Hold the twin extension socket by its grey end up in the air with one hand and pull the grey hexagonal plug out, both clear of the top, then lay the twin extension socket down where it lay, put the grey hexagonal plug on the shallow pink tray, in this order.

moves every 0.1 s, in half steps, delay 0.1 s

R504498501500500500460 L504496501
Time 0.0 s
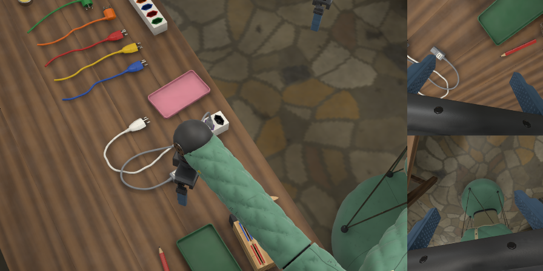C559 R588856554500600500537500593110e655821660 L501879436500600500463500407110e591846349

R493504492504502505460 L503500510500496497500
R476512479509504512460 L499506522500490493500
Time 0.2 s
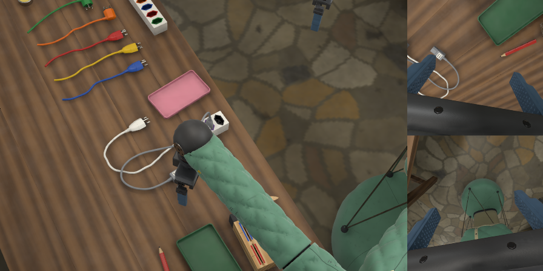C559 R588856554499600501538500593104e654820659 L501879436501600500464500407110e590846350

R458520463511506519460 L495514536501484486500
R445526453514508524460 L493520548501478478500
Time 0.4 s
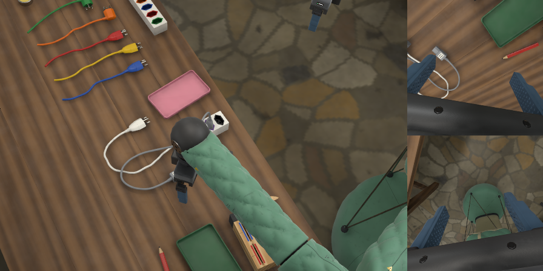C559 R583859550493600505540498592070e650818655 L500881440506600501470502405110e587844353

R439532448518510526468e446468433 L493522558503476477500
R436534443520512530500 L494522564503472477500
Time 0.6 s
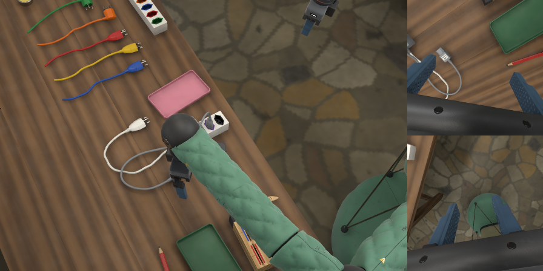C559 R576862544484598512543496590038e645815648 L499884446515599502479505402110e583842358

R435532440520512533500 L494522564501472476500e452478566
R434532439520510533500 L493522565502472474500
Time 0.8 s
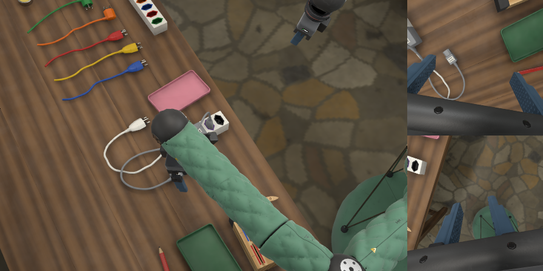C559 R569866538474594520548494588038e640811640 L498887452523597505490507401110e579840364

R431532439521510531500 L492522567502472474500
R430534441521512531500 L491524564504472475500
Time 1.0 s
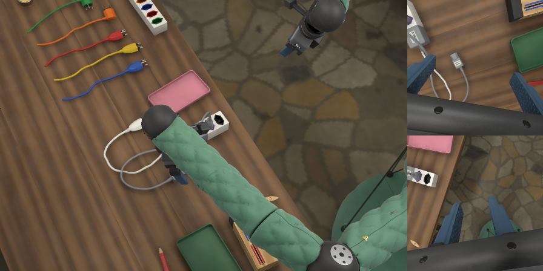C559 R561870531465589528552493585038e634807630 L497889459532594508501509400110e574839370

R431534439522512534500e440478385 L492524567504470475500e446528557
R434530439520512533500e443482380 L491522564502470474500e447534555
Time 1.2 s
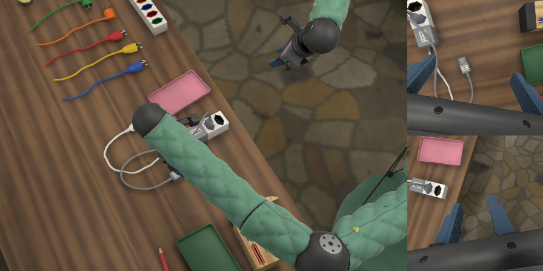C559 R554874525456582537556493582038e628805618 L495892466540591514513509401110e569841375

R435528440520510533500e443490378 L491522564502472474500e450526558
R435530440521510531500e442502375 L492520567504472475500e453526557
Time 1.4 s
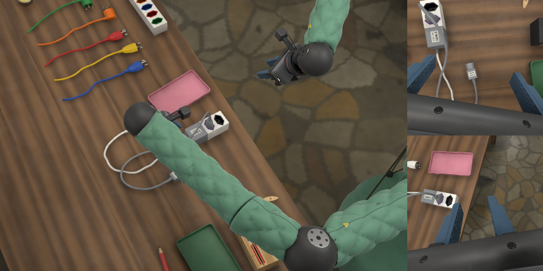C559 R546877518449574545561494579038e623802605 L494895473547586519524508403110e565843380

R435530440521512531500e443510368 L492522569504472475500e452546552
R435528440520512533500e446518367 L490522565501472476500e455548551
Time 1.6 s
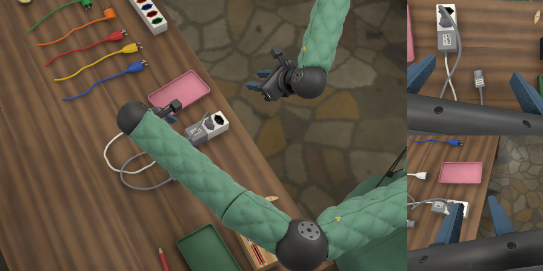C559 R539881512444564552565494576038e618802592 L493898480552582525534507406110e561847384

R438526440520510533500e450522368 L493532568502472474500e458548548
R445524447518508529500e457528379 L502544567503474477500e462562539
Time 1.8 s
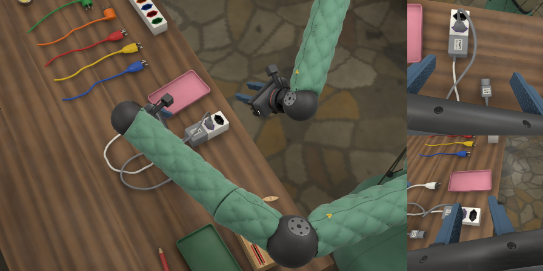C559 R532884505439553559568497573038e614803578 L491901487557576531544503410110e557851388

R453520453516508525500e463534391 L513560558503480482500
R461514462513506520500e468534410 L524570541502490491500
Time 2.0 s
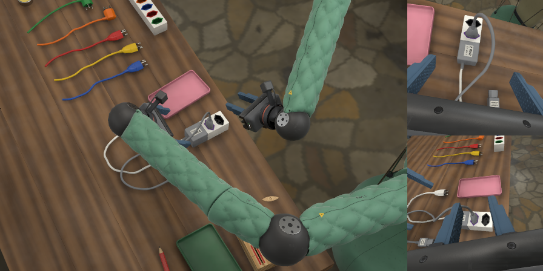C559 R526887500437544564571499571038e611806567 L492908493560572536551500414110e555857390

R477506474509504515500 L529564528e484548508
L527550518500498500500e486556502
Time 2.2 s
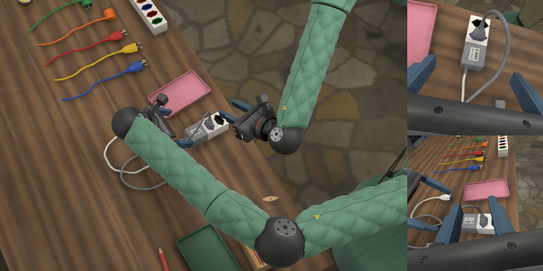C559 R523888496436538567572500569038e609807560 L495916497560571537552500415110e554860390

R502498501 L517528508e490548500
Le492526507
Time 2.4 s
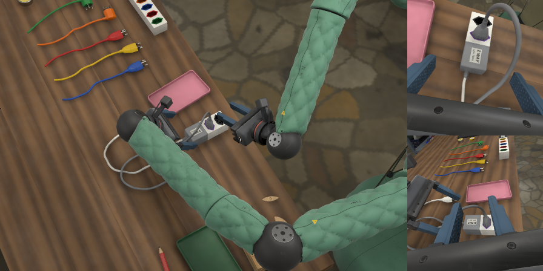C559 R523888496436537567572500569038e609807560 L496919497560571537553500415110e554865389

L503498502
hold
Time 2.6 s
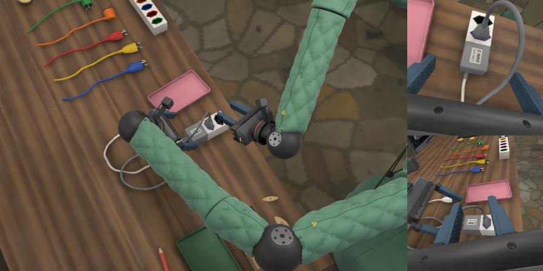C559 R523889496436537567572500569038e609807560 L496920498560571537553500415110e554865389

hold
L503496500
hold
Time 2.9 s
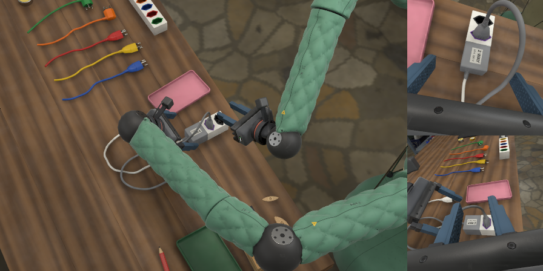C559 R523888496436537567572500569038e609807560 L496920497560571537553500415110e554865389

R506494502 L504492501
hold
L504494501
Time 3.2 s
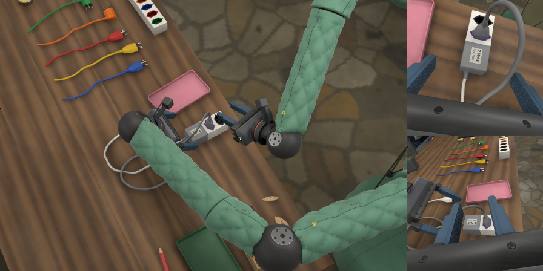C559 R523888496436537567572500569038e610807560 L496919497560571537553500415110e554865388

hold
hold
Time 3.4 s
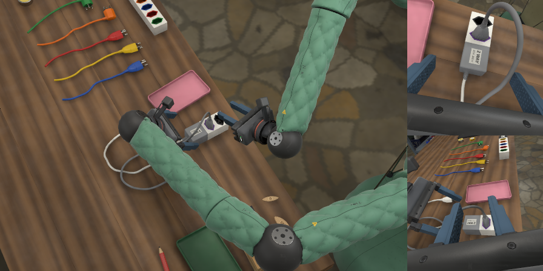C559 R523888496436537567572500569038e610807560 L497919497560571537553500415110e554865388

L512512507
L521528511
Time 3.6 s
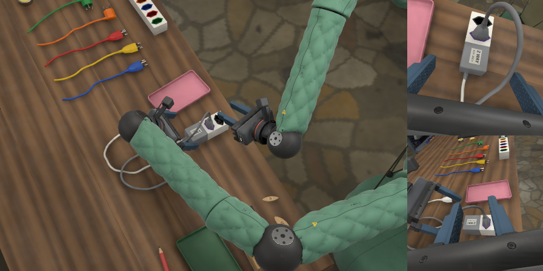C559 R523888496436537567572500569038e610807560 L497920498560571537553500415110e554865388

L531542516
L535544520e492522507
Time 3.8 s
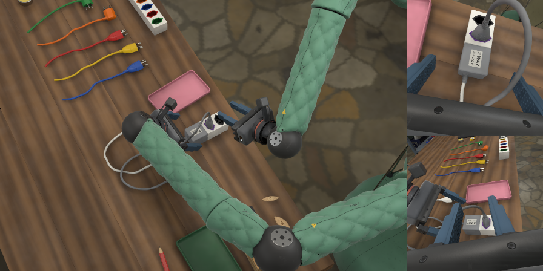C559 R523888496436537567572500569038e610807560 L500925499560571537553500415110e554867388

L536540522e493516510
L533534520
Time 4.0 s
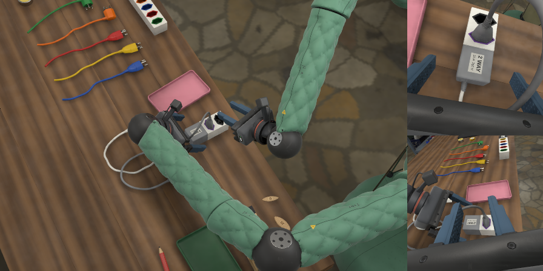C559 R523888496436537567572500569038e609807560 L504930502560571537553500415110e554868388

L528528516
L521518511
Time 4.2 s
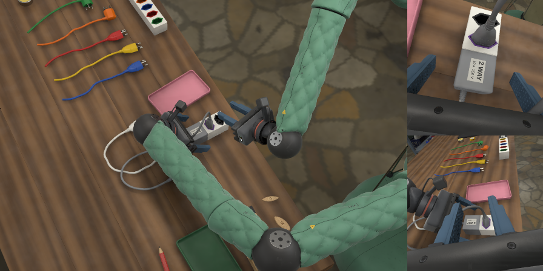C559 R523888496436537567572500569038e610807560 L507933504560571537553500415110e554870387

L512506507
hold
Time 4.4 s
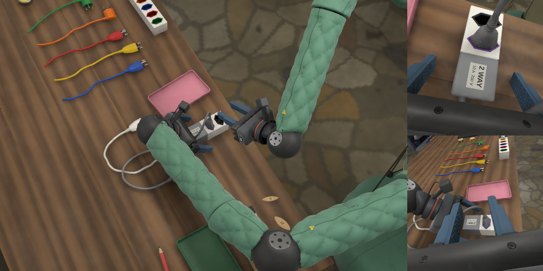C559 R523888496436537567572500569038e610807560 L508935504560571537553500415110e553870387

hold
L503496502500500500460
L502496501500500500460
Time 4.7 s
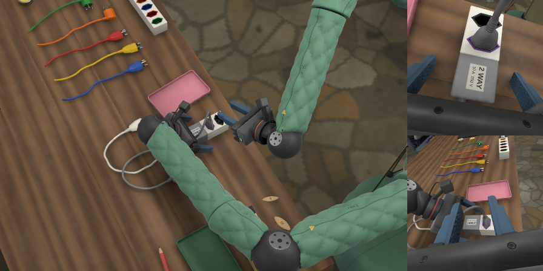C559 R523888496436537567572500569038e610807560 L508935504560571537553500415110e553870387

L503498500500500500460
L503498500500500500460
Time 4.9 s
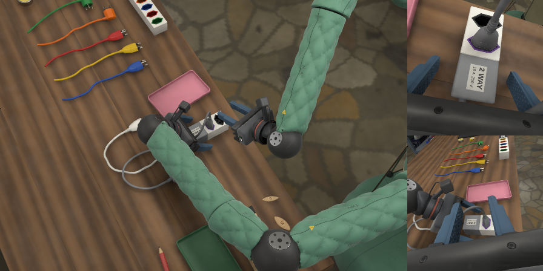C559 R523888496436537567572500569038e610807560 L508935504560570537553500415078e553870387

L504496501499500502460
L503496502499500502460
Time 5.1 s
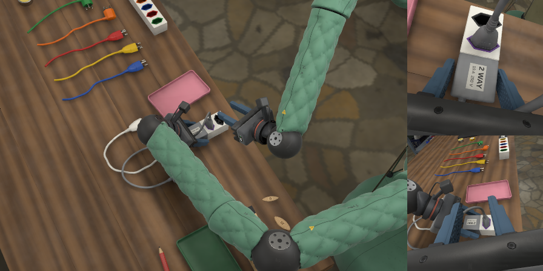C559 R523888496436537567572500569038e610807560 L508935504560570537553500415050e553870387

L503496502500500500490
L502496501500500500490
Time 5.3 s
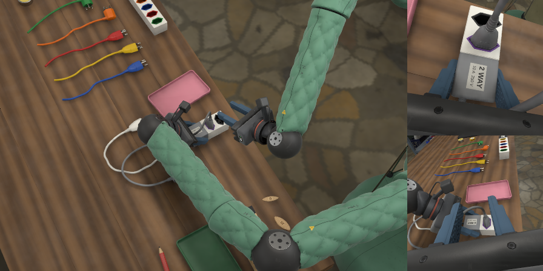C559 R523888496436537567572500569038e610807560 L508935504560571537553500415049e553870387

L502496501500500500490
hold
L503496500
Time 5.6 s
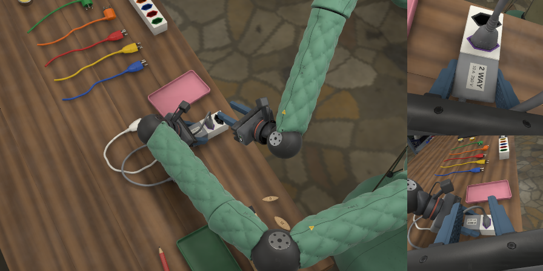C559 R523888496436537567572500569038e610807560 L508935504560570537553500415049e553870387

hold
hold
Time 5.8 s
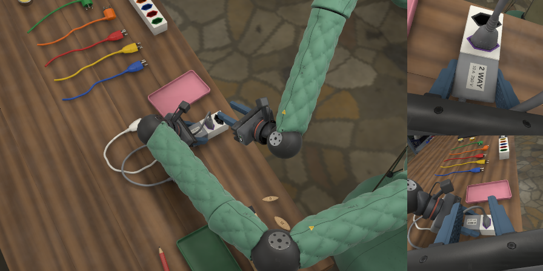C559 R523888496436537567572500569038e610807560 L508935504560570537553500415049e553870387

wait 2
L502476501
L502454501
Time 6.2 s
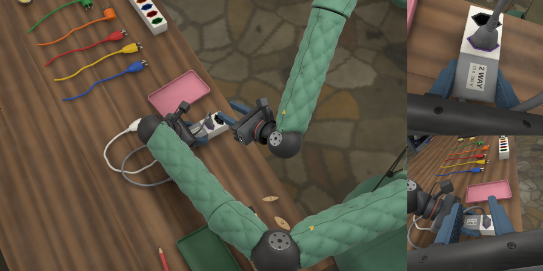C559 R523888496436537567572500569038e610807560 L508934504560570537553500415049e554870387

L499436504491494495500e493474522
R502498504 L494428508484488488500
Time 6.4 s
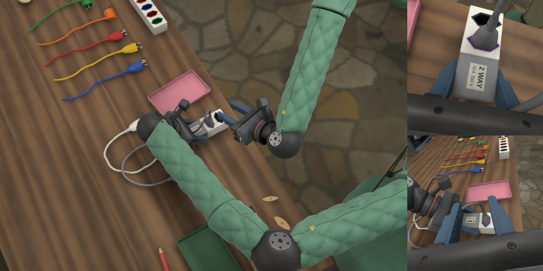C559 R523888496436537567572500569038e610807560 L508929504560571537553499415049e554867388

R489504517 L489432511478486483500
R474514530 L485442513475484480500
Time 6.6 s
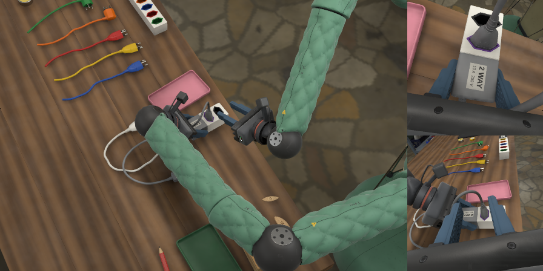C559 R523888497435537567572500569038e609808561 L506922505562570536557490419049e553863391

R461522541 L485448513475482480500
R456526547e476534514 L486450512476482482500
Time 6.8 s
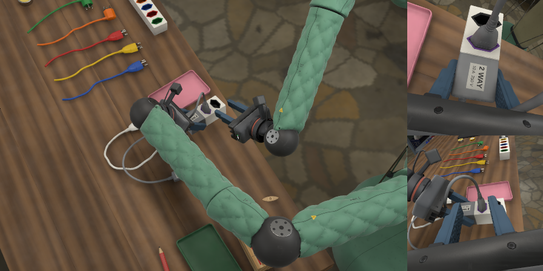C559 R519890501436537567572500569038e608810563 L505916507565568533561478424049e552860395

R463522542500500500500e480528510 L491458508481486485500e485504536
R474516533 L496468505487492490500e484518528
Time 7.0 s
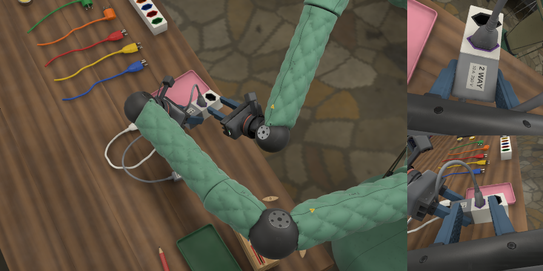C559 R514894506436538567572500569038e606811565 L503912507568567531564468430049e551859398

R489506517 L502484501494496495500
R498500506 L502492501
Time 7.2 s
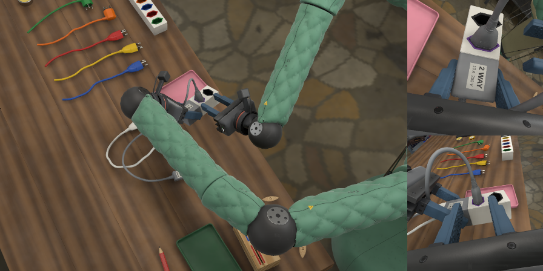C559 R512895508436538567572500569038e606812566 L502909508569566530564463433049e550860398

hold
hold
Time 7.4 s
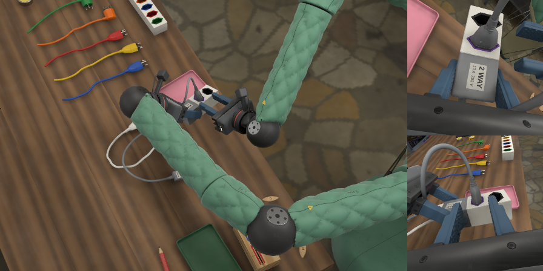C559 R511896508436538567572500569038e606812566 L502909508569566530565463433049e550860398

hold
hold
L503496502
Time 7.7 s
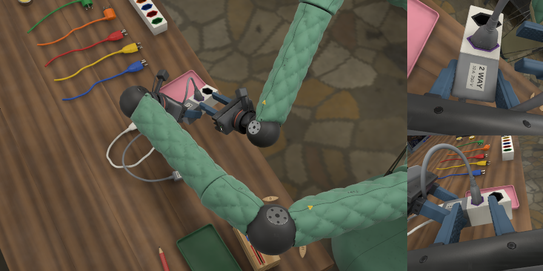C559 R511896509436538567572500569038e606812566 L502909508569566530565463433049e550860398

hold
hold
R503496502
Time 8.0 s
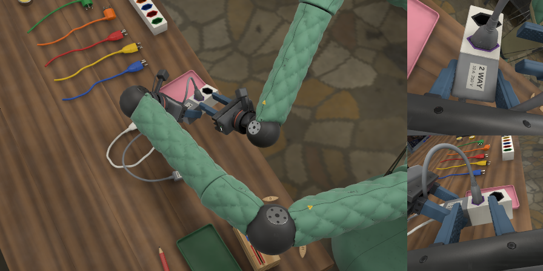C559 R511895509436538567572500569038e606812566 L502909508569566530565463433049e550860398

hold
R502498504
R492502514 L502496501
R481508528500500503500
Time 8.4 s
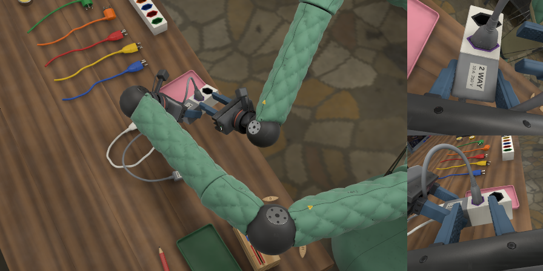C559 R511896509436538567572500569038e606813567 L502909508569566530565463433049e550860398

R476512534
R476512532
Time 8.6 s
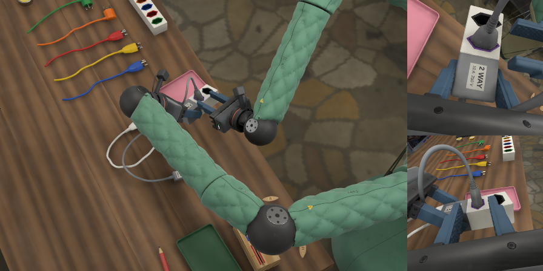C559 R508897512435537567572501569038e605814569 L502909508569566530565463433049e550860399

R478512529e485526503
R482510524
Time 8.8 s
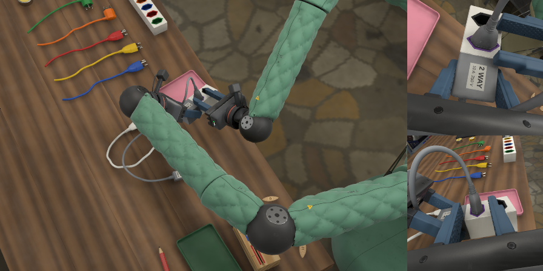C559 R505899515435537567572501569038e604815570 L502909508569566530565463433049e550860398

R490502513
hold
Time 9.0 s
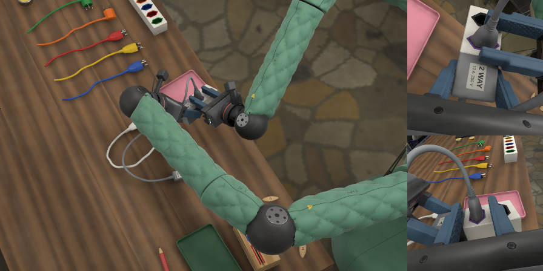C559 R503900518435537567572501569038e604816571 L502909508569566530565463433049e550860398

hold
R504496501500500500462
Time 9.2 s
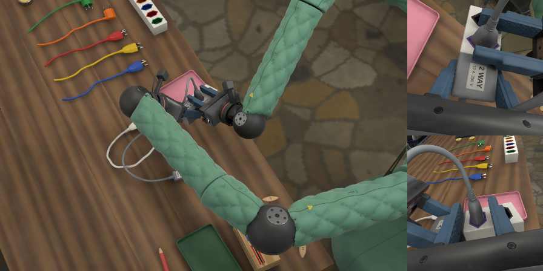C559 R503900518435537567572501569038e604816571 L502909508569566530565463433049e550860398

L503496500
hold
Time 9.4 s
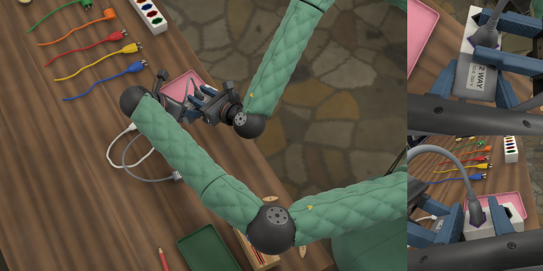C559 R503900518435537567572501569021e604816571 L502909508569566530565463433049e550860398

hold
hold
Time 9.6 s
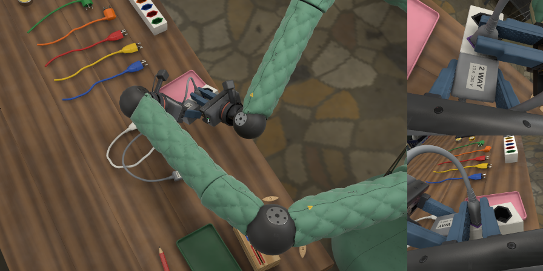C559 R503900518435537567572501569016e604816571 L502909508569566530565463433049e550860398

hold
R495490509496500495500
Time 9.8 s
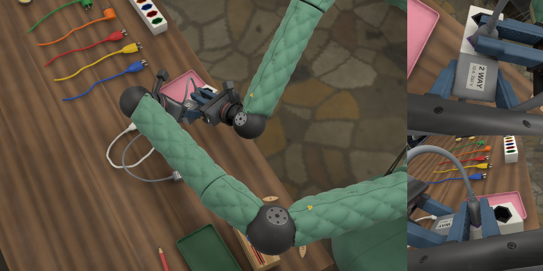C559 R503900518435537567572501569016e604816571 L502909508569566530565463433049e550860398

R490482513497498490500
R498476506506498499500 L504498501
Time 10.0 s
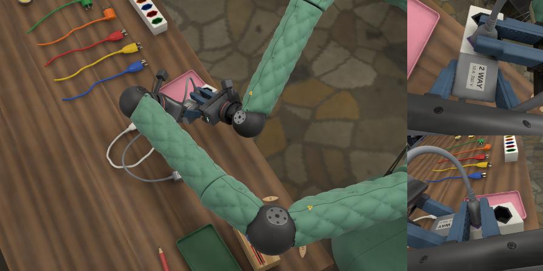C559 R502899518436541566571499570016e604816573 L502908508569565532565463434049e550860398

R507476500513500510500
R503484502506502505500
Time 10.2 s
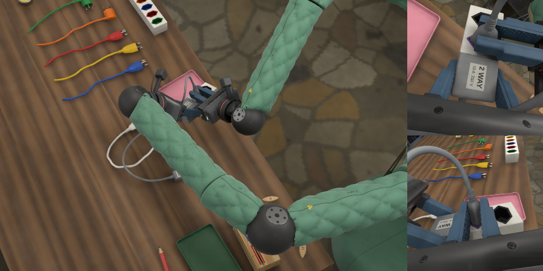C559 R503898518435536567571498570016e604815571 L502908509570564532564463433050e550861398

R494492511495500494500
R498488509500500500500e492510497
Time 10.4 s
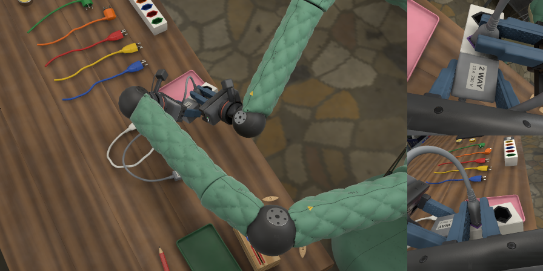C559 R502898518436539566571497570016e604816572 L502908508570564532565463433049e550861398

R506482502510500510500e496502469
R502484501505500504500e494510485
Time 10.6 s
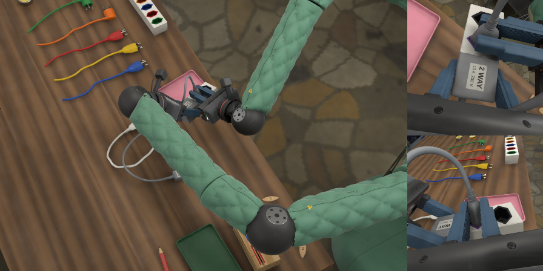C559 R503898518435536567571498570016e605815570 L502908509570564532564463433050e550860398

R494492508495500494500e490520513 L505506496
R498488509498500499500e490514500
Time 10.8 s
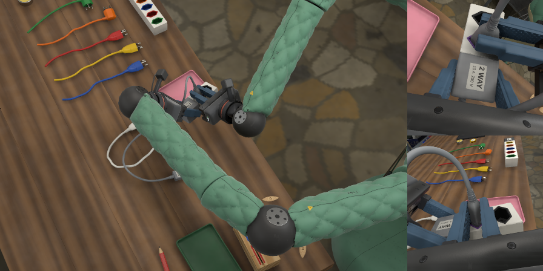C559 R502898518436539566571497570016e605815572 L502908508570564532565463433049e550861398

R506484502510500510500e494504475
R502486504504502505500e493510487
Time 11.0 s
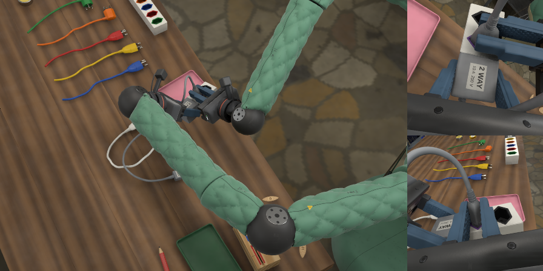C559 R502897518435536567571497570016e605814570 L502908509570564532565463433049e550860398

R495492509494502495500 L506506495
R500488507498500499500
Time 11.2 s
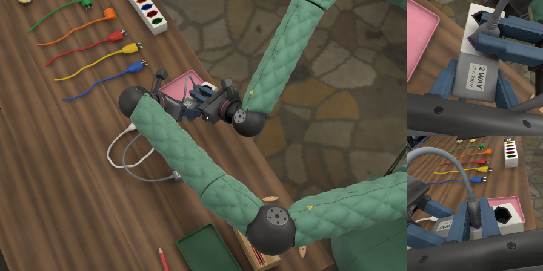C559 R502898518436539566571497570016e605815572 L502908508570564532565463433049e550861398

R506484502510500510500 L506506499
R502486504506500505500
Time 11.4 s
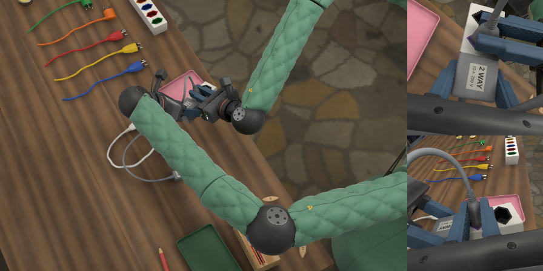C559 R502897518435536567571497570016e605814570 L502908509569564532565464433049e550860398

R495490509495500496500 L505508496
R500488507498500499500
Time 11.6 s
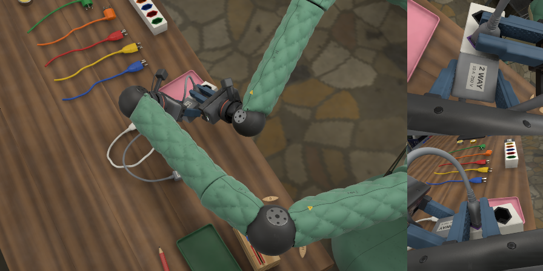C559 R502897518436538566571497571016e605815572 L502908508570564532565463433049e550861398

R505484504505502506500 L506508499
R501484506502502504500
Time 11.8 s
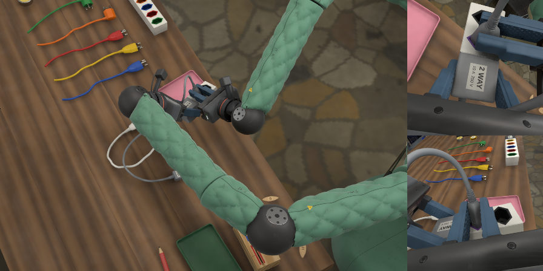C559 R502897518436537567571497570016e605815571 L502908509570564532565463433049e550861398

R495488509497500498500 L505508496
R500486507500500503500e495508494
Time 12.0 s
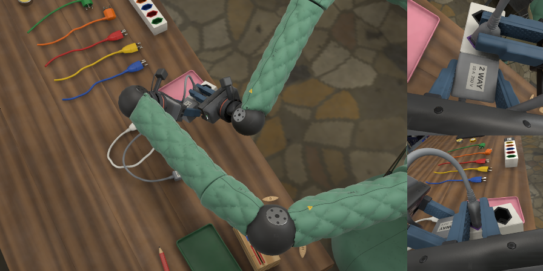C559 R502897518436539566571496571016e605815572 L502907509570564532565463433049e550861398

R505480504505502509500
R503480502
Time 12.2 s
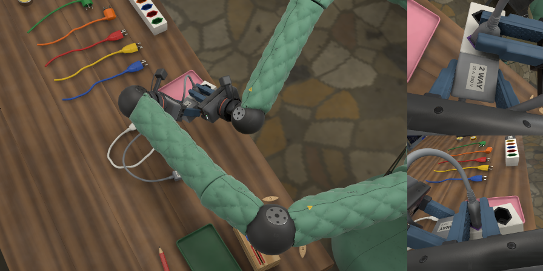C559 R502896518435537567571496570016e605814571 L502907509569564532565464433049e550861398

R500482507498502503500
hold
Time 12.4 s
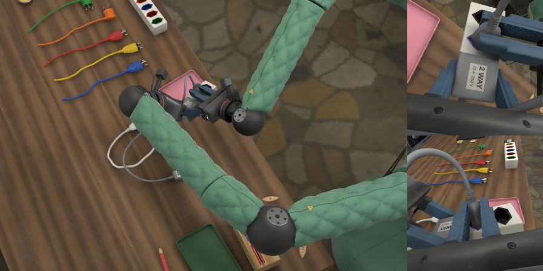C559 R502896518436537567571497570016e605814571 L502907508570564532565464433049e550861398

R500486510
hold
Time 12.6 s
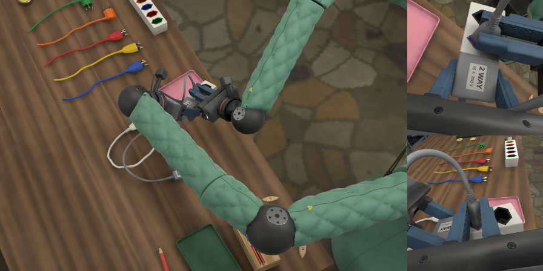C559 R502896519436538566571497570016e605814572 L502907509570564532565463433049e550861399

hold
R497486510498502499500
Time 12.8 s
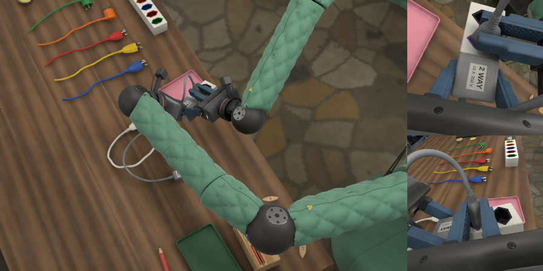C559 R502896518436538566571497570016e605814572 L502907509570564532565463433049e550861398

R495488514495502496500
R500484507504500505500
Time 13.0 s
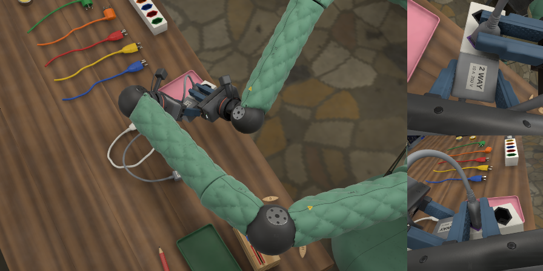C559 R502896519437541566571497571016e605815573 L502907509570564532565463434049e550861399

R507480500512500514500
R502484504505502506500
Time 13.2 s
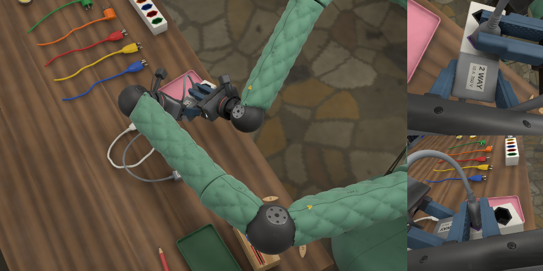C559 R502896519435537567571496571016e605814571 L502907509569565532565464433049e550861398

R494490511494502495500e491514508
R500488510499500502500
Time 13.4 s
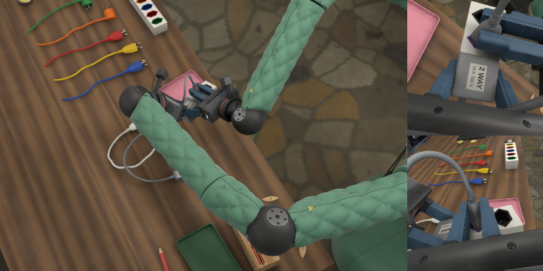C559 R501896519436539566571497571016e605814573 L502908508569565532565463433049e550861398

R509484502509502512500
R508488499507502508500
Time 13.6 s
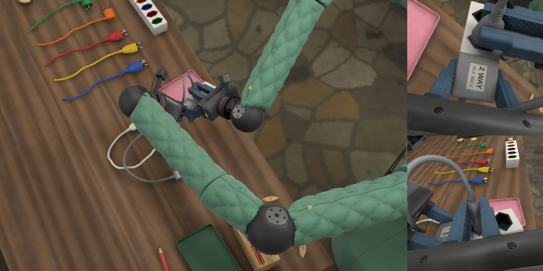C559 R502894519435535567571498570016e606813571 L502909508569565530564463433049e550861398

R503498502497502498500 L502496497
hold
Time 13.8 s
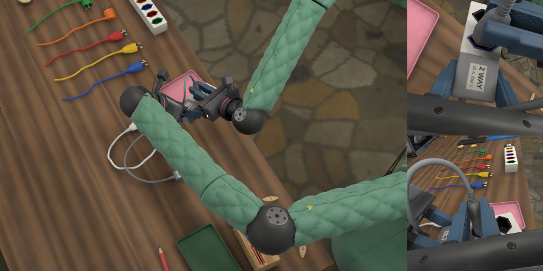C559 R502894519435535568572498570016e606813571 L502909508569566530564463433049e550861398

L502496504
hold
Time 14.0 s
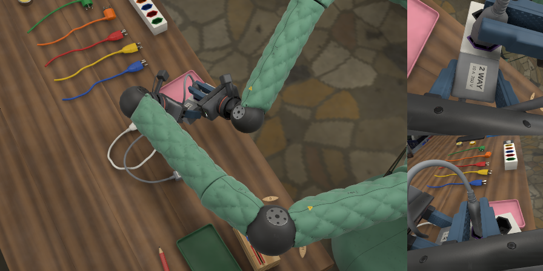C559 R502894519436536567572498570016e605814572 L502909508569566530565463433049e550861398

R503498500 L503494500
hold
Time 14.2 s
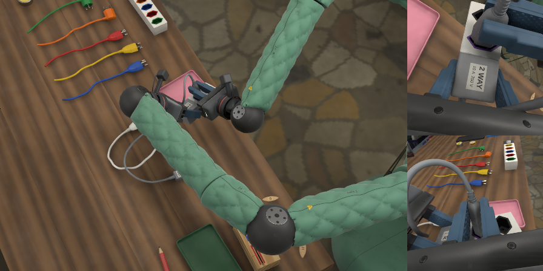C559 R501894519436536567572498570016e605814571 L502909508569566530565463433049e550861398

hold
hold
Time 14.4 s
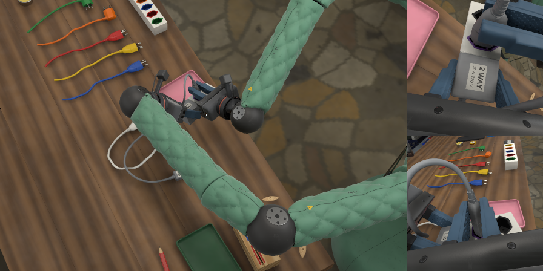C559 R501894519436536567572498570016e605814571 L502909508569566530565463433049e550860398

hold
hold
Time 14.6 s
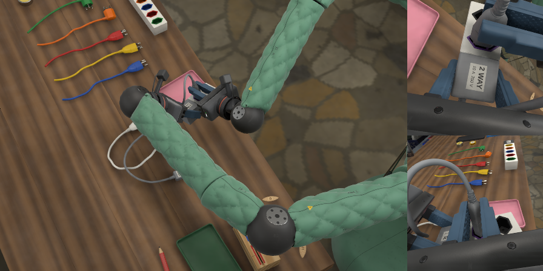C559 R501895519436536567572498570016e605814571 L502909508569566530565463433049e550860398

R494474505501498498500
R487454507504496495500e500498497
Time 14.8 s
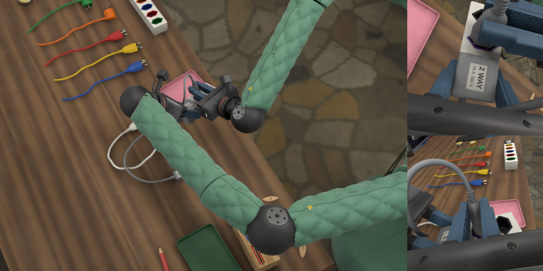C559 R501893519436536567571497570016e606813572 L502909508569566530564463433049e550860398

R491448515e504494501
R503456520 L504500501
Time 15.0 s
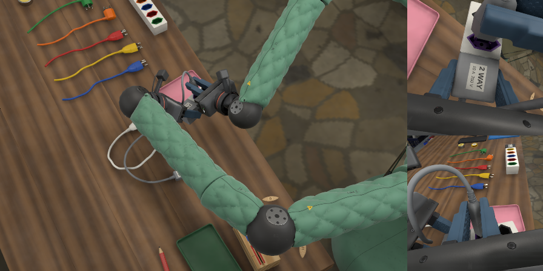C559 R499888521435537567570495571016e608810572 L502909508569566530564463433049e550860398

R524480528 L510514497
R542502535 L513530493502502501500
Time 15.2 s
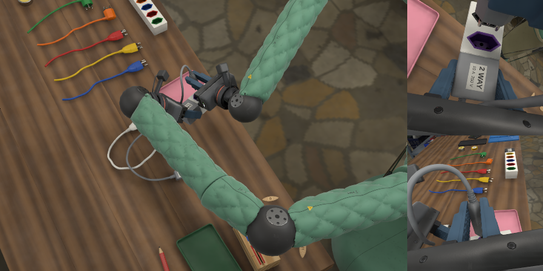C559 R501885523435537567570495571016e609809575 L503910508569566530564463433049e550861398

R542528535493498492500e498510539 L516542489508506509500e498524493
R532544524488496483500e491524544 L516544492515512517500e500524487
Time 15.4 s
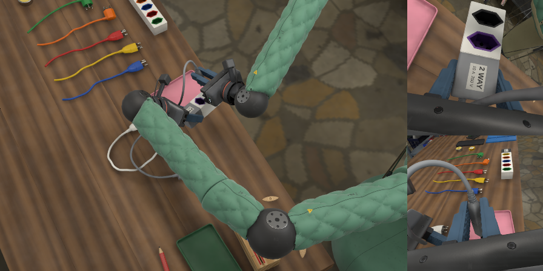C559 R505889527435539566570495572016e611808580 L504915507568567531564466431049e551863395

R527552521485494481500e485534552 L515544491520516520500e502528484
R527558521483492479500e484540556 L515542491521518521500
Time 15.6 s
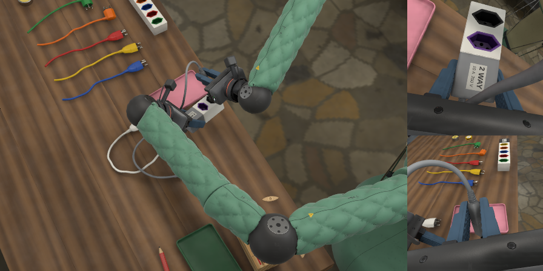C559 R508894529437547562568494573016e610810586 L505920506565569531562476425049e552865392

R527558521481492478500e486542560 L513538493523518523500
R527554521483492479500e488542554 L512534494521518521500
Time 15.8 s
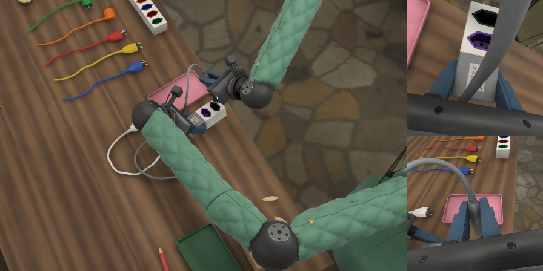C559 R510901531439556557565493576016e610813593 L507925505561572533558488420049e553867389

R523544516486494482500e489538544 L511536496516514515500
R519532512490494487500e488534531 L508536496510508510500
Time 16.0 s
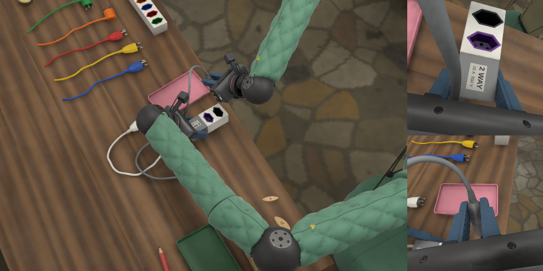C559 R513906533442563552562493578016e610815598 L508929504558574534554496416049e554870387

R510516507 L504530498506504505500
L503524500503502502523
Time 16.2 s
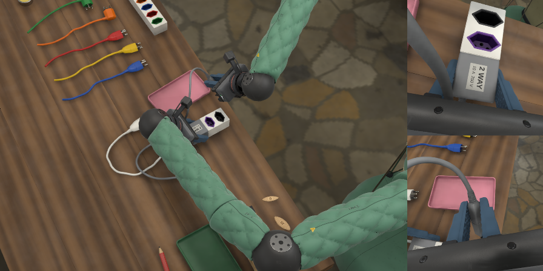C559 R514909534443565550561493579016e610817601 L508933504557574535552500415049e554872386

R504496501498500499500 L503512500
R504496501
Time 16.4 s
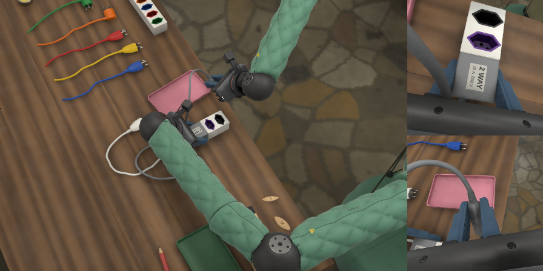C559 R514909534443566550561493579016e610817601 L508935504557574535552500415049e554873386

hold
hold
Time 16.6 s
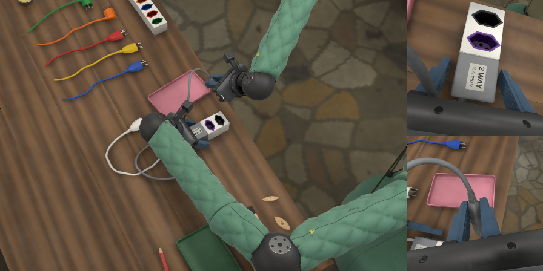C559 R514909534444566549561493579016e610817601 L508935504557574535552500415072e554873386

L502498501
hold
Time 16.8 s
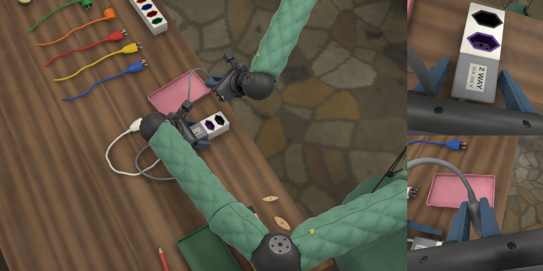C559 R514909534444566549561493579016e610817601 L508935504557574535552500415072e554873386

hold
hold
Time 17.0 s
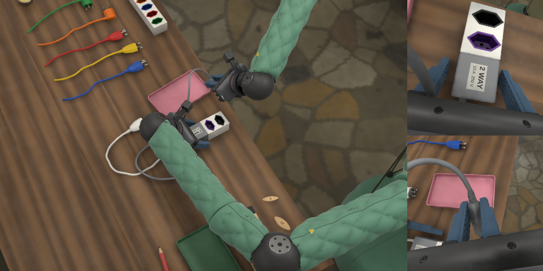C559 R514909534444566549561493579016e610817601 L508935504557574535552500415072e554873386

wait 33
R492504504496498495500 L494482495
R481512508491496488500 L481468488
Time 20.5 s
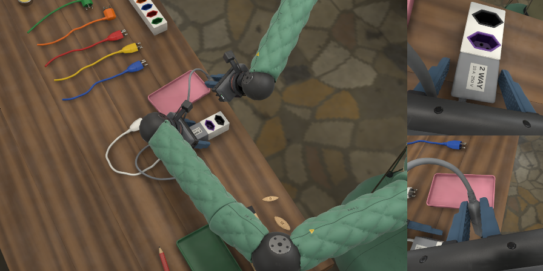C559 R514909534444566549560493579016e610818602 L508935504557574535552500415072e554873386

R466520514485494481500 L465450480
R457526517480490477500e476562532 L457438474e494484518
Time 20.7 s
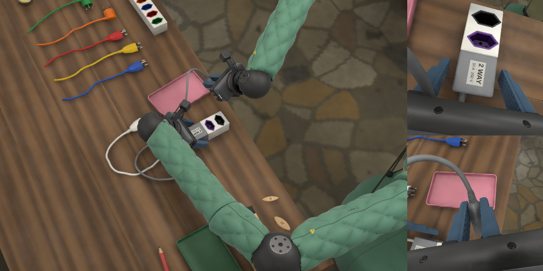C559 R511911535447571546559492581016e609822605 L505931502557574535552500415072e554871386

R452530516477488474500e472570529 L455428470
R452530516476488472500e470576525 L460422467
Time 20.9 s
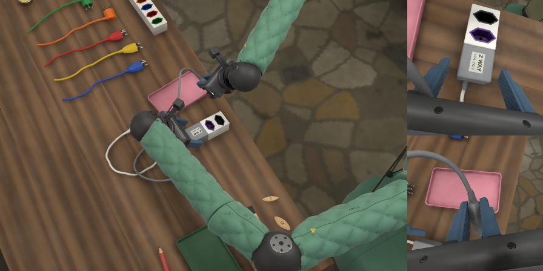C559 R505914536452579538555493583016e607827609 L499925499557574535552500415072e554868387

R452530516476488472500 L471416465
R451530515478490473500 L480410464
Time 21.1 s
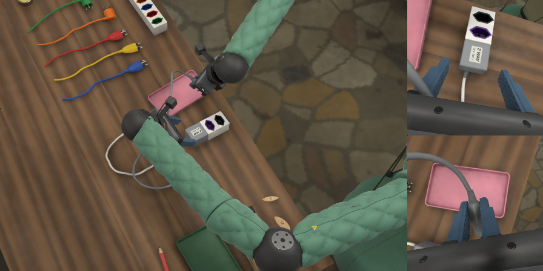C559 R500918538460587529551494586016e605834612 L495917495557574535552500415073e555866386

R452530516478490473500 L486410466e501476508
R458526515480490474500 L490416470
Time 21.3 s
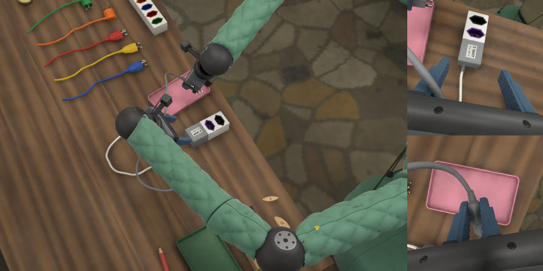C559 R494921539468593521547496588016e602842613 L493907491557574535552500415073e556863385

R469518514483492479500 L497432478
R480512510488496486500 L499452484
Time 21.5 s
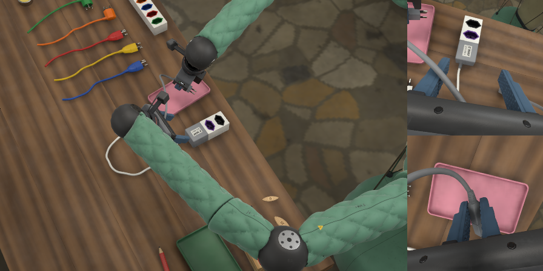C559 R490924541477596513543498590016e600848613 L492899488557574535552500415073e557860385

R491504505 L502474491500500500497
R499500502498500499500 L502490497500500500509
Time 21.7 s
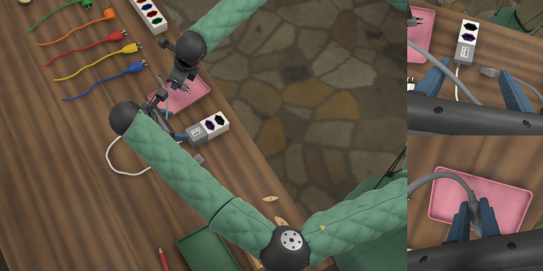C559 R488925542481598509542500591016e599851613 L492895487557574535552500415073e557860384

hold
hold
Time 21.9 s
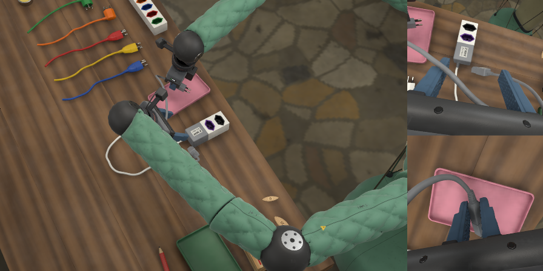C559 R487925541480598509542500591016e599851613 L492895487557574535552500415072e557860384

R503498502
hold
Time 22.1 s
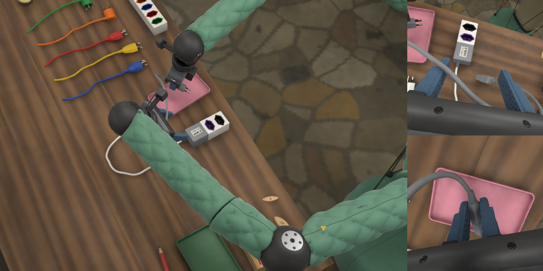C559 R488925541480598509542500591016e599851613 L492895487557574535552500415072e557860385

hold
hold
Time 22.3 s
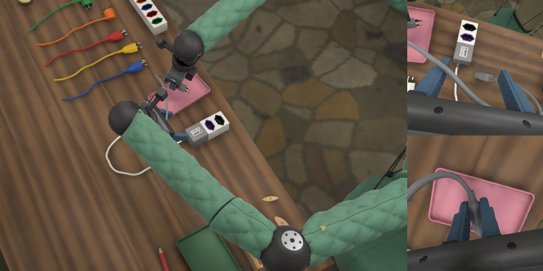C559 R488926541480598509542500591016e599851613 L492895487557574535552500415072e557860385

hold
L485498503499498502500
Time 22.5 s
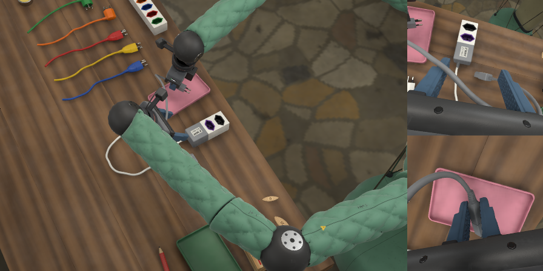C559 R488926541480598509542500591016e599851613 L492895487557574535552500415072e557860385

L464502508496496505500
L440506512494494508500e470498562
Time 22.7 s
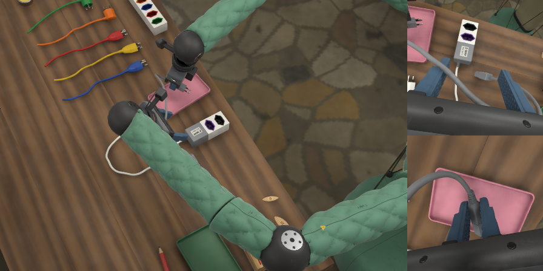C559 R488925541480598509542500591016e599851613 L489896487557575535553499415072e555860387

L425508513494492511500e467496573
L418508515494492511500e462502585
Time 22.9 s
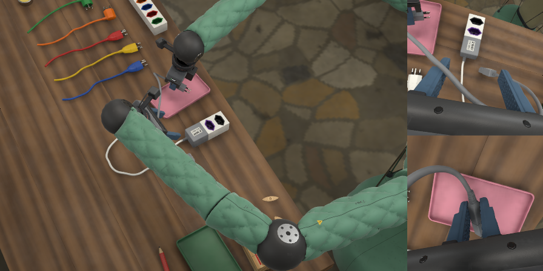C559 R487926542481598509542500591016e599851613 L482897488554577534555499417072e553858393

L419512513493492512500e463508588
L419516513491490515500e466508587
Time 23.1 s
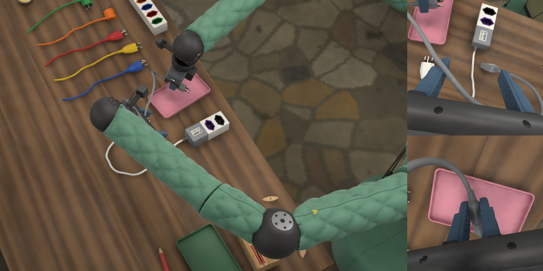C559 R487926542481598509542500591016e599851613 L473898490550580534558499418072e550858400

L425522513487490517500e468508587
L430532512484488518500e472510585
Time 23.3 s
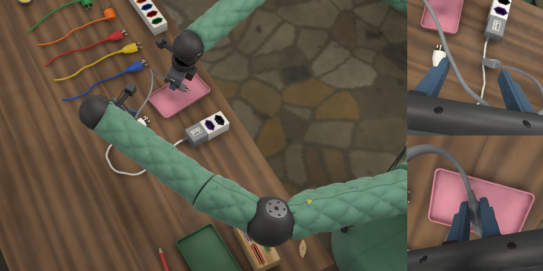C559 R487926542481598509542500591016e599851613 L464901491544583533561499420072e548858407

L436538511481486521500
L445542508479486524500
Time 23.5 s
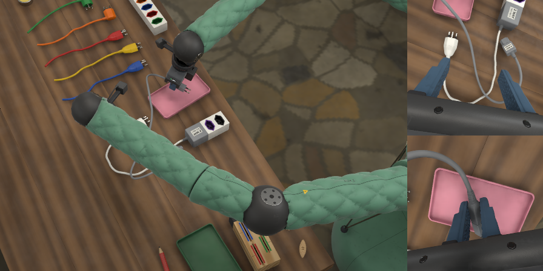C559 R488926542481598509542500591016e599851613 L456905492538588529564498423072e546857413

L454544507478486526500
L458546505478486526500
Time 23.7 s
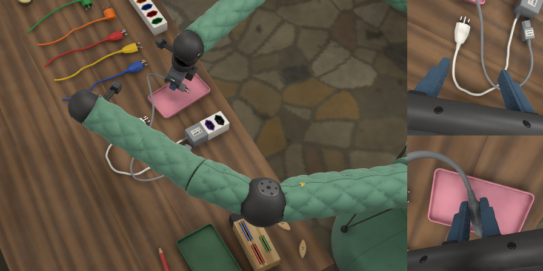C559 R487926542481598509542500591016e599851613 L450910493529593524568498427072e545857416

L461548505478484526500
L464546505477484523500e488506554
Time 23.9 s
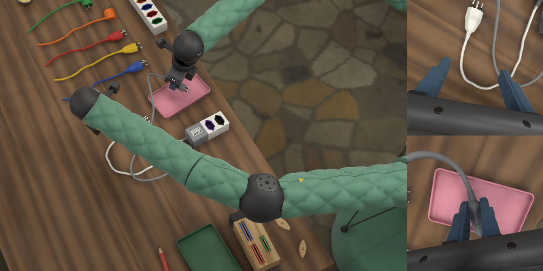C559 R488926542481598509542500591016e599851613 L445915493519596518572498431072e545857418

L466540504479486521500e487510556
L474528505484490518500e488512551
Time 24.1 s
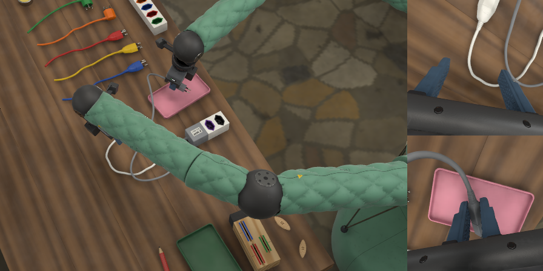C559 R488926542481598509542500591016e599851613 L441920494511599511576498435072e544856422

L485520503490494513500e491518538
L493506500494498508500e490520533
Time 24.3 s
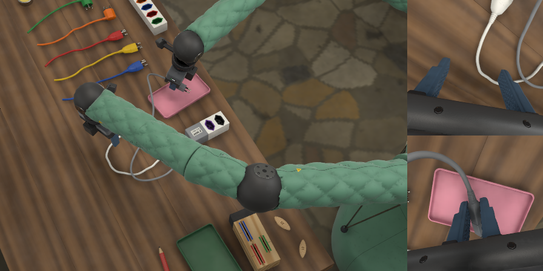C559 R488926542481598509542500591016e599851613 L438924494506600506578499437072e544856423

hold
hold
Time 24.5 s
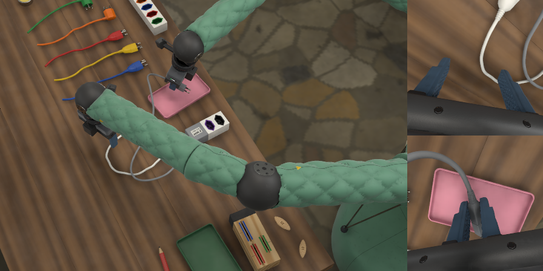C559 R488926542481598509542500591016e599851613 L438924494503600504578500438072e544856423

hold
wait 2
R503498500500492500500 L512484491
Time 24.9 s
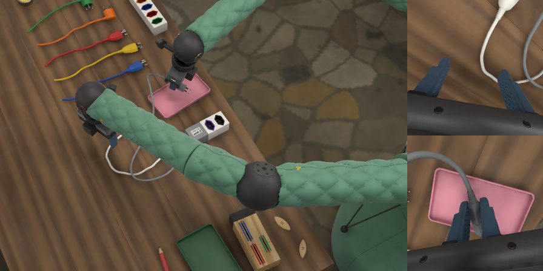C559 R488926542481598509542500591016e599851613 L438924494503600504578500438072e544856423

R503500500500486500500 L522468481
R504502498500480500500e489522491 L530448468
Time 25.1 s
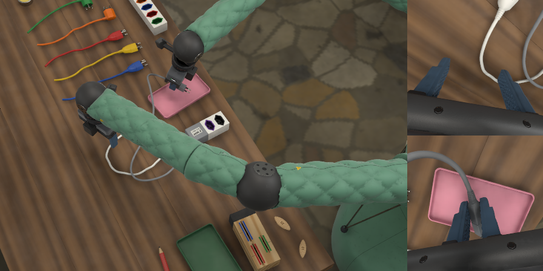C559 R487926541481598508539500592016e599851614 L439923493503600504578500438072e545854420

R502504497500472500500 L540434458
R502506497500468500500 L545428451
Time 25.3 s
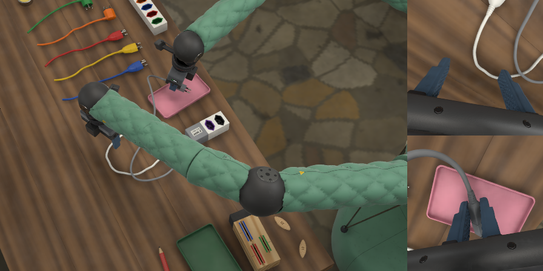C559 R488927541480598507531500595016e599852614 L442917489503600504578500438072e548851413

R501510498498466499500 L545426451e518476461
R500512500498466499500 L546424450e521474460
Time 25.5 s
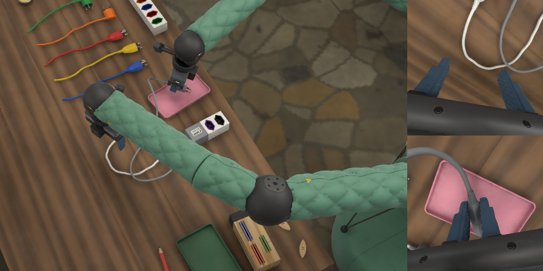C559 R488927540479598504519500598016e599854616 L447910484503600504578500438072e551847406

R501510498500466500500 L545426451e522478461
R502510497500468500500 L545428451e521484463
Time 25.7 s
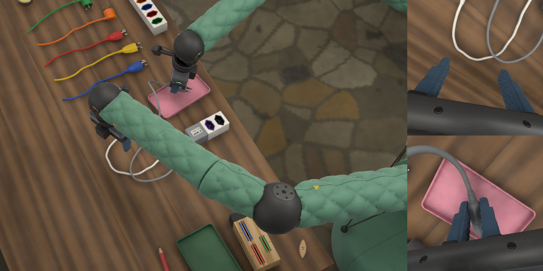C559 R487929541480598501507500600016e599856617 L451902479503600504578500438072e555843400

R504510495500472500500 L541432456e518488471
R502514497500480500500 L531448466e509494485
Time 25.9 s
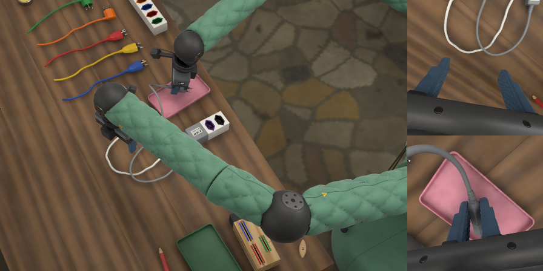C559 R487931540480598499495500600016e599858618 L456895473503600504578500438072e558841394

R503516500500486500530 L521466479
R502510501 L512482491
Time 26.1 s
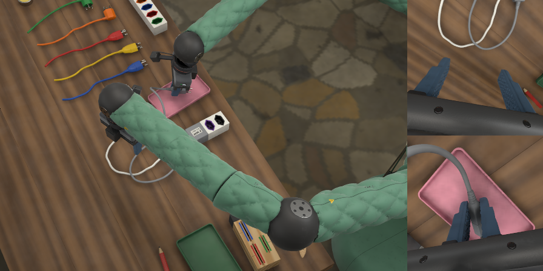C559 R487932539480598498488500599016e599860618 L458891470503600504578500438072e560840391

L507492498
hold
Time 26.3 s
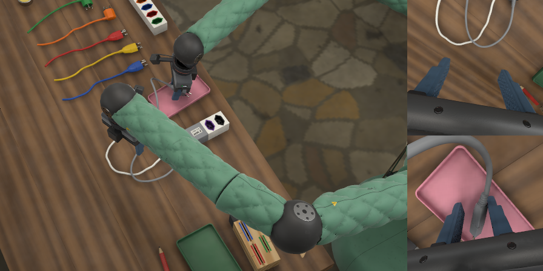C559 R487934540480598497486500599046e598860618 L459890469503600504578500438072e560840391

hold
hold
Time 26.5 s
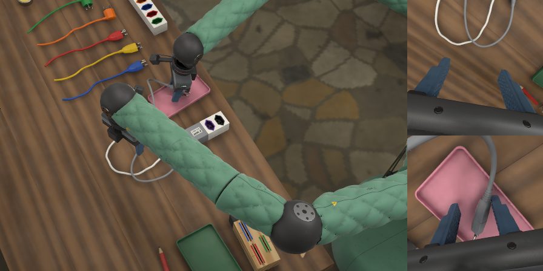C559 R487934539480598497486500599046e598860618 L459889469503600504578500438072e560839391

hold
hold
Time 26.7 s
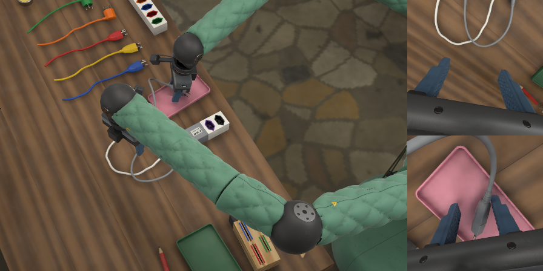C559 R487933539480598497486500599046e598860618 L459889469503600504578500438072e560839391

hold
L502496501
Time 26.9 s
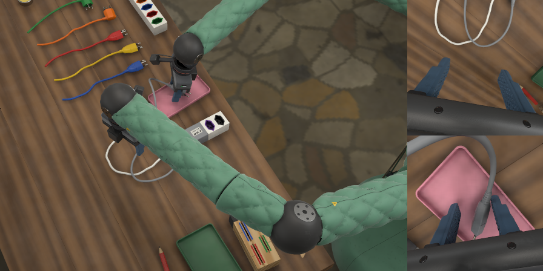C559 R487934539480598497486500599046e598860618 L459889469503600504578500438072e560839391

hold
R503496502
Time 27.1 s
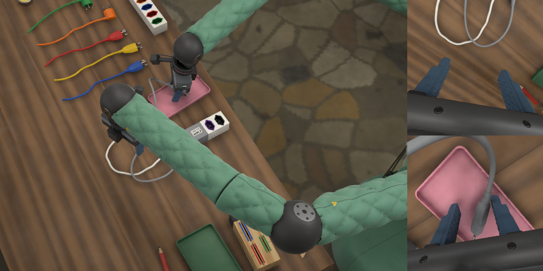C559 R487934540480598497487500599046e598860618 L459889469503600504578500438072e560840391

L504496501
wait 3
R506480502500500500516
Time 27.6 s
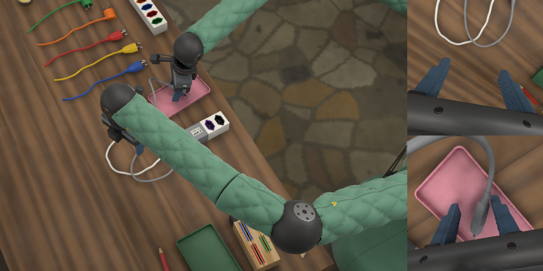C559 R487933540480598497487500599046e599860618 L459889469503600504578500438072e560840391

R509464505
R514450505e502484494
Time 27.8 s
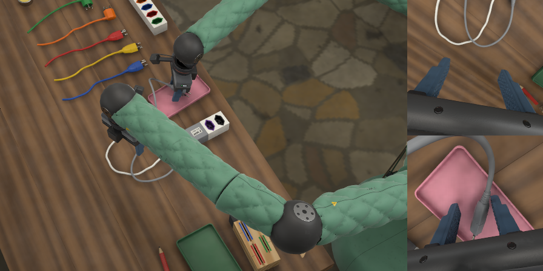C559 R488931540480598497487500599046e599859619 L459890469503600504578500438072e560840391

R518440506
R529424505
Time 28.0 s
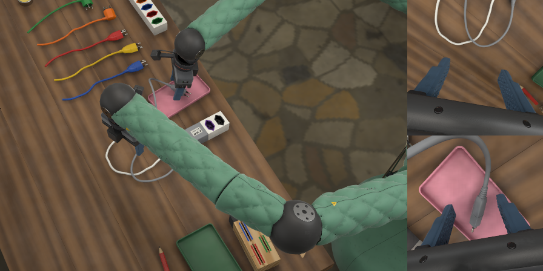C559 R489926540480598497487500599062e601855620 L459889469503600504578500438072e560840391

R540416503
R546410503e519464512
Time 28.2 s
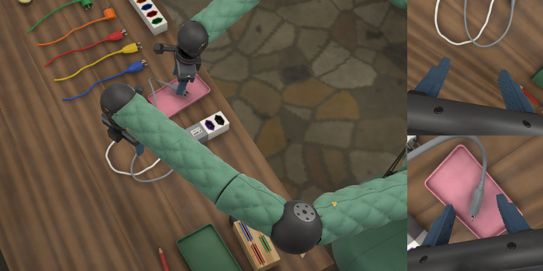C559 R492918541480598497487500599062e603850622 L459889469503600504578500438072e560840391

R548414504e518462509
R537434501e510476503
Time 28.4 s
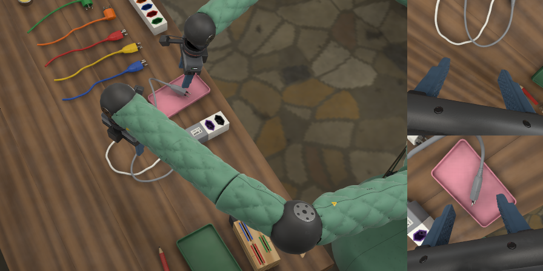C559 R497909541480598497487500599062e607844625 L459889469503600504578500438072e560840391

R524456501e503494500
R512480501e495504494
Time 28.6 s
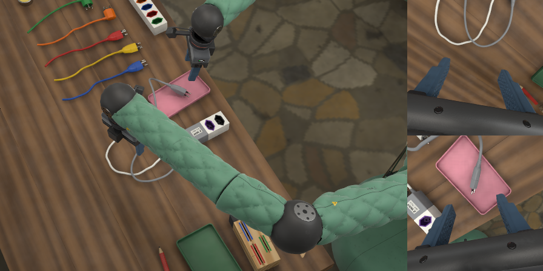C559 R500903541480598497486500599062e608842626 L459889469503600504578500438072e560840391

R506490502500500500500
hold
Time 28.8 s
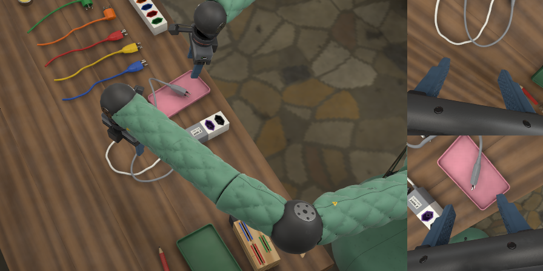C559 R501902541480598497487500599062e609841626 L459889469503600504578500438072e560840391

hold
hold
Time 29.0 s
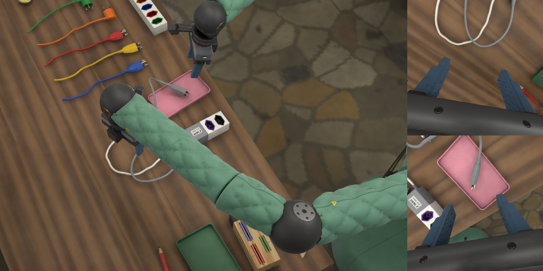C559 R501901541480598497486500599062e609841626 L459890469503600504578500438072e560840391

hold
R503498500
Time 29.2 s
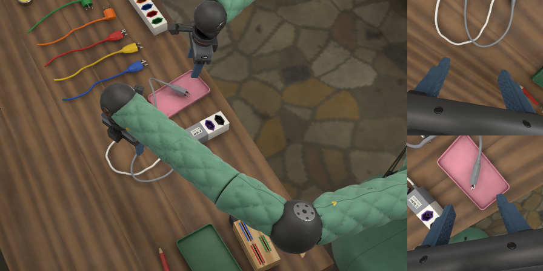C559 R501901541480598497486500599062e609841626 L459889469503600504578500438072e560839391

R501498498
hold
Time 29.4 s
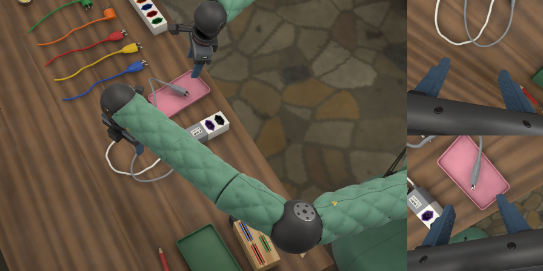C559 R501901541480598497486500599062e609841626 L459889469503600504578500438072e560840391

hold
hold
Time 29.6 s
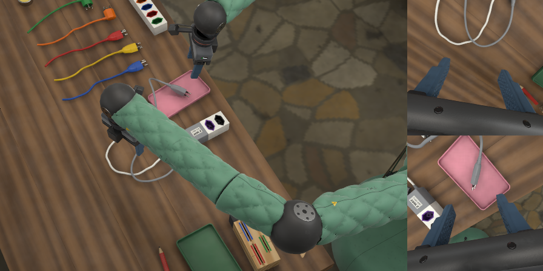C559 R501901541480598497486500599062e609841626 L459889469503600504578500438072e560840391

hold
hold
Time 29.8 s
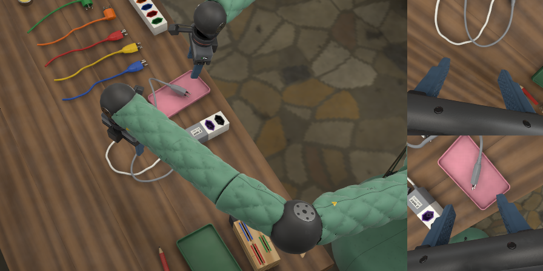C559 R501901541480598497486500599062e609841626 L459889469503600504578500438072e560840391

hold
hold
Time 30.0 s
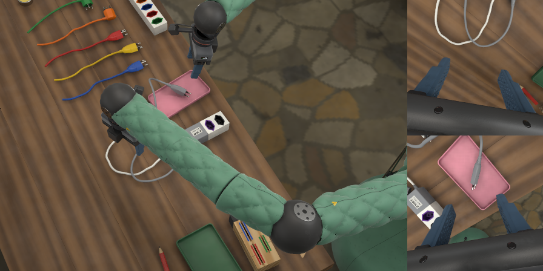C559 R501901541480598497486500599062e609841626 L459889469503600504578500438072e560840391

hold
hold
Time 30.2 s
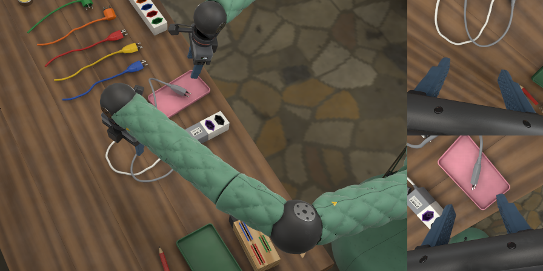C559 R501901541480598497486500599062e609841626 L459889469503600504578500438072e560840391

done
